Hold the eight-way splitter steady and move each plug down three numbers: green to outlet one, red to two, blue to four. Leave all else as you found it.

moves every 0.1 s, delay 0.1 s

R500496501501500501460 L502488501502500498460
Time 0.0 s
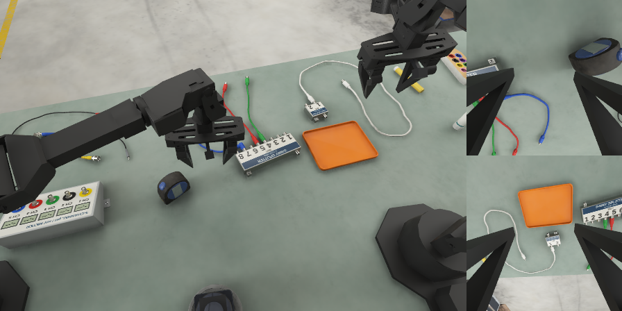C556 R574596352500600499401500486066 L489630333498600499401498487066

R494499503501499501460 L506486502504502496460
R484504507500498501460 L513482503508505493460
R471512513498496501461 L524480505514510489460
R459520517496495501500 L534479506520514486460
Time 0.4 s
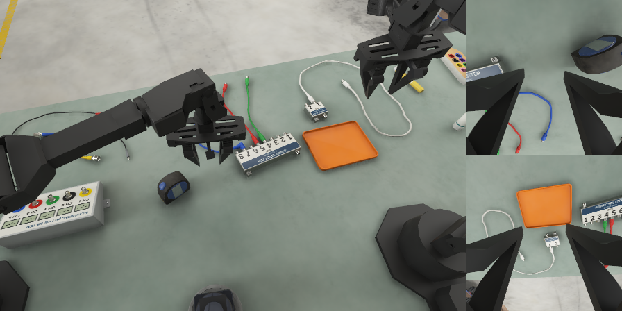C556 R571599354501600497401500485038 L491630334501600504400502490035

R452526519495494501500 L541477507524517484465
R449529519495493502500 L545475509527518482500
R447530519494493502500 L545480511527518483500
R446530519494493502500 L544487512526518484500
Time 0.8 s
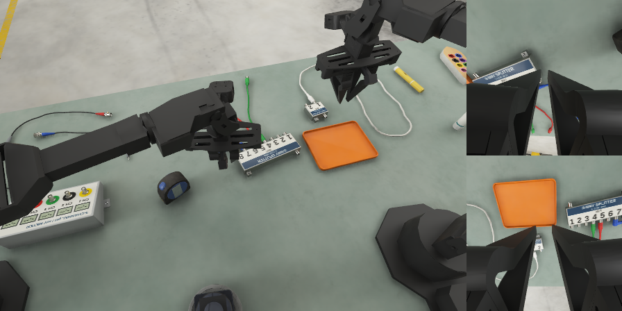C556 R554610360502599488403499477017 L506631337521593529403517515000

R445531518494492502500 L544491513526518484500
R444530518494492502500 L544493513526518484500
R444530517494492502500 L545497515526519484500
R446530517494493501500 L545503516525519485500
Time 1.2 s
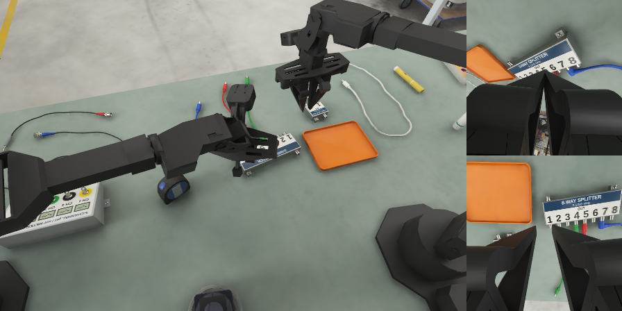C556 R539620364503598481405497470017 L518631341540580545410525536000

R448532514494493501500 L539507517522516487500
R451534512494493501500 L530506519517512489500
R459533509495494502500 L520504518512507492500
R469529506496496502500 L511503516507504495500
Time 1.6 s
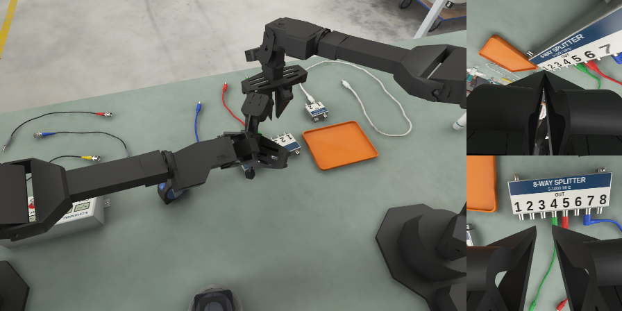C556 R524633368505596473407495463017 L528636345555565552420525555000

R482523503 L507497514
R491518500499499501500 L506493510
R496511499 L506490507
R498505499
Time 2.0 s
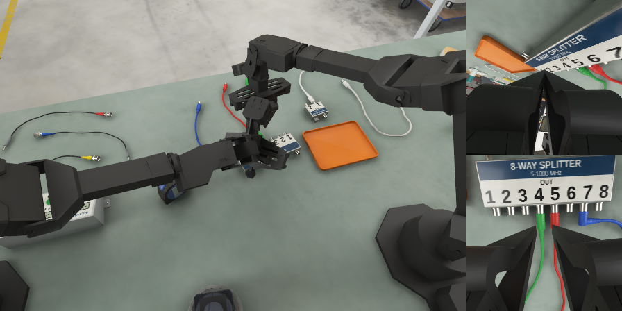C556 R521641369505595471408494462017 L529639348556563553421524556000

hold
hold
hold
R500500505501501500500 L505489506
R501503509501502499500 L507492508502500496500
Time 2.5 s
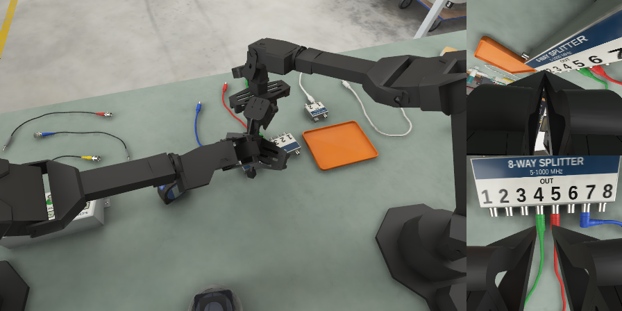C556 R521642368506595470408494462017 L530640348557563553421524556000

R502508509501502498500 L507498511
R501509506501501498500 L507502512
R500509502 L505505509501500497500
R498509499 L502508505500500498500
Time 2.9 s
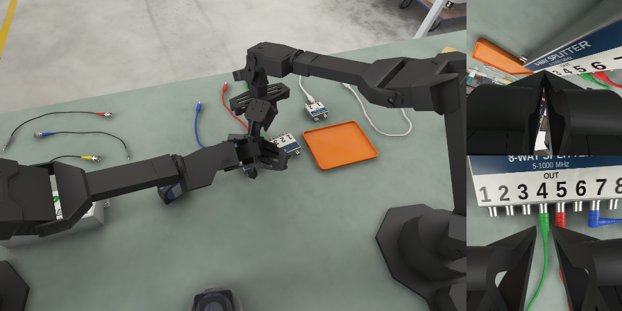C556 R522646369508595470407496463017 L531643350557563553421525556000

R497508498 L497520501499500502500
R498509497 L492534498497499505500
R499507498 L487544497496499508500
R499506499 L484551496495498510500
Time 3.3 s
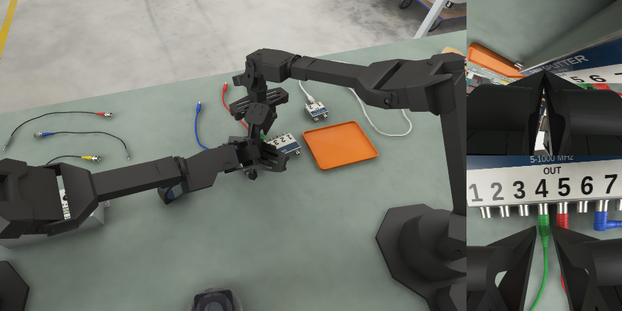C556 R522650369508595470407497463017 L531646351558562553421526556000

R499504499 L484553496
R499503499
hold
L484553495
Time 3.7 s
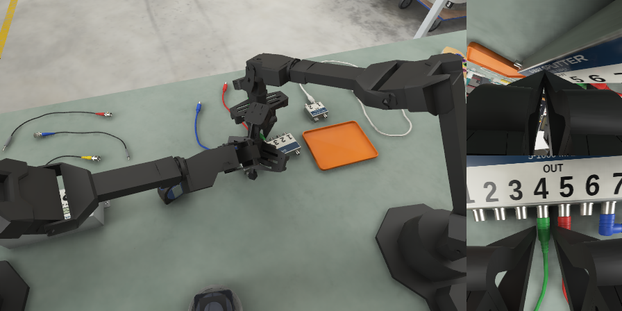C556 R522652368508595470407497463017 L531646351558562553421525556000

hold
hold
R498498500500499501483 L484553495
hold
hold
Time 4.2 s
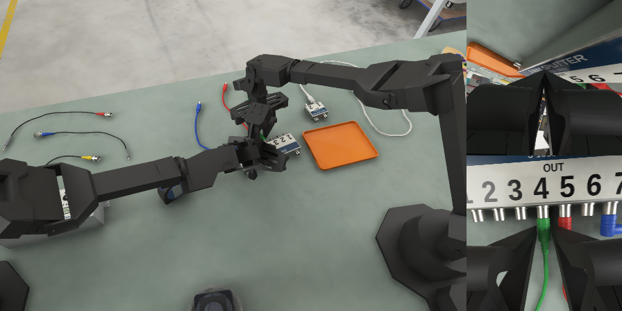C556 R522652368508595470407497463012 L531646351557562553421525556000

hold
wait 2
R500489512504502503500 L493557476494502510500
R502482523508505504500 L502560458494504511500
R505485529510505498500 L506560450494506511500
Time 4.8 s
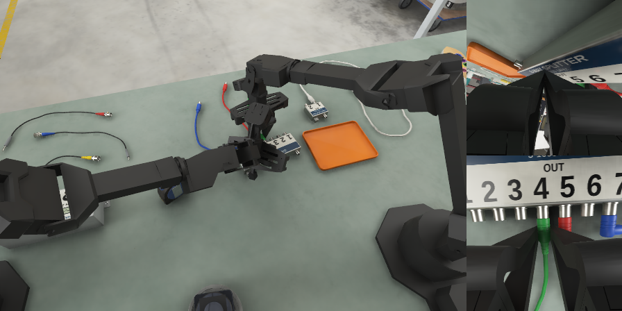C556 R522652368508595470407496463011 L532646349558562552422526557000

R507489532512505493500 L505561451494506511500
R508487526509504496500 L505538463
R505487514504502502500 L506538461496505507500
R502485509500501510500
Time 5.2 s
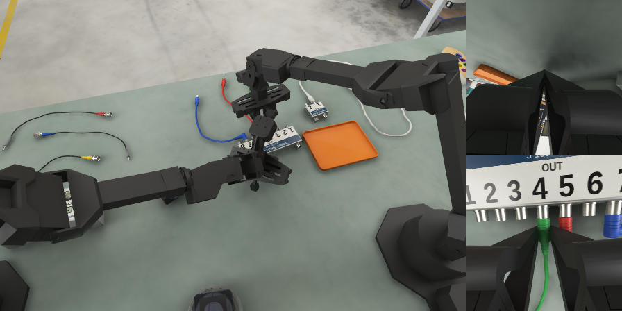C556 R525651375512597478406504467011 L532651345556565551422523557000

R501486507499501513500 L505538464
R495489498498500509500 L497535482496502506500
R487492489498497503500 L488531500496498506500
R485493486498496500500 L486530504
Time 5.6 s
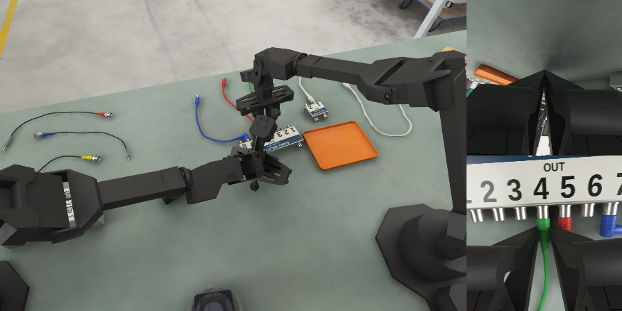C556 R525652375505596473405496468011 L532651345556565551422523558000

hold
hold
R494493500501500501500
hold
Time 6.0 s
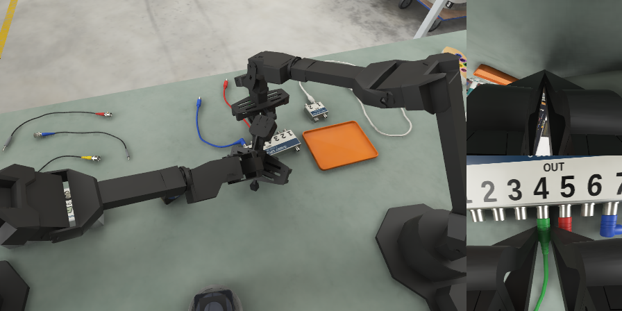C556 R523652372507596471407497465011 L532651345557565550422524558000

L488525504497498505500
L498501503500499501500
L508475502502500496500
L510461502502501495500
R495493500 L509450503503501494500
R491489495502499502500 L507444504
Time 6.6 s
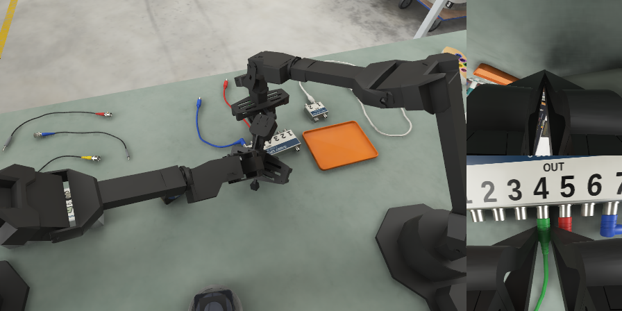C556 R523652372507596471406497465011 L533650346557566550422523558000

R488486488502498503500 L503439507503499493500
R484485483 L498442513
R482485481 L492452519
R484487486 L488467523503499493500
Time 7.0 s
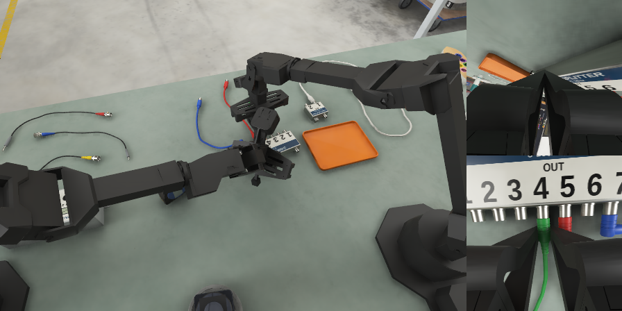C556 R521652368508595471407497464011 L532642347558564550422524558000

R488489494 L487479523
R495489502503501503500 L490492517
R499488507 L493503509502499497500
R499488508503502503500 L493517500500500501500
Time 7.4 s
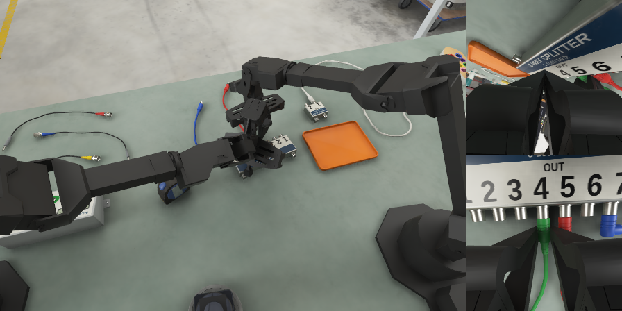C556 R519652367508596471407497463011 L527646353558563552422526557000

L490532494498500506500
L486542492496499509500
L483550492494498511500
L483551491
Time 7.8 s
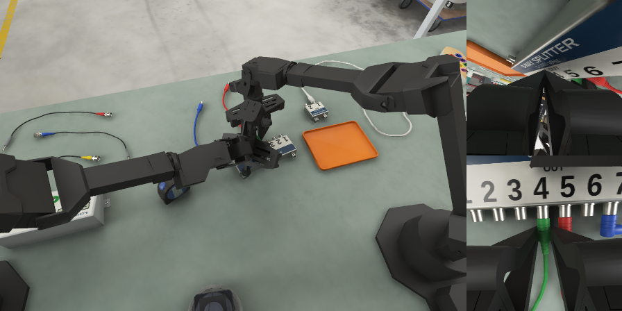C556 R519652367508596471407497463011 L527646353559562552422526557000

L483551491494499511500
hold
hold
R502490515503503503500 L492555475494501511500
R504492522504504502500 L501558461494504511500
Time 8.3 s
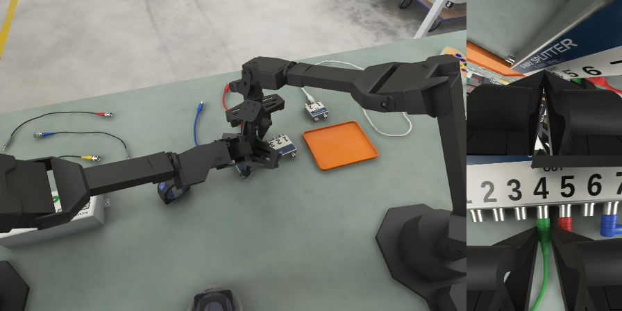C556 R519652367508596471407496464011 L527646353559562552422526557000

R506492527507504497500 L504559455494505511500
R507491531509505492500 L501559457494505511500
R509487528508505495500 L495555471
R495491497500499504500 L504483502502500497510
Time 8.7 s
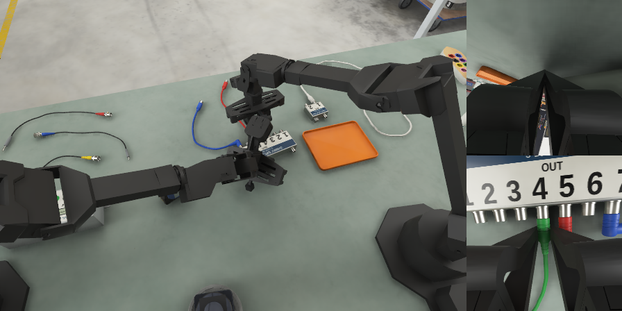C556 R521652373513596476406504467011 L530651345558565549423524560000

L504483502501500497505
hold
hold
hold
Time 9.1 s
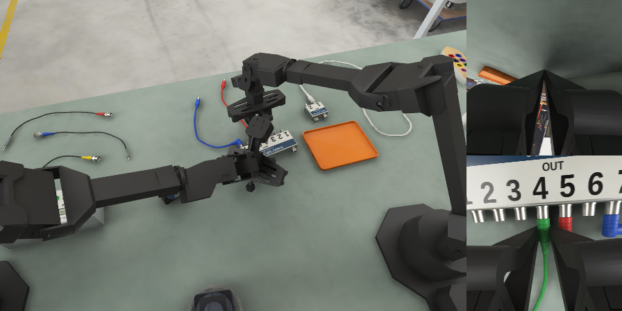C556 R521653371509596474406500466011 L531651344559565548424524560000

hold
L504467505502500496500
R492489494 L505451507503500495500
R489486487501498503500 L504440509503499495500
R485483480500497504500 L503435512503497494500
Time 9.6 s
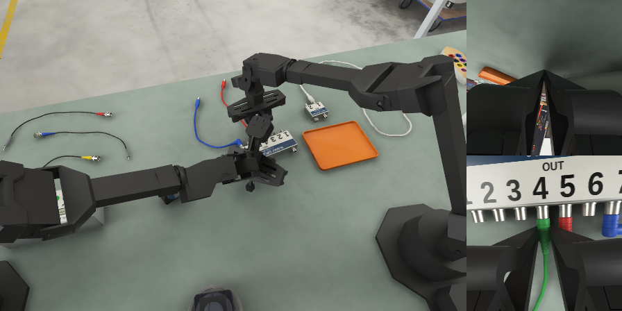C556 R521653371509596474406500466011 L530650344558566548424523561000

R484483477499497505500 L499446517502493495500
R485483478499498505500 L494465522500490497500
R489485486 L492478525499488498500
R492487495 L492486525500489498500
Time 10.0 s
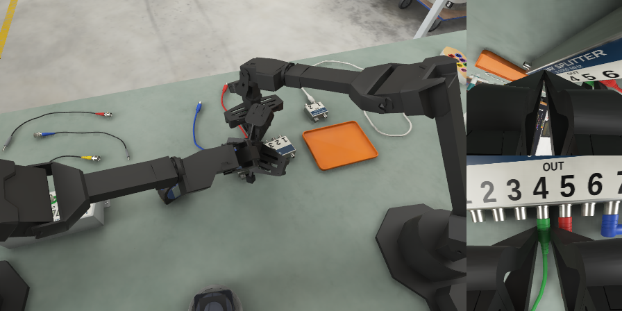C556 R518652365509595471407497464011 L529643348554566551420524554000

R495486503 L493499519500492499500
R496484507503501504500 L494509511500496501500
R497484508 L494520502499499503500
L491531497498499506500
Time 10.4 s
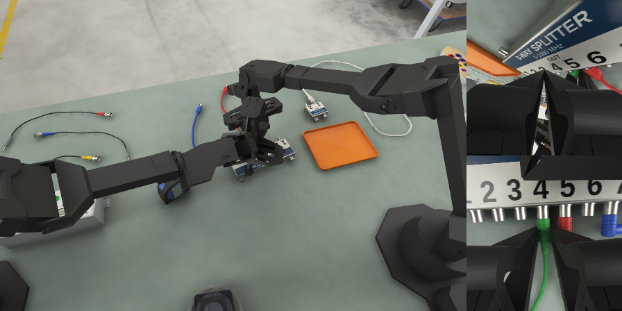C556 R518652364508595470407497464011 L526646353549568555415523547000

L489539494496499508500
L487546492495499509500
L486548491
hold
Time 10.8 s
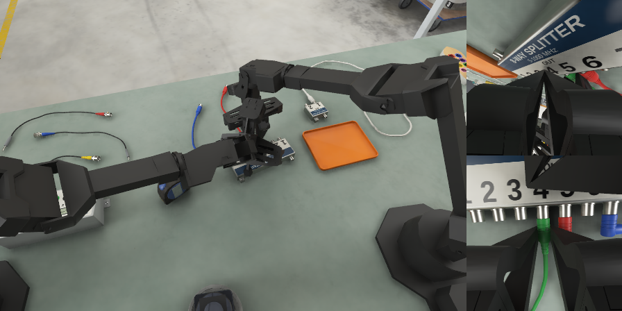C556 R518652364508595470407497464011 L525646354549568555415523547000

hold
R499483512503502507500 L490549484
R501481516503504511500 L493550478495500510500
R502481519502505516500 L495550475
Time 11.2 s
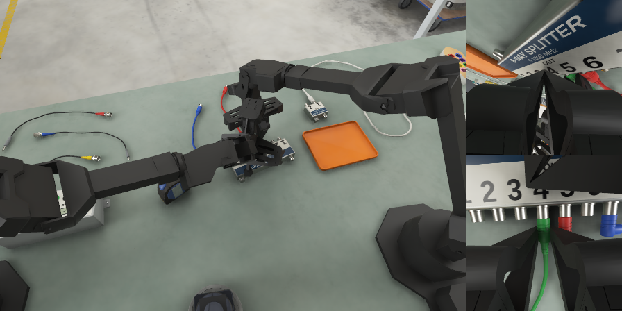C556 R518652364504595469407492465011 L526646352549567556415523547000

R503480521501506520500 L495550476495502511500
R503481521499506524500 L492550482
R503482521499505523500
R504487522502505511500 L486550493494498509500
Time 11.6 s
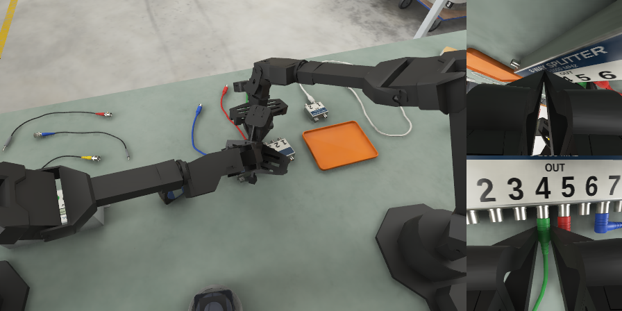C556 R517652365486592464409474468011 L528646348549568555416521550000

R505492522506504495500
R506493522510503484500
R505494518511501480500 L485550495
R499493508509498484500 L482549500494497509500
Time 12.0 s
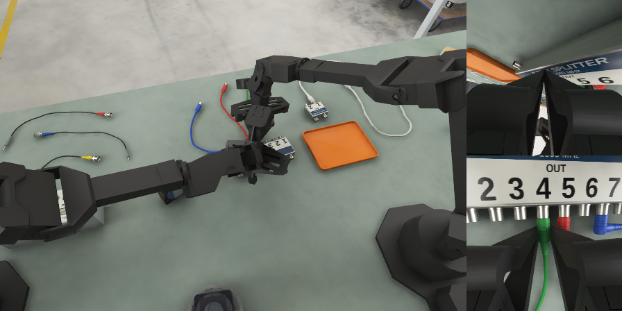C556 R518652367497595468406487469011 L528646348549568555416522549000

R495493503505497491500 L480548505494496509500
R493493502 L479548506
hold
hold
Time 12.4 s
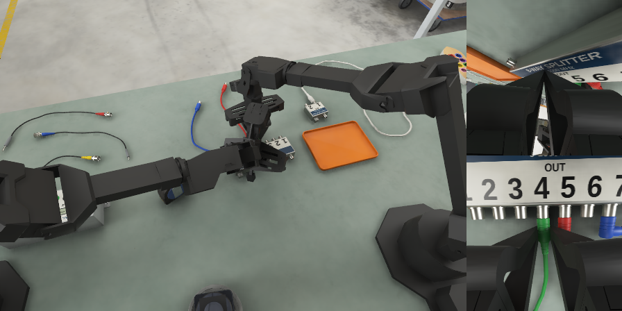C556 R519652367507595470406497467011 L527646351548568555415521547000

hold
R494487503501501506500 L494513499498499502500
R496483504500503510500 L500482504502499498540
R497483504499504514500 L499468504503503497540
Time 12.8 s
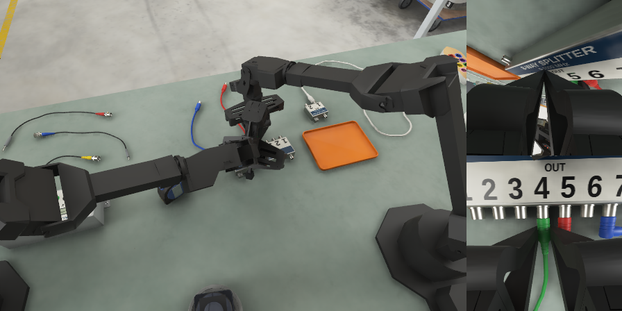C556 R519652367505595469405494468011 L526646352548568556414522547003

R497483504499505514500 L496461503505509499540
R498483504500504511500 L489460500508522501540
L482460499510533503540
L477464499511539503536
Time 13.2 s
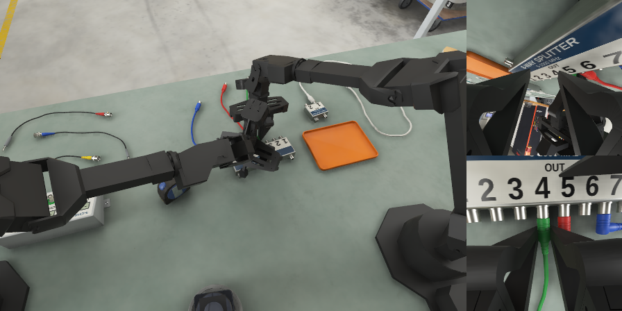C556 R519652367494594466405484472011 L523643350555569548427511567039

L474470500511539503500
L477479500507532501500
L485491498503522499500
L493495497499511498500
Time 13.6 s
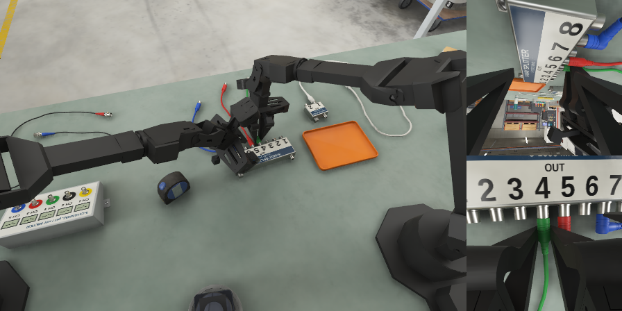C556 R519652367494594466405484473011 L514644350565570528463497593066

L499491497
L502488498
hold
hold
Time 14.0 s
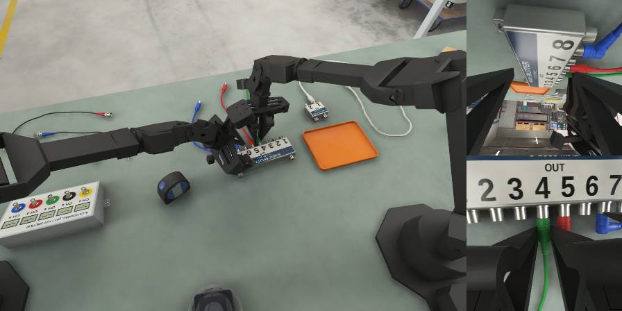C556 R519652367494594466405484473011 L514645349566570525465500594066

L510490500503501498500
L517492500504501498500
L521496501
L520498502504501497500
L515497503
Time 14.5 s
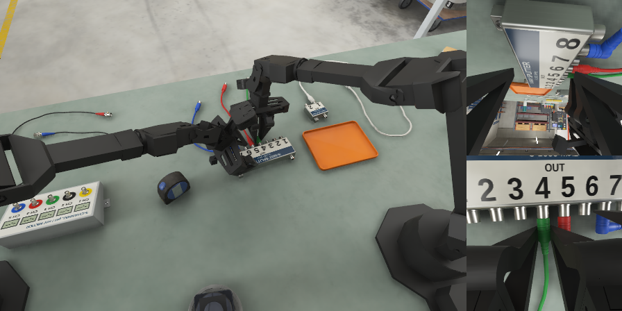C556 R519652367494594466405484473011 L517646348566570526465498594066

L510494506503500497460
L507491506502500498460
L507490503502500498460
L507489500502500498490
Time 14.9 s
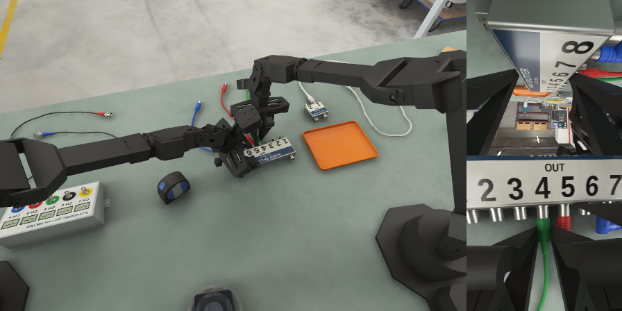C556 R519652367494594466405483473011 L519648350566570527465497594055

L507489500502500498490
L506489500502501498490
hold
hold
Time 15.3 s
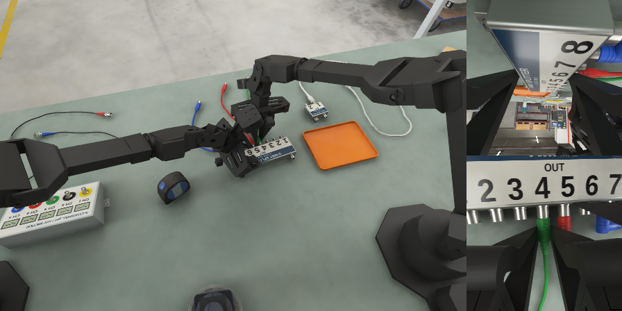C556 R519652367494594466405483473011 L519648350566570527465497594054

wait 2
R497487506 L503509489499503502500
R499490510503501504500 L501527477496505506500
R502486515504502506500 L503538464495508508500
R504481520504504509500 L506545451494510510500
R506480524505505512500 L509547442494512510500
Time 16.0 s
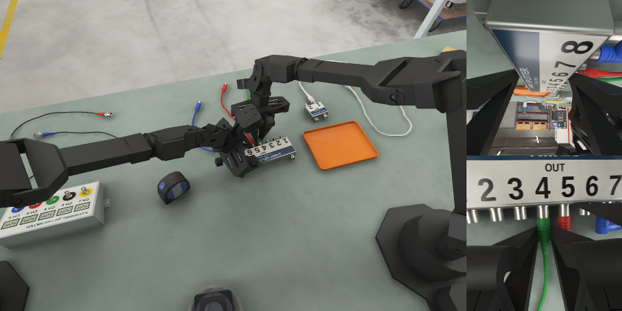C556 R519652367492593465406482472011 L519648350567570527465497594054

R507479528505506515500 L511548435493513511500
R507479529504507517500 L512548434
R508480529503507517500
R509480529504507514500
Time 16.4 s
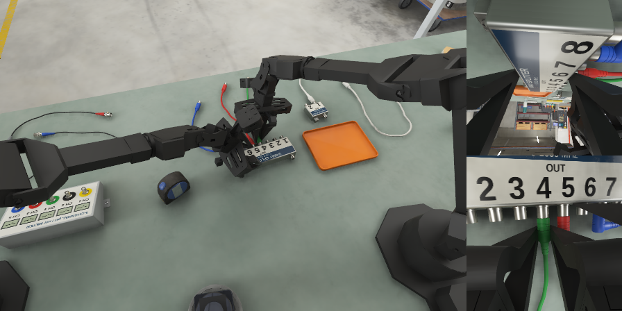C556 R518651367480590462409469474011 L519648350567570527465497594055

hold
hold
R510485533508507500500 L514548429493515511500
R510488537509508494500 L517548424493516511500
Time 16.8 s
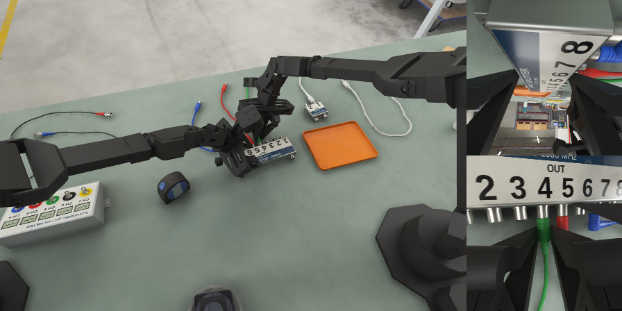C556 R518651367475589461410464475011 L519648350567570527465497594054

R511489539511508490500 L517548423
R511488540511507490500 L517548423493516511500
R513484540510507499500
R513480535507506506500 L516547427493515511500
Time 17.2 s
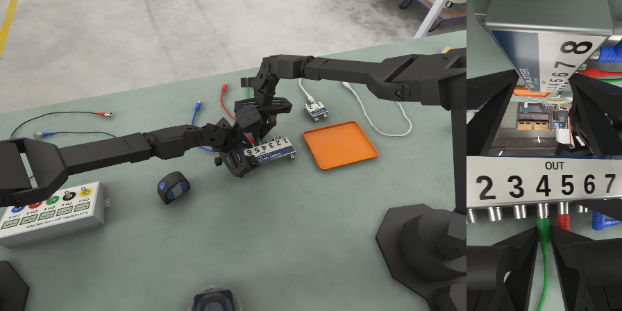C556 R518651370486593466406477476011 L519648349567570526467497594055

R502487510501501507500 L503543455493507509500
R485491485497495505500 L489540484494500508500
R478492478 L486539491494499507500
R483493482498495502500 L486538492
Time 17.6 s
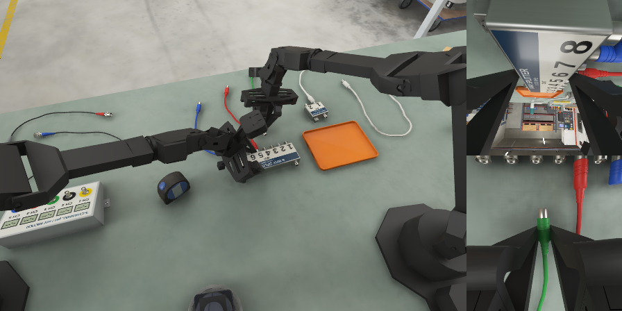C556 R520650374481592467406473477011 L521649346567570524470496595055

hold
hold
hold
hold
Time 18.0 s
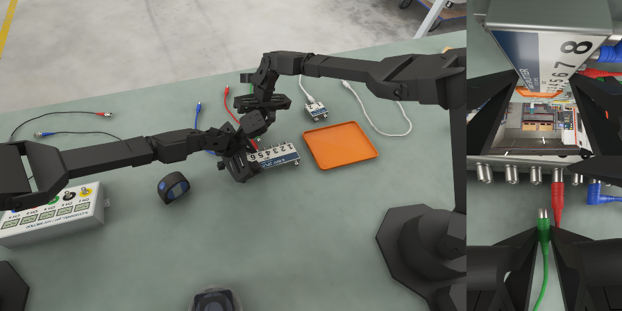C556 R518650370482592465407472475011 L521649346567570524470497595055

R505490506502501501500 L494507504498499502500
R513485510503501500500 L500483514502499497500
R525485516504501497500 L501485519
R534484521504501495500 L501493521501499498500
R536488522503501494500 L502495522
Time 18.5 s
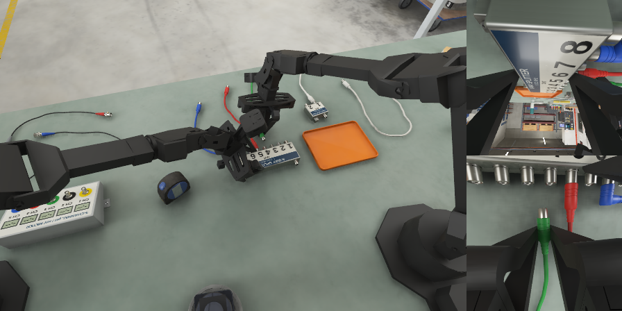C556 R524651373486593465406476475011 L521649348567570524470496595055

R533493521502501494500 L502494520
R525494517502501496500 L501492516
R517493513502500497500 L499492512
R511490507503500499500 L495506506499499502500
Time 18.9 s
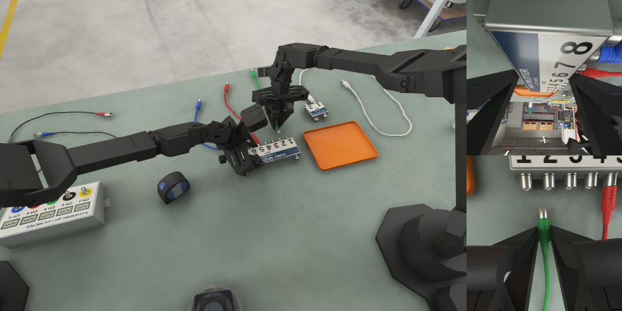C556 R533651378492594466404483477011 L522649350568570523471496596055

R507486502 L491521501497499504500
R504485498 L488531500495499506500
R501483498 L484539499494500508500
R499483498504499503500 L483541499
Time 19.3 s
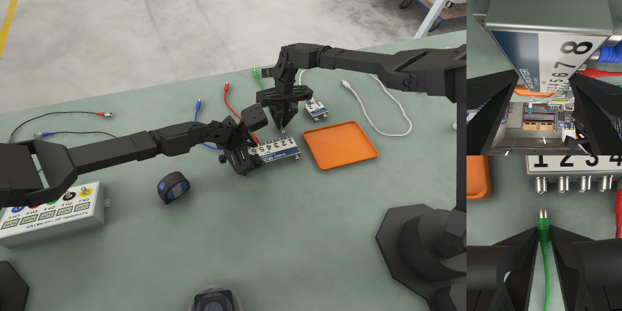C556 R536651377494594465404485477011 L522649350567570523471497596055

R498484499
hold
R497485501
hold
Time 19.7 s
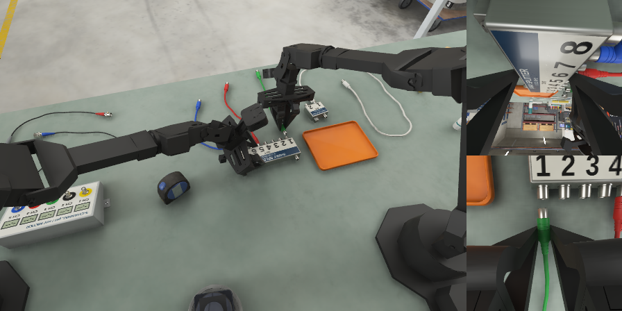C556 R536651376493594466404484476011 L522649350568570523471497596055

L483541499495499508500
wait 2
R496485501504501502500
R496486500
R496486499
R496487498
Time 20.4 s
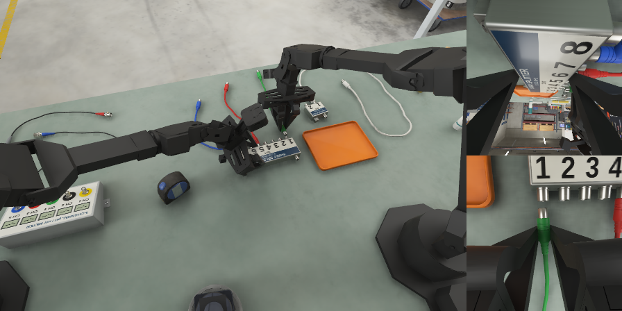C556 R536651376493594466404485477011 L522649350567570523471497596054

R497486498
R497486498503500502500
R497491495501500501500
R497496492499499500500
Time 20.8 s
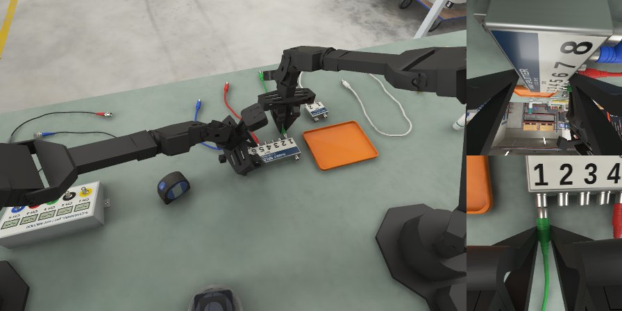C556 R536651374494594466404485477011 L522649350567570523471497596054

R496497491
hold
R496497492
hold
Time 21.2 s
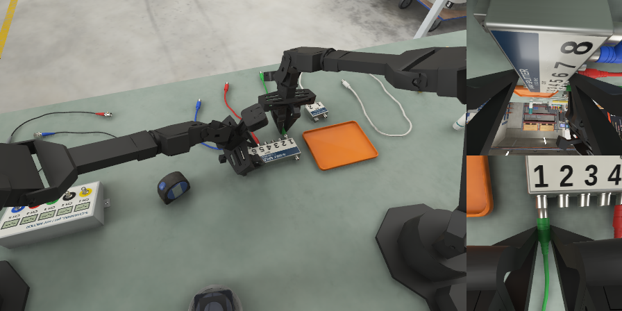C556 R537652374494594465404485477011 L522649350567570523471497596055

hold
R494492489 L470541517493494507500
R493489485500499499500 L458541533492489506500
R492494479498498497500 L450541545492486505500
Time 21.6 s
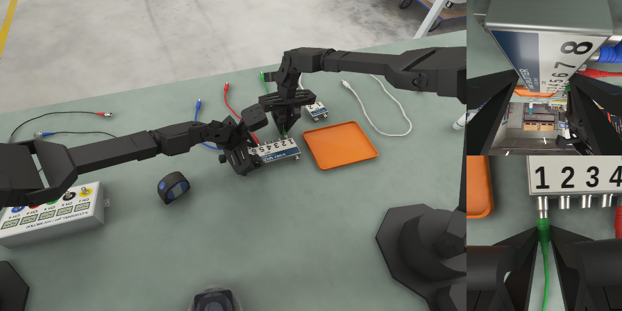C556 R537652373494594465404485477011 L522649350568570522471497596055

R492500476497496495500 L445540554491483505500
R491501475497494492500 L444539557
R491500475499494489500 L444539557492483506500
R489499478500493487500
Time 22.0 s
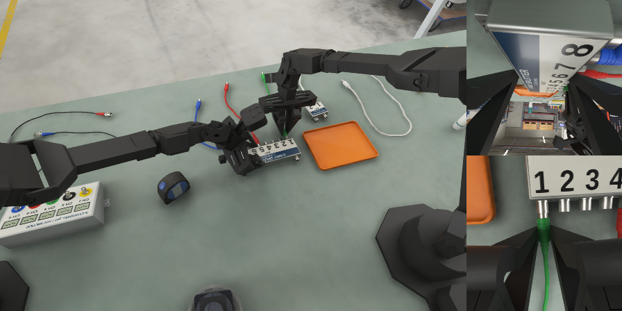C556 R538652372498594466403491479011 L521649350568570522471498596055

R487496480501493488500
R486490480500493493500
R486483479499494499500
R486482479498495506500
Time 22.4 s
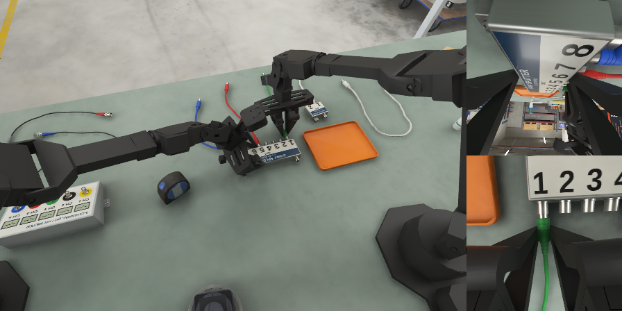C556 R538652372510595469403503477011 L521649350568570522472498596055

R485482480497496511500
R485484481496497514500
R485485484496498515500 L445539556492482505500
R485484492498499512500 L457540539492487506500
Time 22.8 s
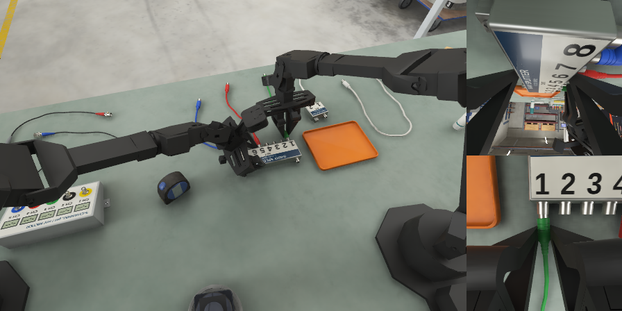C556 R538652371502594467403494476011 L522649350568570522472497596055

R487482500502500510500 L471542518493493507500
R491480508505502507500 L483542498494499508500
R494480514506503506500 L491540483495503509500
R496486509504503504500 L491535487496502507500
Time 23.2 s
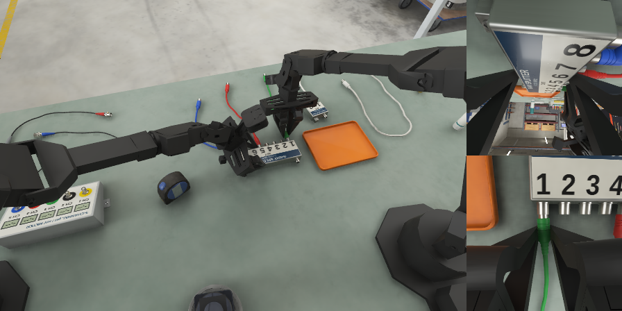C556 R538652371496594465403488477011 L522649350568570522472497596055

R498493501502502503500 L490530494496500506500
R498494499501501502500 L489529496
R498495499
hold
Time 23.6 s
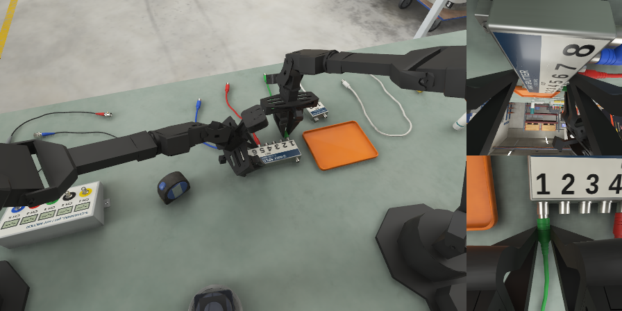C556 R538652371494594465403486479011 L522649350568570522473497596055

hold
R499490501503502503500 L496502498499500501500
R500485502504503504500 L502479500502501497511
R500484503504504505500 L504471501503501495500
R499484504504504505500 L505467503
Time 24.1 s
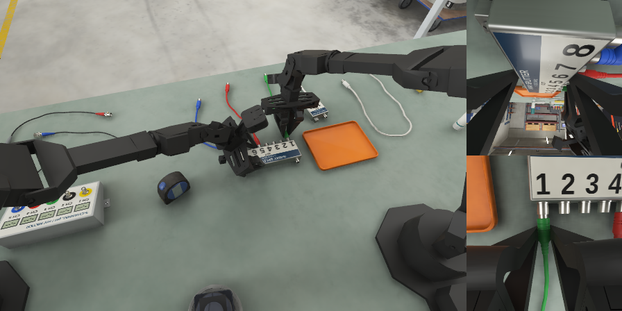C556 R538652371492594466403485481011 L522649349568570521474496597063

R498484505504503505500 L504462506
L504459507
L509465507502499495500
L516473508
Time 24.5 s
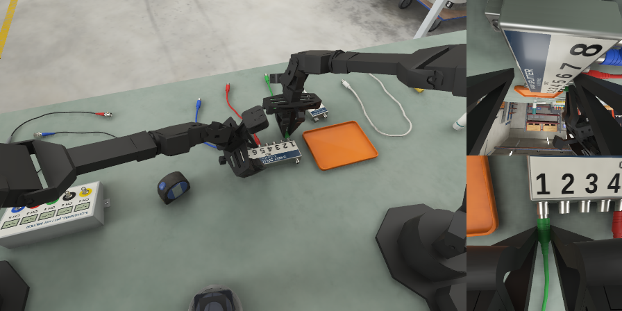C556 R538651371490594467403484482011 L522648349568570520474497596066

L527478509503500494500
L536488509502501494500
L538492508502502495500
L535491507502502495500
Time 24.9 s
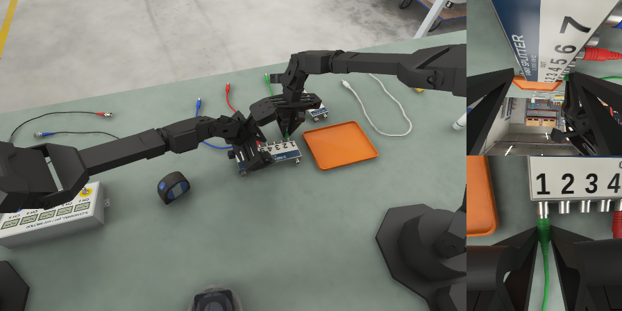C556 R538651371490594467403484482011 L530646352571567521473498596066

L527491506503502495500
L519492505
L512495504502500497500
L506499503501500498500
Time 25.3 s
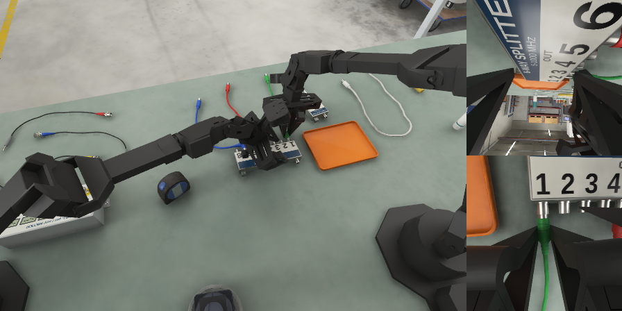C556 R538651371490594467403484482011 L536648353573565521475497597066

L504498501
L503496501
hold
L502496501500499498460
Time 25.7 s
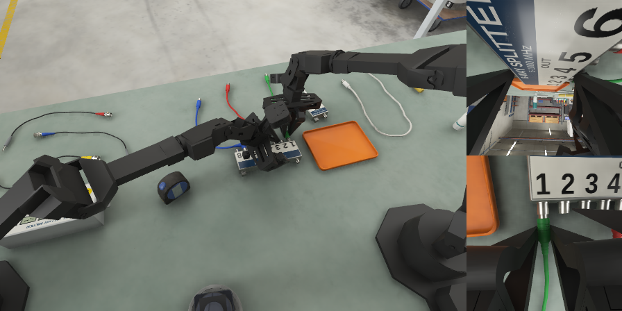C556 R538651371490594467403484483011 L537649354573565521475496597066

L502496501500499499460
L502496500500499499460
L501495501499499499460
L501496501499499499490
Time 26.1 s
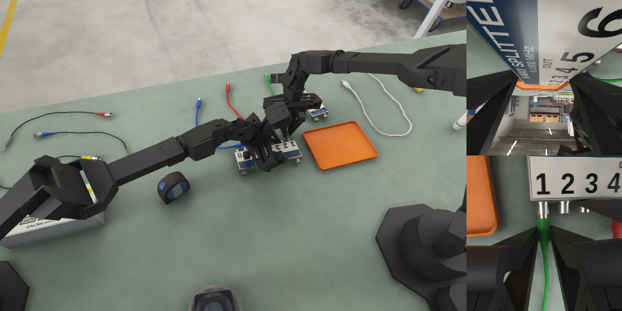C556 R538651371490594467403483483011 L537649353573565521476496597055

L501496501499499499490
L501496501499499499490
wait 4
R496485500503501502500 L489517508497498503500
R495487495502501500500 L478537515495497506500
R494493490499500499500 L464548528494494508500
R492497485497498498500 L452555543494491510500
R490495481497496500500 L444556555494488510500
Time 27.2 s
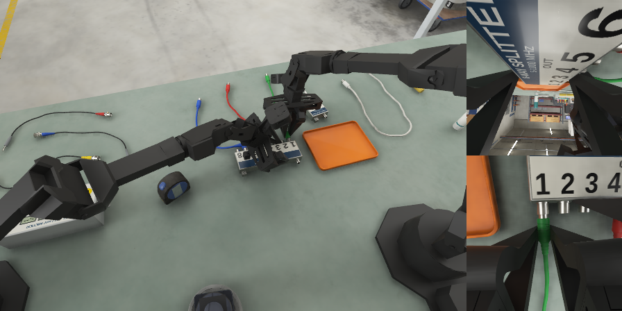C556 R539652371490594467403484484011 L537649353574564520476496597055

R488492478497495502500 L438556564494486510500
R488491477496495507500 L436556567
R488491476495495511500
R487491475494496513500
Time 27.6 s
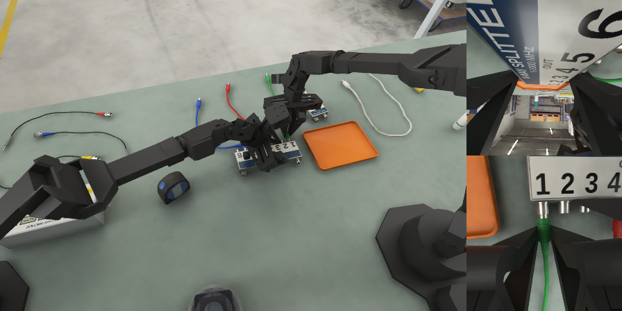C556 R539651370486593466403480484011 L537649353574564520477496597054

R487490476495496512500
R486487477496496509500
R485485479498496504500
R486489478498495497500
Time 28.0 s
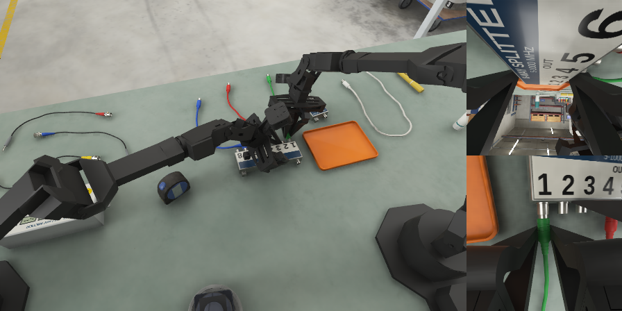C556 R539651370477591465406470485011 L537649353574564520477496597054

R487494478498495491500
R488496477498494487500
R488497480499493487500 L438556565
R488491488501494492500 L450558547493489511500
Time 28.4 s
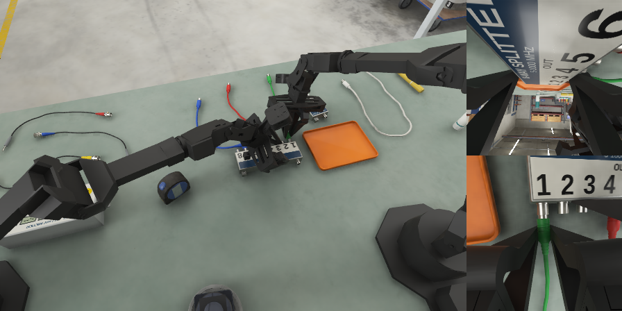C556 R539651370485593466403479486011 L537649353574564520477496597054

R490484497503496498500 L464558525493493511500
R493482506505499502500 L478555505494498511500
R496482512506500503500 L489550489495501510500
R497488507504500502500 L493538493496501508500
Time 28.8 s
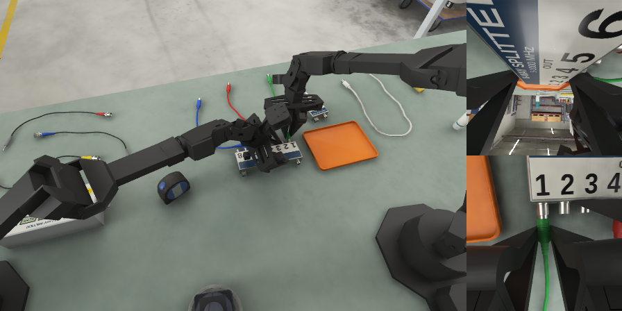C556 R539651370490594467402485485011 L538649353574564520477496597055

R498494500501499501500 L494527500497499505500
R498495499 L495524501
L495524501498499504500
R497496498
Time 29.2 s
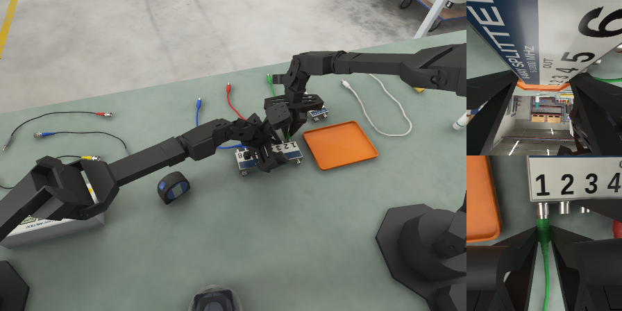C556 R539651370490594467402485485011 L538649353574565520477496597055

hold
R496496497500499500500 L491527503497499504500
R495497491499498500500 L475542519495496507500
R493497485497498500500 L458558537494493510500
R491493480496497503500 L446561553494489510500
R489488476495496508500 L438560567494486510500
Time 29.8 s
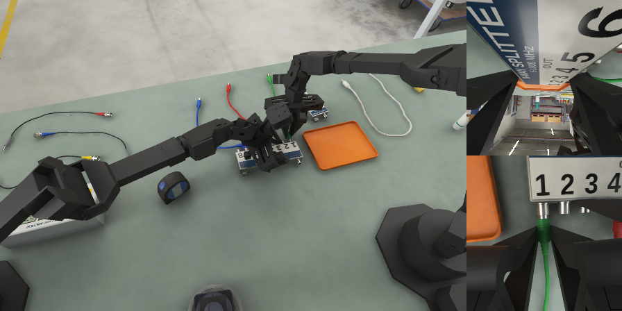C556 R540651370490594467402485486011 L538649353574565519478496597055

R488487474495495511500 L435560570
R486487474495495512500 L435560571
R486492474496494505500 L434560573
R486496474496494498500
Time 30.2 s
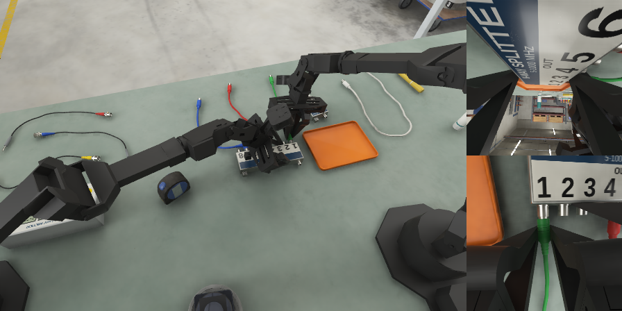C556 R540651369481592465404475486011 L538649352574565518479496598055

R498493503502500501500 L503480502502500497500
hold
hold
L503481502
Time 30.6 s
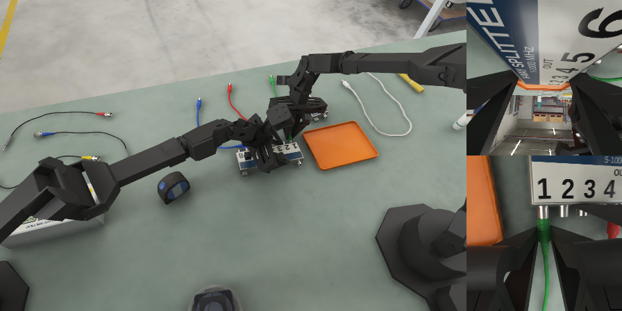C556 R540651369482592465404476486011 L538649352574564519479496598055

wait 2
R497492501 L495498506500499500500
R496489498502501500500 L482524513497497505500
R495492493501500499500 L470540524496495507500
R494498487499499498500 L458549537495492509500
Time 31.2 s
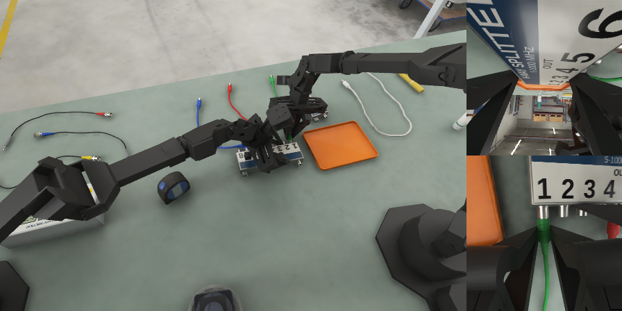C556 R540651369482592465404476488011 L538649352574564519479496598055

R492497482497496501500 L448552551494489510500
R489492478497495506500 L439552565494486510500
R488493475496494504500 L436551570494485509500
R488498473496494497500
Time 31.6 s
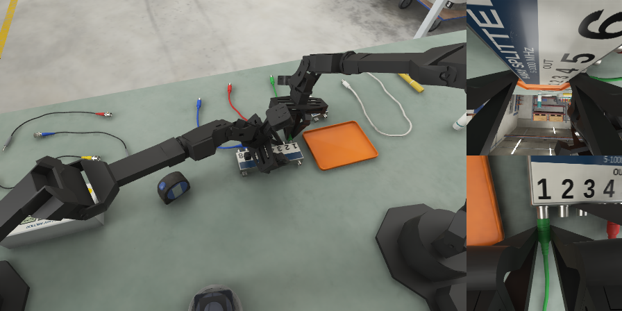C556 R540651369479591465404474488011 L538649352575564518479496598054

R489495480498495494500 L446552556494487510500
R490488492502497496500 L461553533494492510500
R492484503505498500500 L476552510494497511500
R496482512506500502500 L490548487495502510500
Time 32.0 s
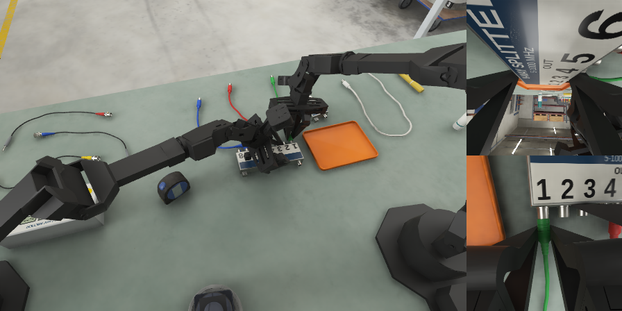C556 R540651368484593466403479489011 L538649352574564518479496598055

R498486511505501502500 L496538484496502508500
R499494505502500501500 L496525493498500505500
R499497502501499501500 L496520498498500504500
R499498501 L496519498
hold
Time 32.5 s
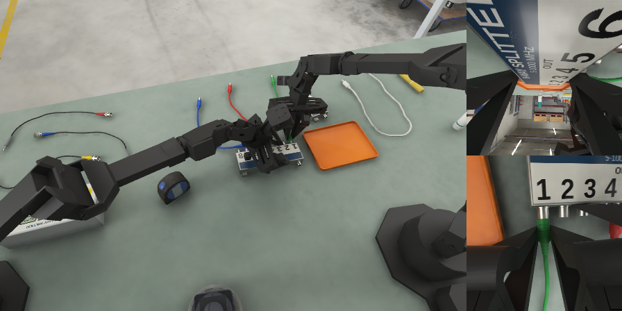C556 R540651368484593466403479488011 L538649352574564518479496598055

R499498501
R499498501500500500510
R499498501500500500506
L496518498
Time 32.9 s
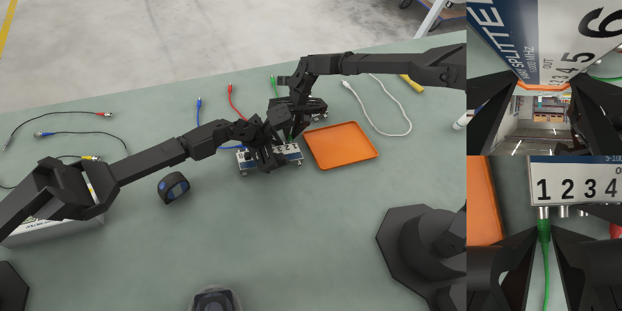C556 R540652368484593466403479488017 L538649352574565518479496598055

R498488505502500502500 L498506498499500502500
R498476511504501503500 L501487499501500499500
R498467514505501504500 L499478505502498497500
R499462516 L495475515502494497500
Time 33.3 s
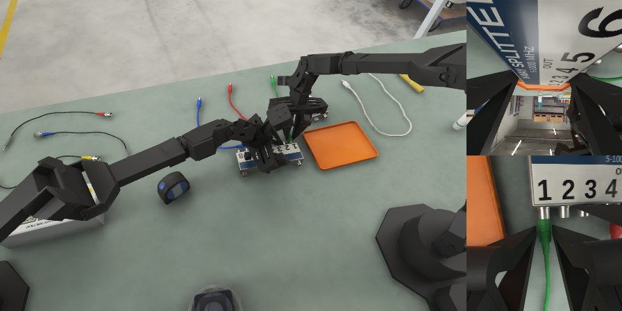C556 R540649370483593466403478489017 L538649352574565519479496598055

R499464514 L492477521502492497500
R499471510 L491483525502490497500
R499476508 L491486525502490497500
R499478507 L491488525502491498500
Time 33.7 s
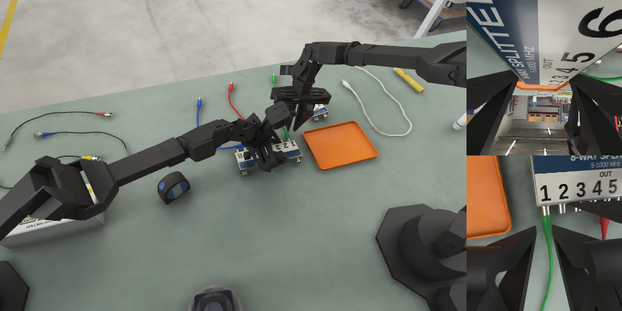C556 R541644371482593467403478489017 L537649354573564524472496596055

R499478507 L493481522502493498500
R499479507 L497471518503496496511
R498479507 L501465512504498495500
R498479507 L507464504504500494500
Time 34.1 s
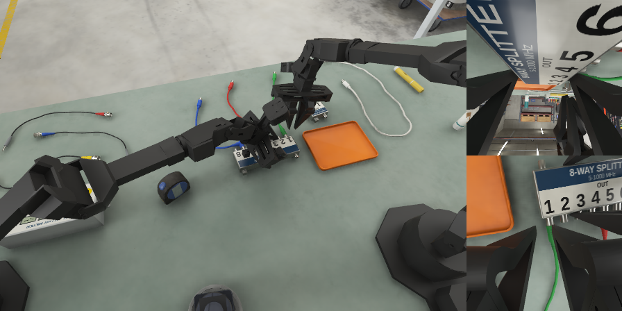C556 R541643371482593467403478489017 L536648358572564528467496594065

R495482506503500501500 L510461499504501495500
R491488504502499500500 L509456498
R484490502502497500500 L500459497503501497500
R476491501501496500500 L487465496502500498500
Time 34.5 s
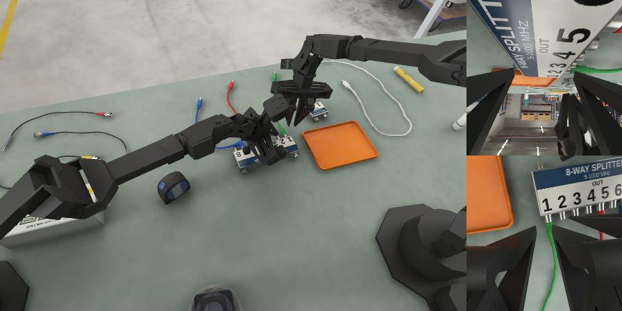C556 R539641372483593467403478489017 L536646357572564527468495595066

R467491500501495500500 L472465493501499499500
R460491500502494499500 L460465492501499499500
R454492499502493499500 L457467492500498499500
R451493498502492499500 L462469494500498499500
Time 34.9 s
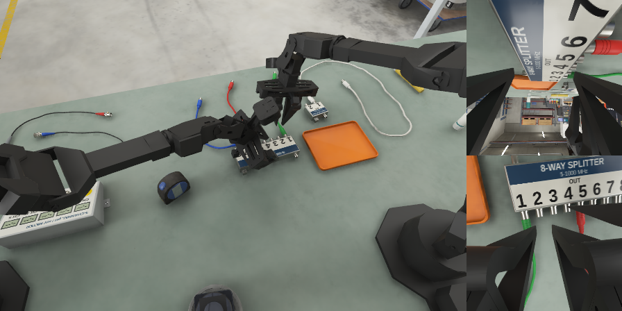C556 R527640372487593466404480482017 L524645353569568526469495595066

R457497498 L473471496
R468502498502496500500 L482472496501499498500
R481507498 L490472498
R491510498501498500500
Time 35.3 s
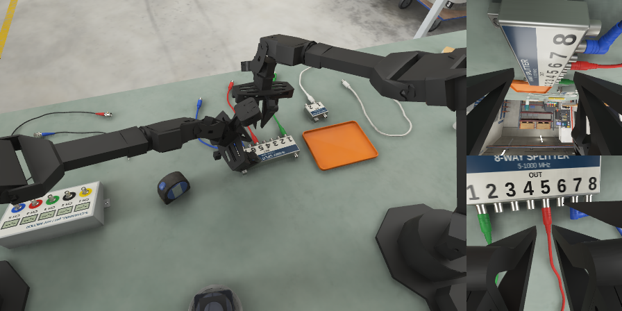C556 R518642370490593466404482478017 L517645351567570525468497595066

R496509499501499501500
R498506499
R499503498
R498500499 L502471504
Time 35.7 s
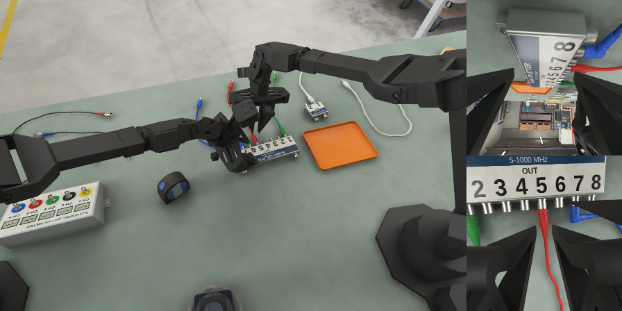C556 R517645369491593466404482477017 L517645350567570525468497595066

hold
hold
R497500497500498500500 L503484501503499497500
R497503495500497500500 L503495499502499497500
R497506494 L503499498502499498500
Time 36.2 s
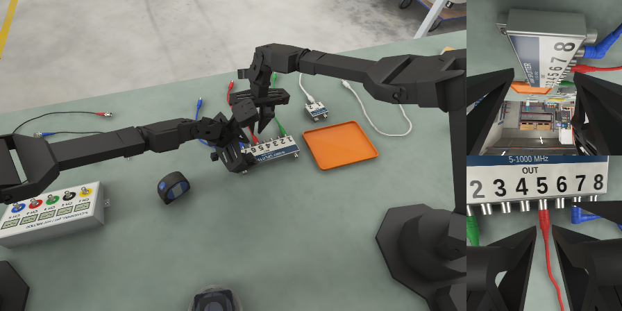C556 R517646369491593465404482477017 L516645351567570525468496595066

R497507494 L503501498
R498507496 L502501498
R498506498 L501500499500500499460
R498504499 L501497500500500499460
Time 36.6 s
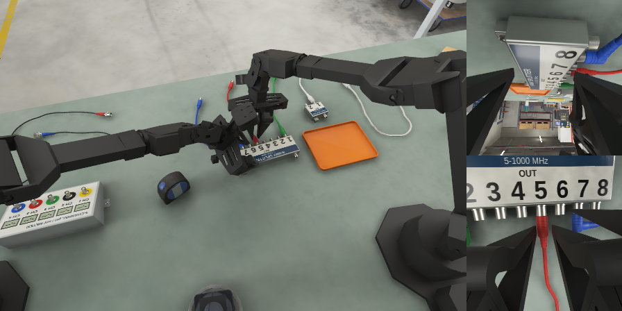C556 R517649367492593465405483475017 L517647350567569526467496594066

R498502499 L501496500501500499460
L501495500501500499460
L501495500501500499490
L501495500501500499490
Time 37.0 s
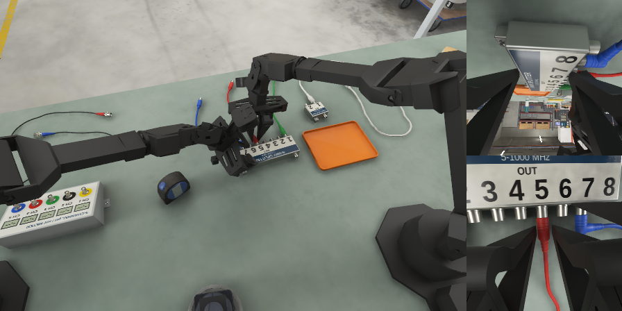C556 R517651367492593465405483475017 L517647350567569526467496594054

R497498500 L501495500501500499490
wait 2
R497497500501499501500
R497496500
hold
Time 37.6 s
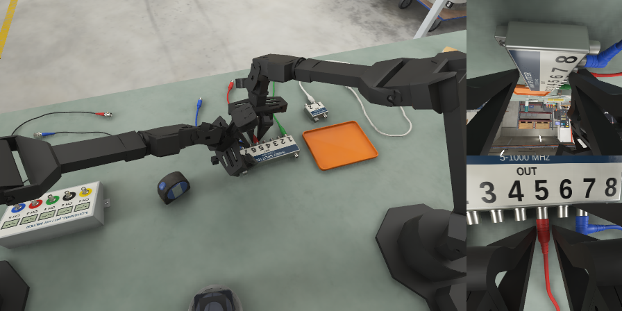C556 R517651367493593465405483475017 L517647350567569526467496594054

hold
R498496501501499501483
hold
hold
hold
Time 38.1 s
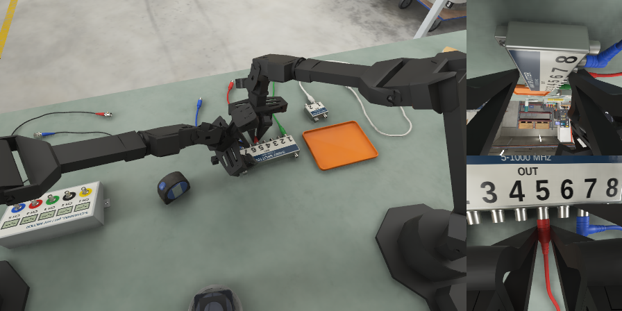C556 R517651367493593465405483475011 L517647350567569527467496594054

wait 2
R497488509503501503500 L500513485498503503500
R499481517506503504500 L500529471496506506500
R502480523506504506500 L504539454495509508500
R506481528507506508500 L509546439494512510500
R509480534507507512500 L512547431494514511500
R511481539507509514500 L515547425494516512500
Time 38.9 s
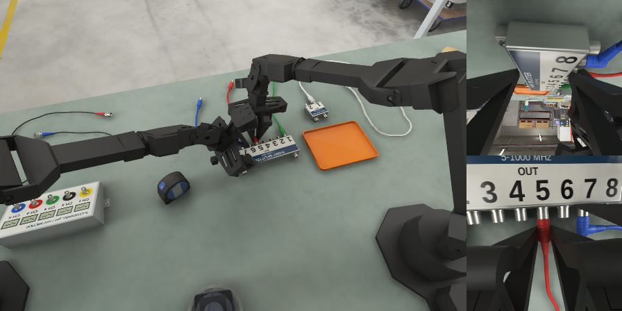C556 R517651367491593465405481474011 L517647350568569527467496594054

R513485541507509508500 L515547424
R514489538507508500500 L513547428493514511500
R508492524505504495500 L504544451493509509500
R497496499500499495500 L491541482493501508500
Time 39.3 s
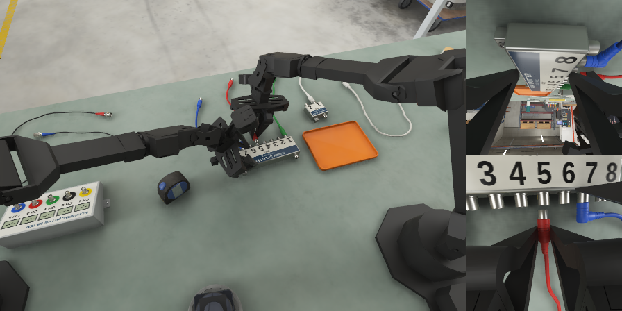C556 R520650375485594469404478481011 L518648346568569524471495596054

R484498481498494497500 L484540494493498507500
L484540495
hold
hold
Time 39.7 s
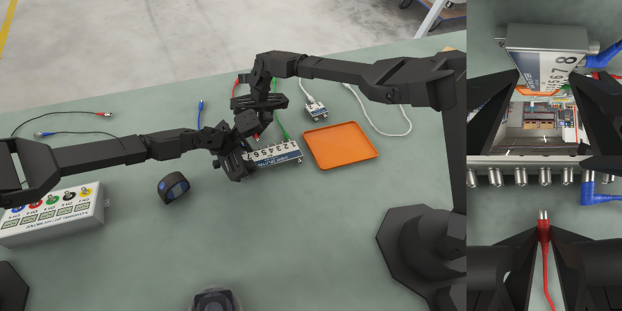C556 R516651370490593466405481476011 L518648346568569524471495595054

hold
R503489506502500502500 L495506498498499501500
R510485508503501502500 L504477500502500496512
R521485511503501501500 L507468502504500495500
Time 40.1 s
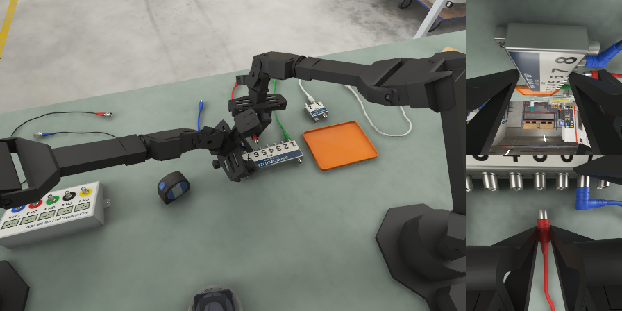C556 R517651370490593466405481476011 L518648346568569524471495595054

R529483515503501500500 L508463504504500494500
R531483517503501500500 L508458505
R528484515 L509455505
R522484511503501501500 L513462505503500495500
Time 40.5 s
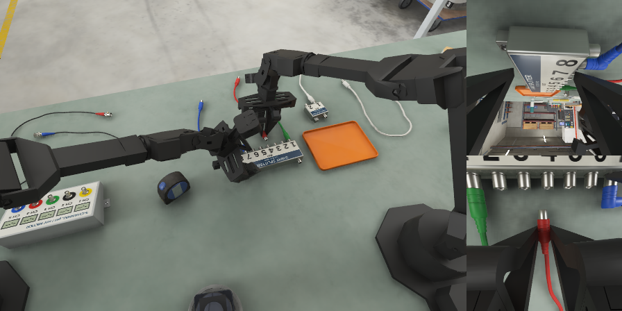C556 R526652373492594466404483476011 L518647346568569524471495595066

R516484508503501501500 L519474505502500496500
R509484504 L529481507502500496500
R505485501 L536491508501500497500
R502485499 L536495508501501497500
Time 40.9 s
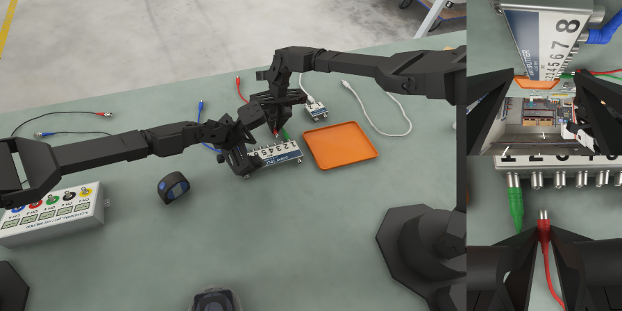C556 R531651374493594465404484478011 L523643348569567525469496595066

R500485498 L532493507
R499485498 L525493507502501497500
R498485498503499503500 L518494506
R497485498 L511497504
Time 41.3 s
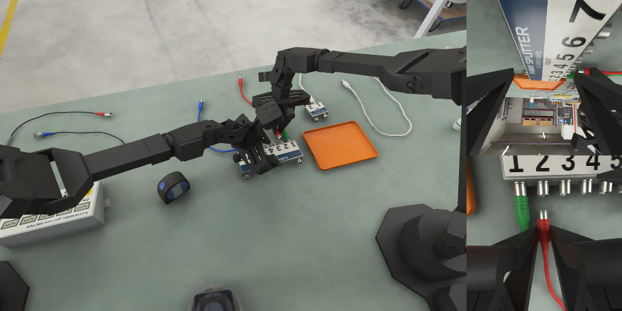C556 R533651373493594465404485478011 L532646350570567525470497595066

L505500503501500498500
L503498502
L504494503
hold
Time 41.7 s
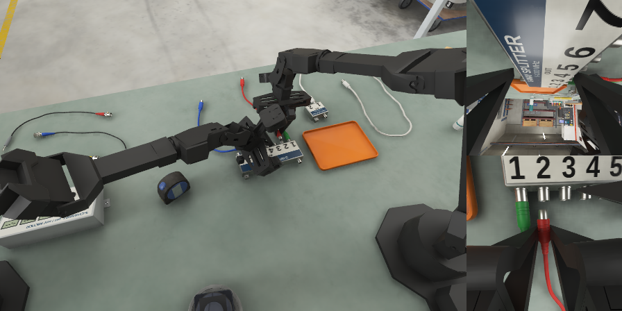C556 R533651372493593465404484477011 L533649351570567524470497595066

L503491503501499498460
L503491503501499498460
L503491502501499498460
L504491500501500498460
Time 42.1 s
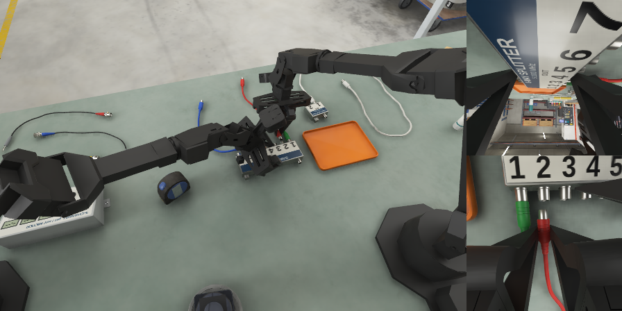C556 R533651372493593465404484477011 L532649351570567525470496595056

L504491500501500498490
L504491500500500498490
L503494500500500499490
L498507500498499501490
L492521501497499504500
L488532500495499506500
L485541499494499508500
L484543499
hold
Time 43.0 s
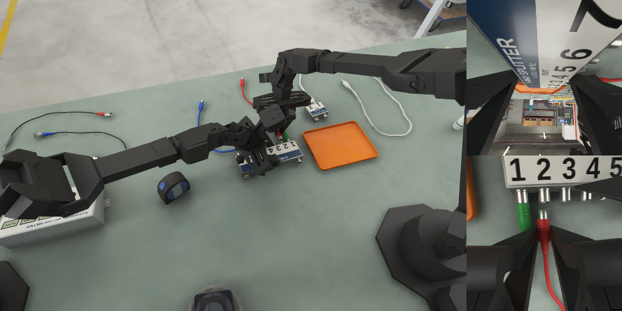C556 R533651372493593465404484477011 L533649351570567525470496595055

L484543499
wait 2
R495486501504499502500
R495486500
R495486499
R496485498
R497485499
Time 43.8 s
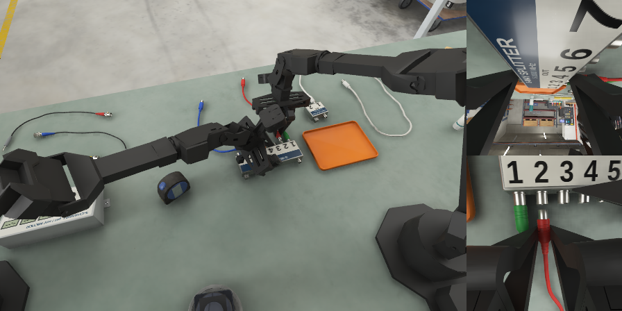C556 R532651371494594465404485476011 L533649351570567525470496595055

R497487499
R497493496501499501500
R496498492500499500500
R496498492499498500500
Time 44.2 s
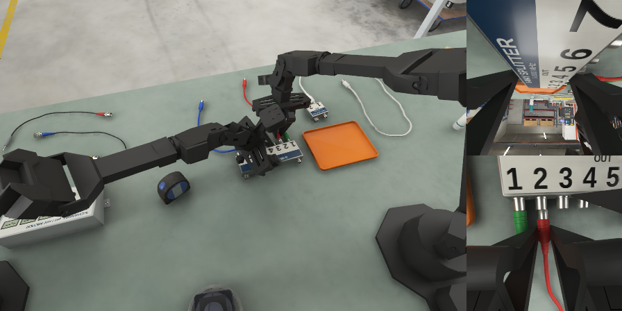C556 R533651370494594465404485476011 L533649351570567525470496595055

hold
hold
hold
R493493488 L470547516494494508500
R492489483500498502500 L456550533494491509500
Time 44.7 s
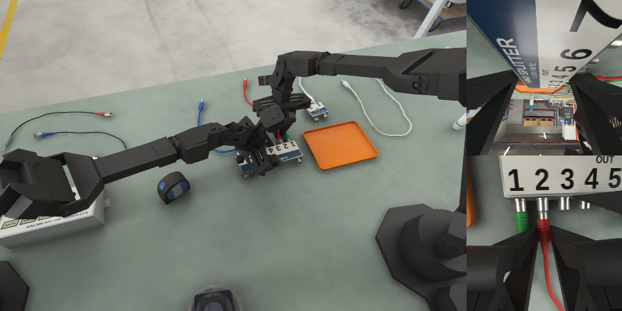C556 R533652370494594465404485476011 L533649351570567525470496595055

R491488477498497504500 L447551547494488509500
R491488473497496506500 L440551559493486509500
R490488473496495508500 L438551562493485509500
R489488473495495508500 L438550563
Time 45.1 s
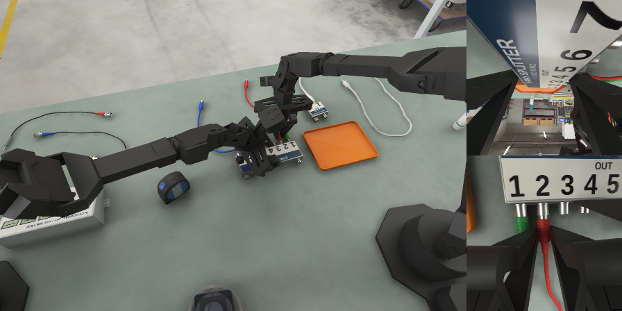C556 R533651368489593465405480477011 L532649351570567525470495595055

R487492477496496503500
R487495476497495497500
R488497475497494491500
R490498475498493489500 L440550560
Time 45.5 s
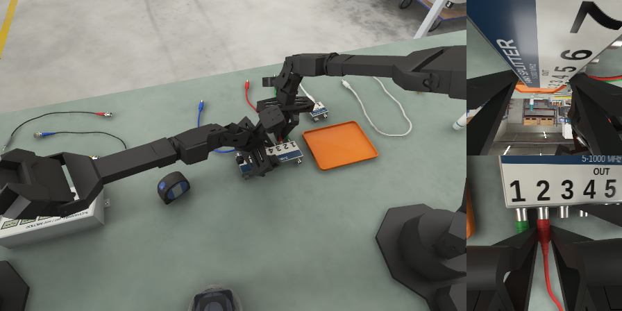C556 R534651368490593465404481478011 L532649351570567525470495595055

R491491484501495492500 L451552542493489509500
R491484496504497498500 L464552521493494510500
R494482506505499502500 L479549499494499510500
R496482512505501503500 L491543483495503509500
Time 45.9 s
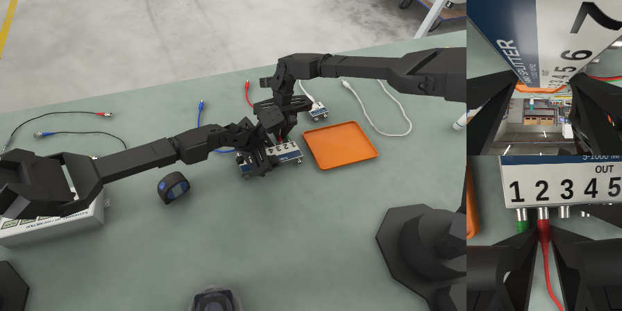C556 R534651367496594467403488477011 L533649351570567525470495595055

R498488508503501502500 L494531488496502507500
R498494502501500501500 L494520496497500505500
R498496500 L494517498497500504500
R498496500500499500500
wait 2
R498496500501499501510
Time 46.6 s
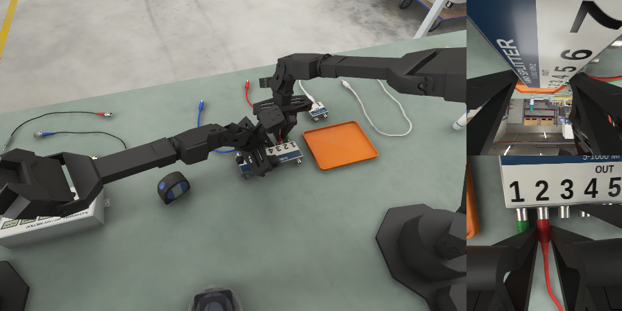C556 R534651367497594466403488477011 L532649351570567525471495595055

R498496500501500501506
hold
hold
R499494502 L495514498498500503500
R498481507503501502500 L498500497500500501500
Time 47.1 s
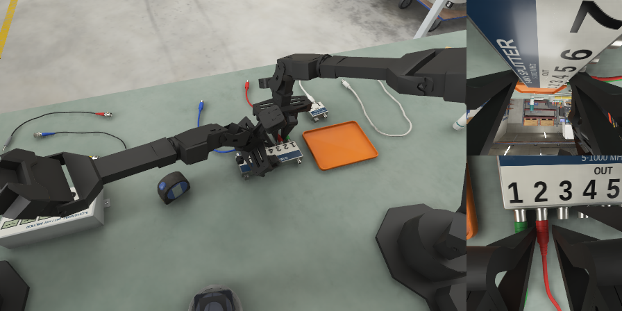C556 R533652367497594466403488477017 L532649351570567525471495595055

R496468512505501503500 L500487497501500498500
R496461515 L498487506502498498500
R496459516 L496489516501497498500
R498466512 L495489523501496498500
R498474509 L495489527
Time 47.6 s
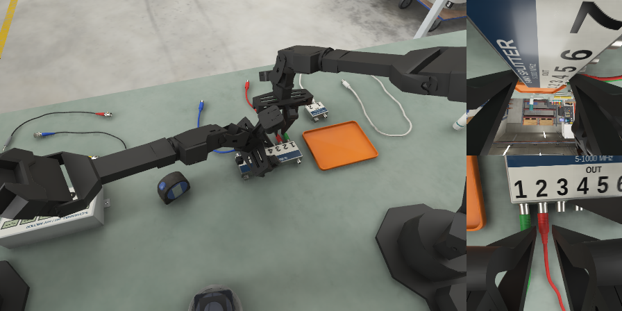C556 R533645370496594467403488477017 L532649351570567526470495595055

R498477507 L494489528501496498500
R497479506 L495487526502496497500
R497479506 L499478520503497496500
R498478507 L503468514504498495511
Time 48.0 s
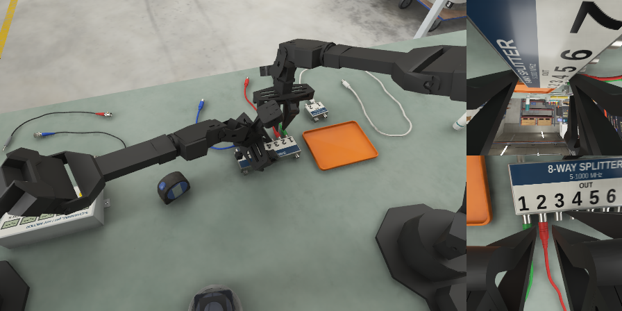C556 R533644370496594467403488477017 L531649356570567527468495595055

R498478507 L507464507504500495500
R498478507 L511463500504501495500
R498478507 L510463497
R496479506 L506462497
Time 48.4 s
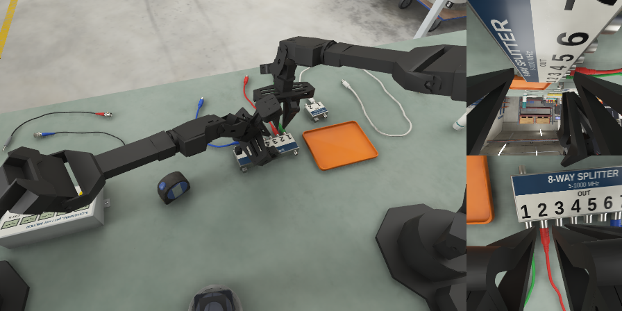C556 R533642370496594467403488477017 L532646357570565528467495594066

R492484503 L497465497502500497500
R487489500503500503500 L485466496501500498500
R478488497 L471466493501499499500
R469486496504499505500 L462467491500499499500
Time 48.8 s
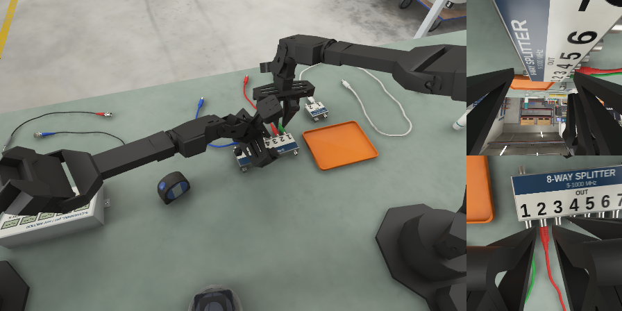C556 R532641370496594467403488478017 L529646355569568527468495595066

R461487494505499506500 L457468491500498499500
R455490492506499507500 L458471490500498500500
R449492491507500507500 L464473491500497499500
R449494489506500507500 L473475493501498499500
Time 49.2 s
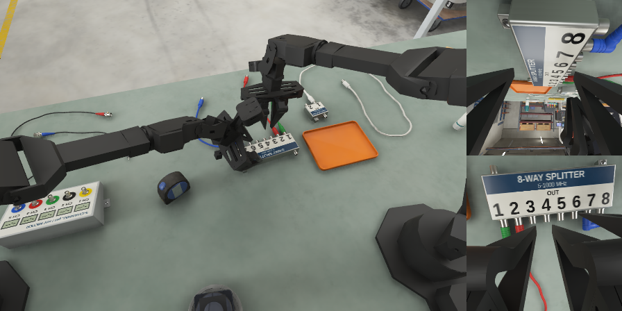C556 R521639368492595471404485477017 L515644351565571526467496594066

R459500489 L482475495
R473506490 L488475498502499497500
R486509494
R493509498502500502500 L498474503502499496500
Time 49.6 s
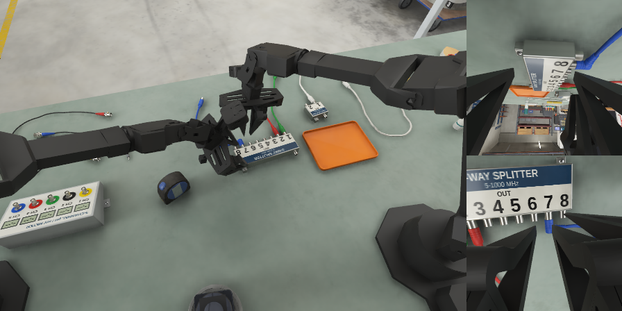C556 R510641363489596474405482475017 L509644348564573525467496594066

R497509498
R497507499
hold
hold
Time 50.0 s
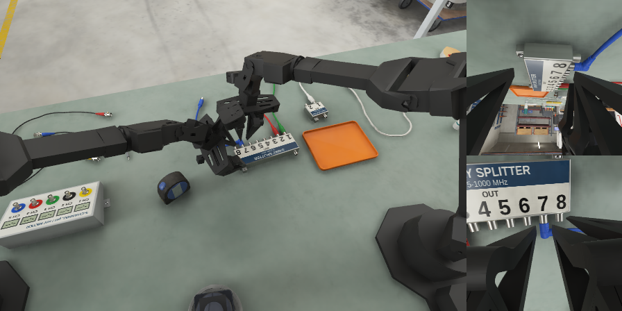C556 R509645363488596475405482476017 L508644348564573525466497594066

hold
hold
R496499501501498502500 L499488503502499498500
R494501502501497503500 L497499503501499500500
R495505500501497502500 L497503503
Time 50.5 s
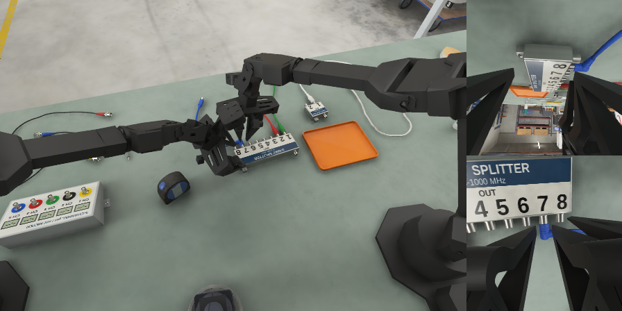C556 R509647363488596475405481474017 L507645348563573525466496594066

R497508499500498501500 L499505502501500500500
R498508498 L500506502
R498508497 L501503502
R497505498 L500500502501499499500
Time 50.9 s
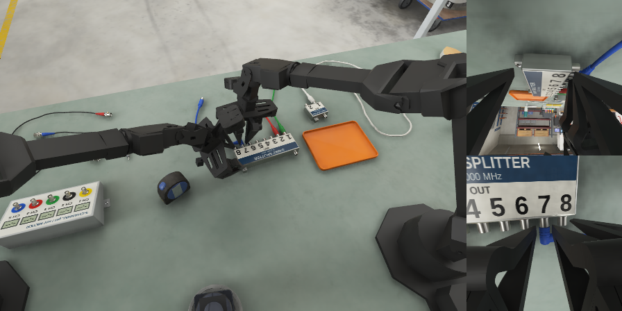C556 R509650363489596474406482473017 L507648348563574525467496594066

R497503498 L500498502
L500497501
hold
hold
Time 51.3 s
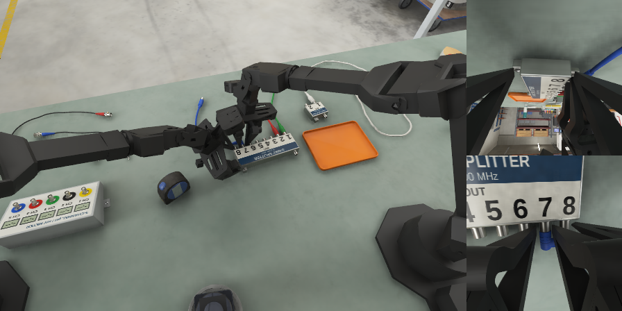C556 R509651362489596474406482473017 L507649348563574526466496594066

hold
L501495501501500499460
L501495501501500499460
L502495501501500499460
L502495501500500499460
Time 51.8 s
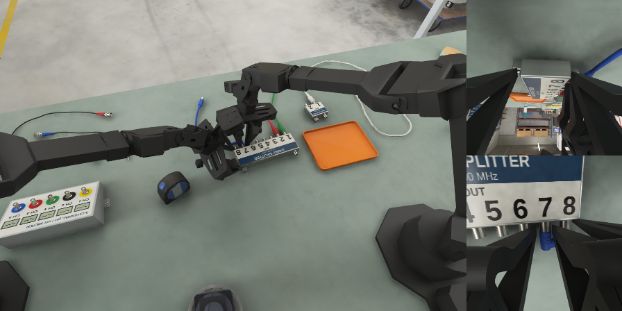C556 R509651362489596474406482473017 L507649348563574526466495594055

L502495501500500499490
L502495501500500499490
L502495501500500499490
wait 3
R497497500501500501496
hold
R497497500501500501496
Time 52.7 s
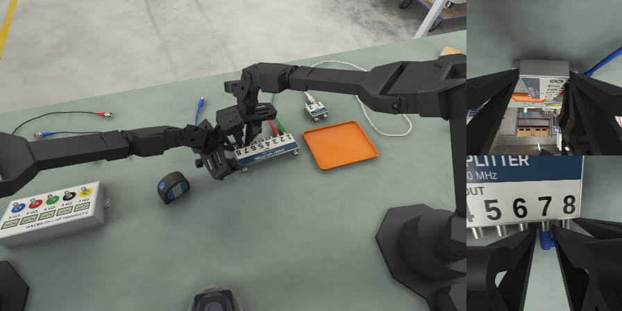C556 R508651362489596474406481473013 L507649348563574526466495594055

hold
R498497500501500501497
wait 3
R498487509503502503500 L501511485498503503500
R500480518505503505500 L501526470495506506500
R504479525506505506500 L505535454494510508500
R508479531506506508500 L508541441493513510500
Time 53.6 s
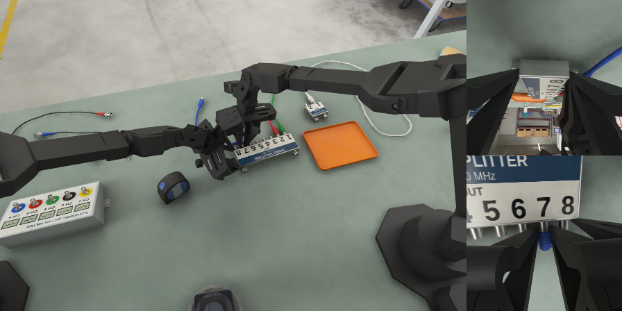C556 R508651362488596474406481473012 L507649348563573526467496594055

R510478538506508511500 L511543433493515511500
R512477543506510514500 L513543428493516511500
R514477545506511517500 L514543427
R516478545505511517500 L514543427493516511500
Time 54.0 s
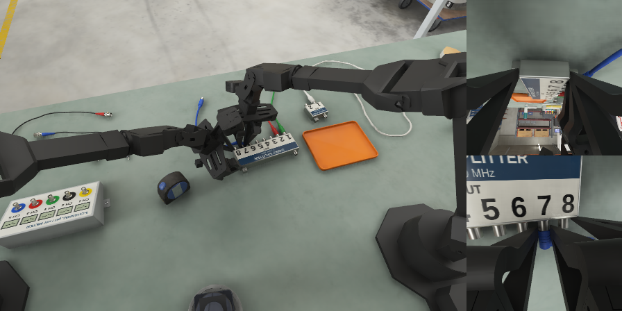C556 R507651363478594473408471474012 L507649348563574525467496594055

R517483545506510508500
R517489542507509499500 L512543431493515511500
R511491529506505495500 L502540452493509509500
R503492515503501495500 L492537473494504508500
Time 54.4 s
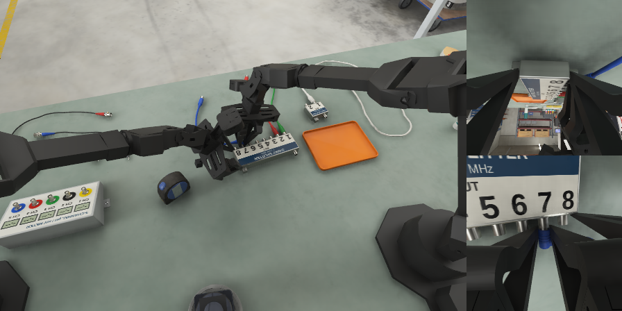C556 R507651363478594473407471476012 L507649348563574525467496594055

R501492512502500498500 L490536478494502508500
L489536479
hold
hold
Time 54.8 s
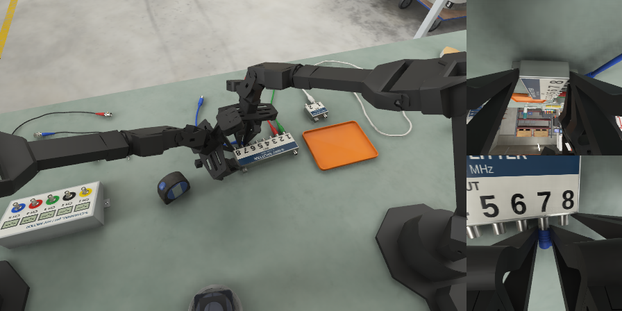C556 R507651363481594472407474475012 L507649348563574526466496594055

R503484524506503505500 L499539458493508509500
R506476535508505508500 L507541439493513510500
R508474543509507511500 L511542430493515511500
R511474549508509512500 L514543425493517511500
R515480549508511505500 L515543424
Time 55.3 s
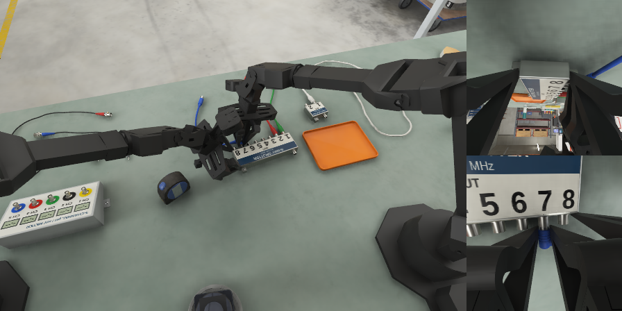C556 R507651365476594474408470474012 L506649347563574525467496594055

R517488538506508496500 L512542431493515510500
R497494501502500493500 L497539465494506509500
R479499470498491494500 L481536497494499507500
R477500467498490497500 L478535504495497507500
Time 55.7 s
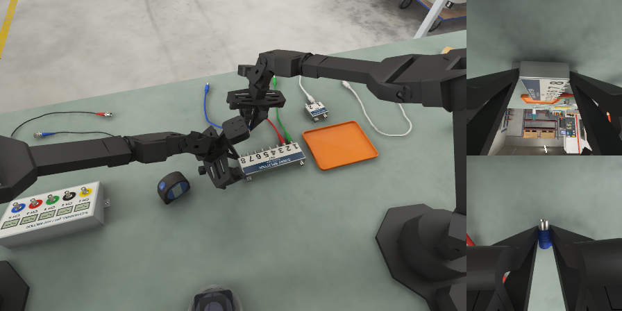C556 R511651372480595477405476479012 L509649341563574521472496596055

R483496479
L478534505
R498493504
R499492505501501501494 L480529504495497506500
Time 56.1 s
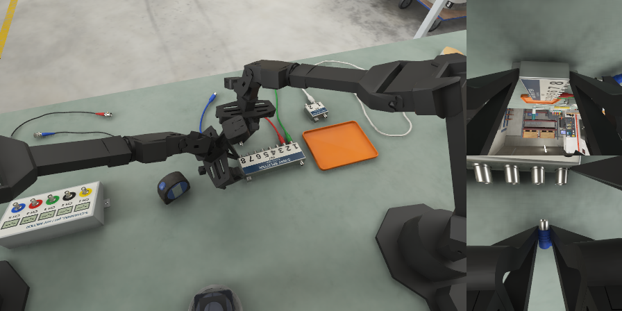C556 R507651366483595475406477473012 L509649341563574521472497596055

R503488506502501502494 L491504502499499502500
R509484509502500503494 L502479500502500497511
R519484514502500502500 L506471501503500495500
R527481520 L507467503
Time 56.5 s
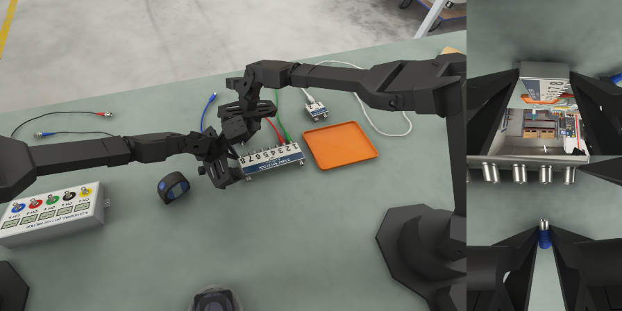C556 R510652367484595474406477473011 L509650341563575521472497596064

R529480521503502501500 L508461503
R527481519 L508459503
R520483515 L513467503503500495500
R513484510502500501500 L519477504
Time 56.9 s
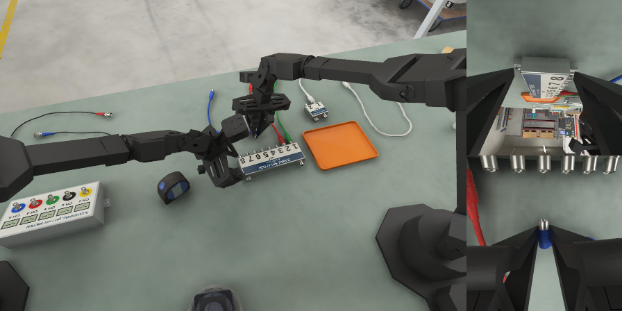C556 R519651372485595475406478475011 L509647341563574521471497596066

R507484505 L529482507503500494500
R504484501 L536488509503500494500
R502484498 L537492510502500494500
R500483497503499503500 L534491510503500494500
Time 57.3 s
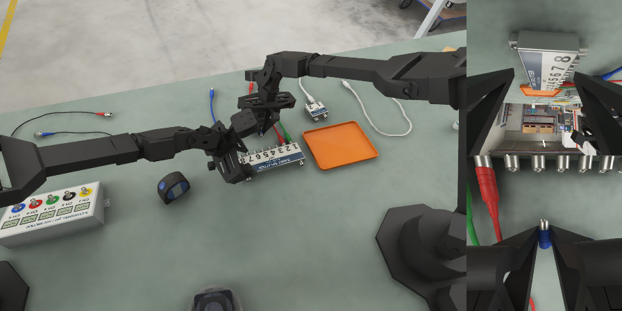C556 R522651372486595474405479475011 L518645344567571523470497595066

R499484497 L528492508503500495500
R498484498 L521493507503500495500
L512497505502500497500
L506500504501500498500
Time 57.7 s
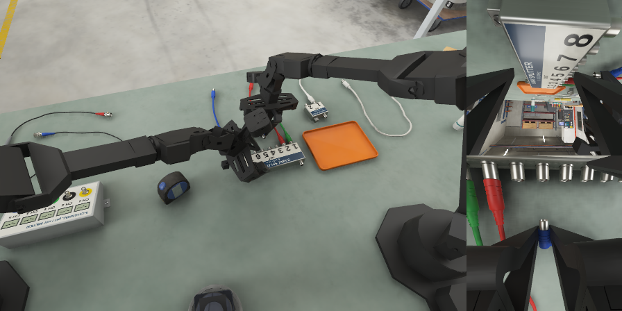C556 R523651371486595474406479475011 L524647345568569524470496595066

L503499503
L503495504
L503494504
L502493504501499498460
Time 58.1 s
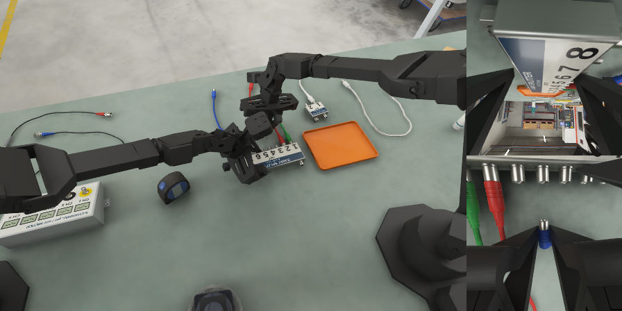C556 R523651371486595474406479475011 L524649345568569523471496596065

L502493504501499498460
L502493503501499498460
L503493501500500498490
L503494501500499499490
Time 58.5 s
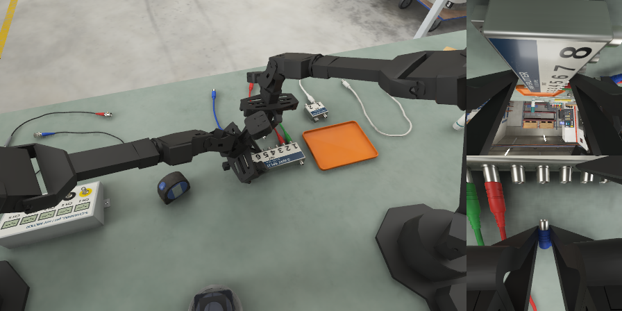C556 R523651371486595474406479475011 L524649346569569524471496595055

L503494501500499499490
L502494502500499499490
L500493509500498498500
L497493517500497498500
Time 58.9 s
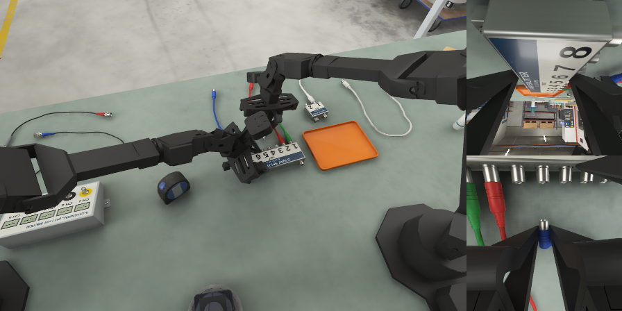C556 R523651371486595474406479475011 L524649346568569524471496595055

L495493523500496498500
L493494526
L491494527
L491494525500496498500
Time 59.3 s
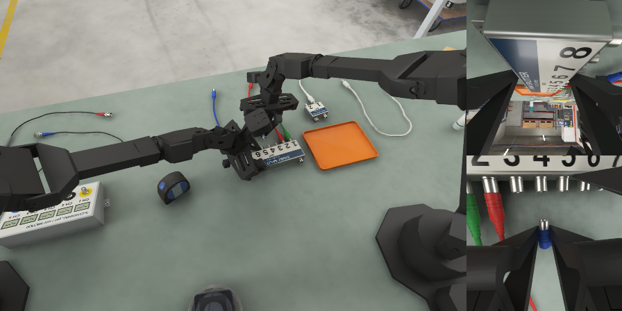C556 R523651371486595474406479475011 L524649349568569525470496595055

L491491521
L492491516
L490504509498497501500
L487520505496498504500
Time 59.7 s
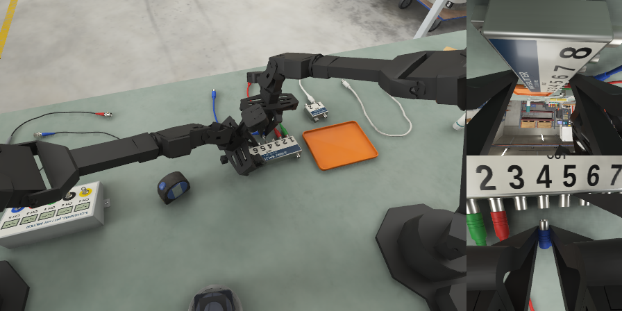C556 R523651371486595474406479475011 L522649351568568525469496595055

L483531503495498506500
L480539502494498507500
L480541502494498508500
hold
L479541502
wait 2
R496486500503501502500
R496486499
R497486497
R497486497
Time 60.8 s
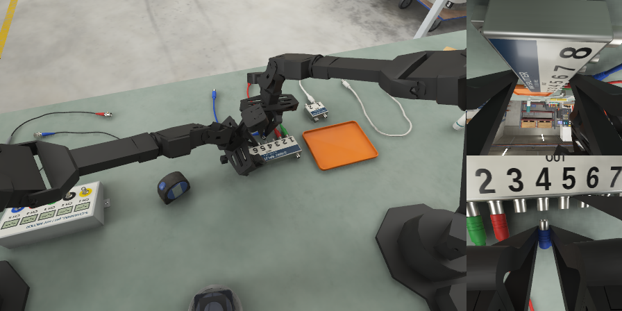C556 R523651370486595474405479475011 L522649351568568525469496595055

R497485498
R497485498
R497485498
R497486497
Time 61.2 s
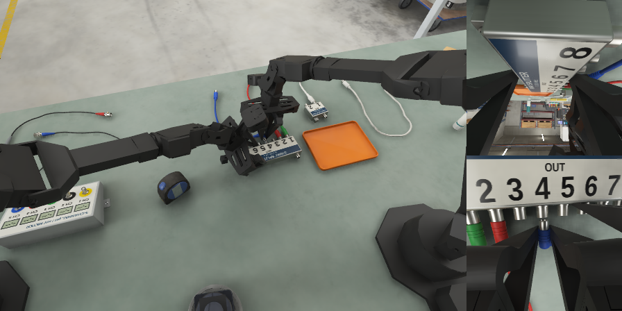C556 R523651368486596474405479475011 L522649351568568525469496595055

R497492494501499501500
R496497491499498500500
R496498490
hold
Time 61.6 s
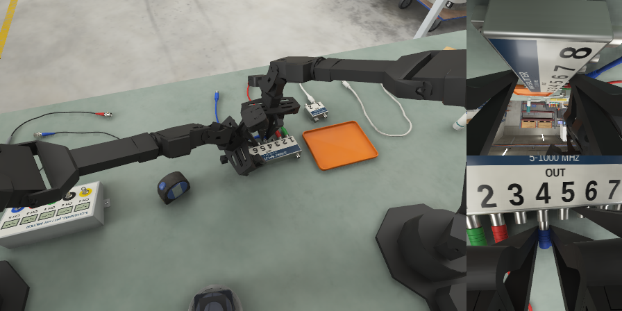C556 R523651368486596474405480476011 L522649351568568525469496595055

hold
hold
hold
hold
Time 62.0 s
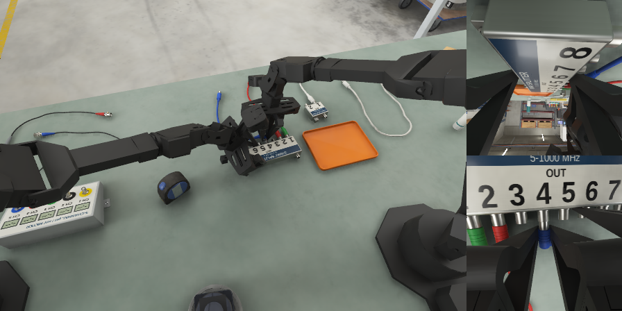C556 R523651368486596474405480476011 L522649351568568525469496595055

R495497491
R494490498501499502500
R493483504504501503500
R494483503503500503500
R494484500
R494485497502499503500
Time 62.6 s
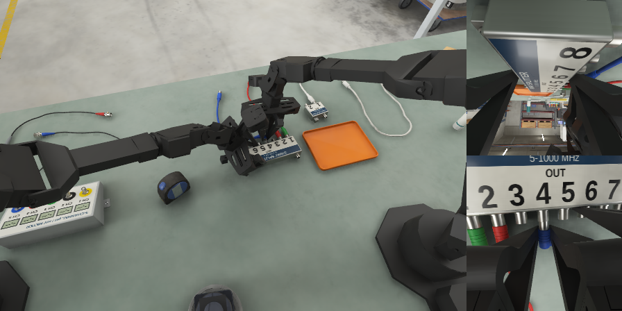C556 R523651368486596474405480476011 L522649351568568525469496595055

R494485495
R494485495
R494485496502498502500
hold
R494485496502498502500
hold
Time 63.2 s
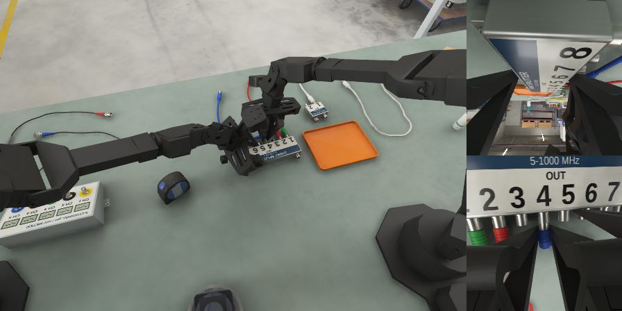C556 R524651367486596474405480476011 L522649351568568525469496595055

R493486495 L478541504
R493488489500497503500 L468544516493495508500
R491490482499496503500 L457547529493492508500
R490491478498495505500 L450547539493489508500
R488491475497495505500 L446547547493487508500
R486488477498495503500 L445546549
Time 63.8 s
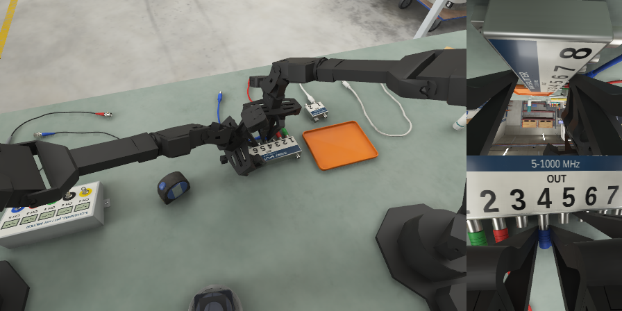C556 R524651367483595474406476475011 L522649351569568525470496595055

R485487482499496501500 L448546544493488508500
R489490492501498499500 L465544519493494508500
R494494503503500498510 L482542493494500508500
R495495505503500499506 L486542487494501508500
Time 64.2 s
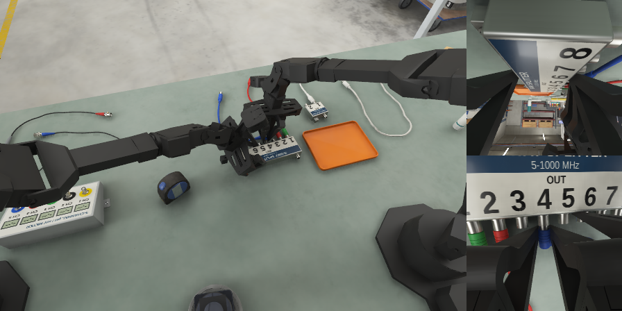C556 R524651366485595474405478476015 L522649351569568525470496595055

L486542486
R498495507502501501500 L486542486494501509500
R498492507
R499482509503501502500
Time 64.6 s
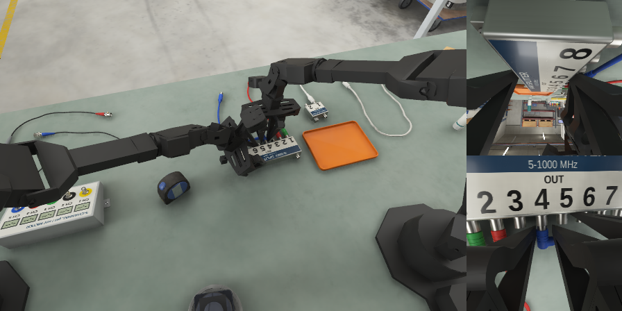C556 R523651366486596475405479476017 L522649351569568525470495595055

R499471511504501503500
R499465513
R497463516504501504490
R492472522501500502500
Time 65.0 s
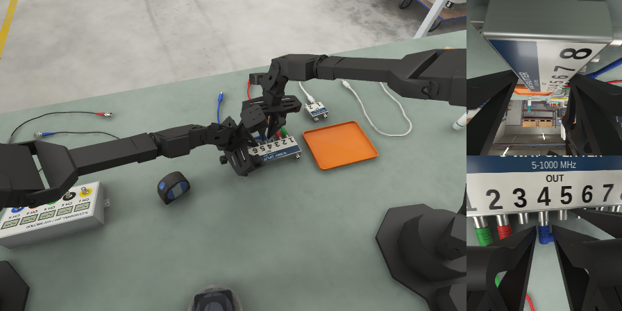C556 R523648368486596475405479476014 L522649351569568525470495595055

R488484526499500501500
R488499523498500500500
R491508517
R494505508501500501500
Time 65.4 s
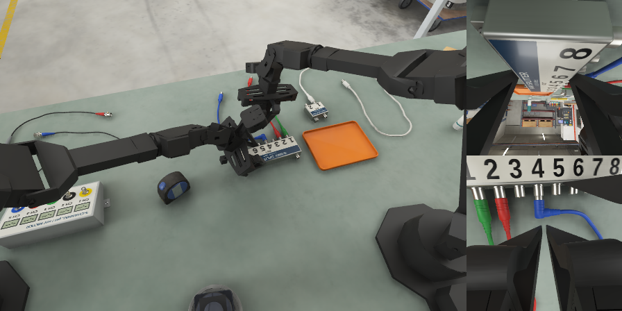C556 R521647375486595472405479476004 L522649351569568525470495595055

R496499500502499502500
R497495497
R498496495
hold
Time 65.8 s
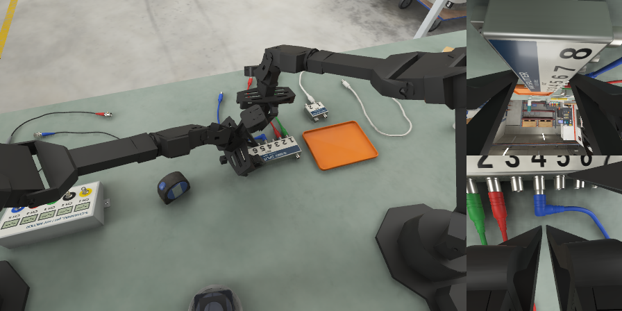C556 R521650374487595472405480476004 L522649351569568525470495595055

hold
R496487501
hold
R496486500 L486542487
R496487497502499503500 L483543492
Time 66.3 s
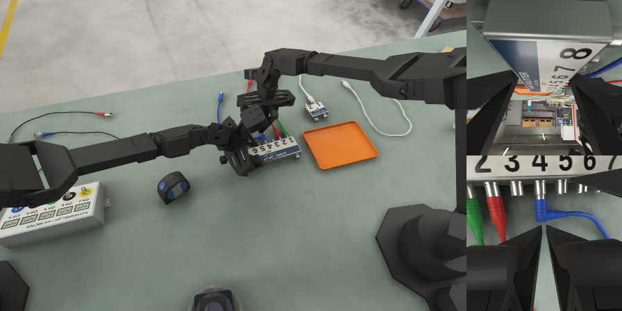C556 R521651373487595472405480476004 L522649351569568525470495595055

R495488492500499503500 L477544500494499508500
R493493484498497501500 L467546516493495508500
R491497477496495500500 L457548533493490508500
R488491471496494500500 L449548545493487508500
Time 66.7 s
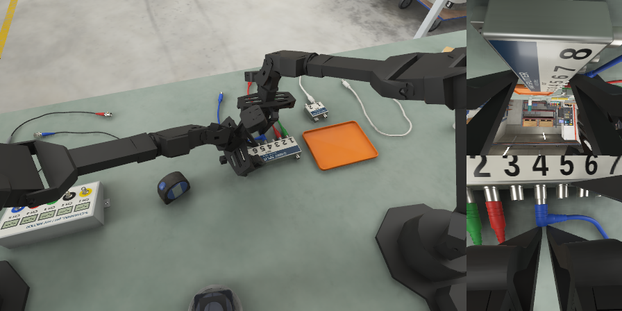C556 R521651372487595471405480476004 L522649351569568525470495595055

R486486467497493500500 L443547554493485507500
R484489466498492496500 L442546556
R482493466498492493500
R483493467497492497500 L441545556
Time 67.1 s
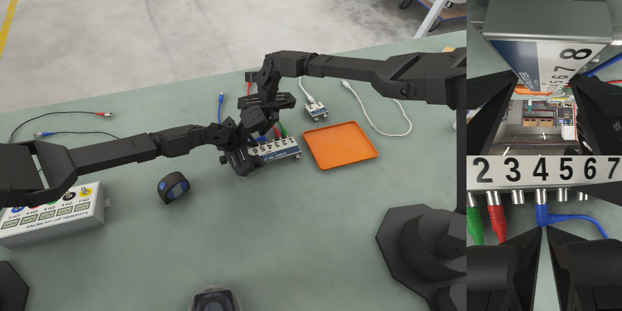C556 R522650371491595471404484476004 L522649351569568525470495595055

R484492468496492503500
R485492468495493507500
R486491469494494507500 L441544557493484507500
R484494469495494503500 L440544557
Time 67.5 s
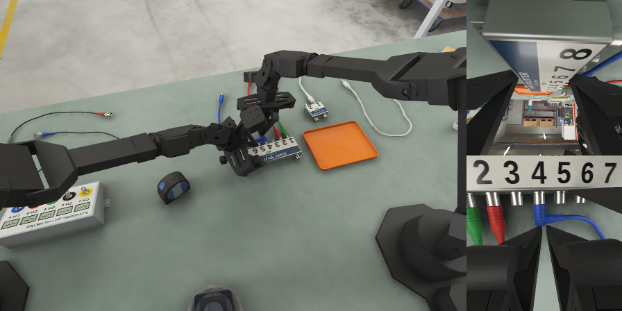C556 R522650371486595471406479475004 L522649351569568525471495595055

R483497469495494498500
R484500467496493495500
R485501467496493493500 L443544554493485507500
R486495479499494498500 L456542535493489508500
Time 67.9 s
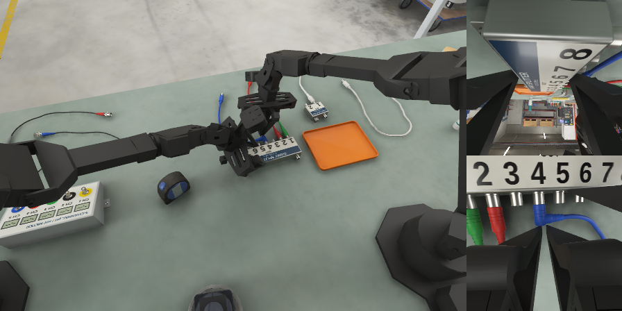C556 R522650371488595471405480476004 L522649351569568525470495595055

R487488492501497503500 L471539515493494508500
R491489500502499505500 L484528504495498506500
R495493507502501504500 L495518497497500504500
R498494508 L498515496497501503500
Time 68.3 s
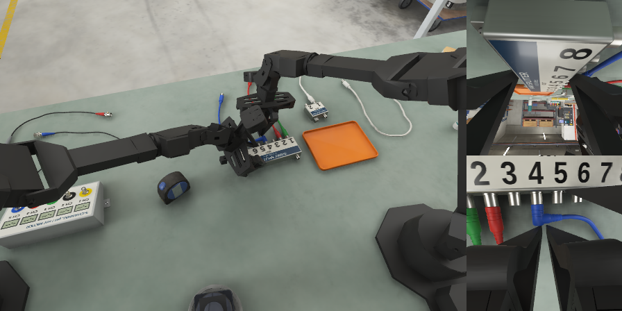C556 R520650371487595471405479475004 L522649351569568525470495595055

R501494509
L498515495
hold
R497492505 L499511496
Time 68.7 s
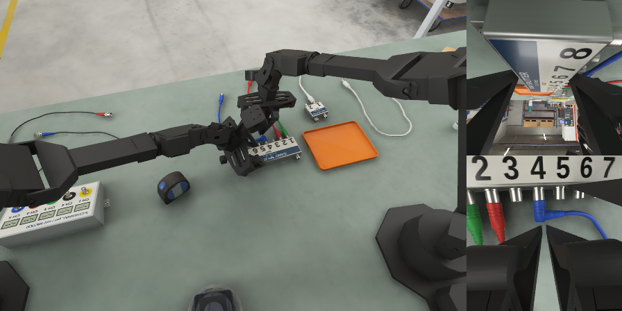C556 R521650372486595471405479477004 L522649351569568524471495596055

R497480507503500503500 L501494500500500500500
R497466511503501503535 L504476504502500496511
R501451513 L506470505503500495500
R506439514504501504500 L506466505
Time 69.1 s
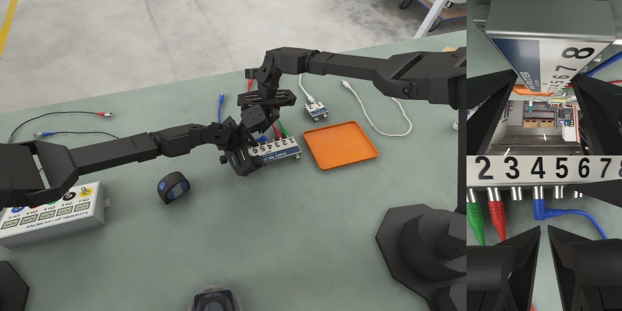C556 R522645373486595470405479477021 L522649351569568524471496596066

R511435512 L506463505
R513439509 L506459505
R512448506 L505452505
R509458505 L503444505
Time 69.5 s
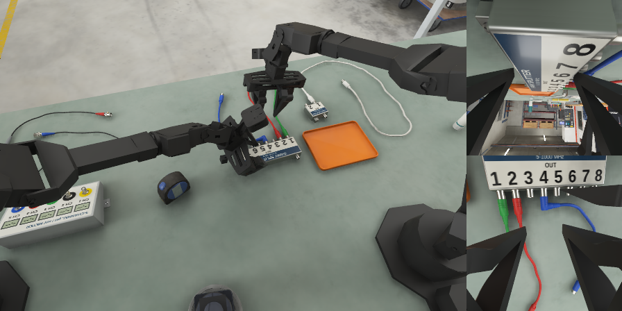C556 R525633375485595471405478477039 L522648351568569524471496596066

R504467504504499502500 L497435503
L490430501504499495500
L485432499503499496500
L483441498
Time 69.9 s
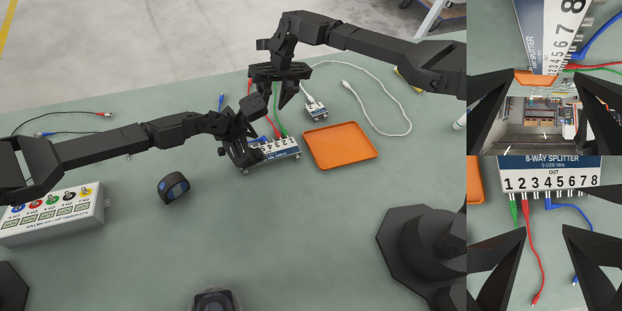C556 R527629375486595471405479477039 L520636350569568524470496595066

L485450498
L488457499
L493464500
hold
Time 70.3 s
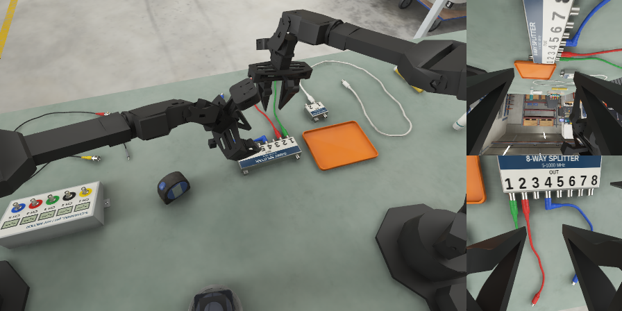C556 R527629375486595471405479477039 L516629349569568524470496595066

hold
hold
hold
hold
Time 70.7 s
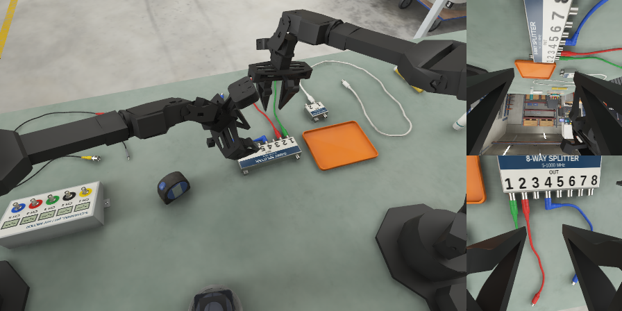C556 R527629375486595471405479477039 L516629349569568524471496595066

hold
hold
hold
hold
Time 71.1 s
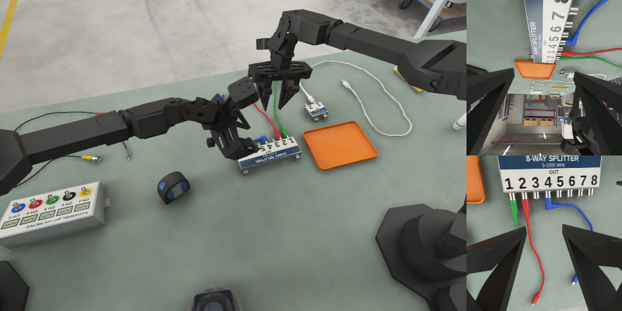C556 R527629375486595471405479477039 L516629349569568524471496595066

done
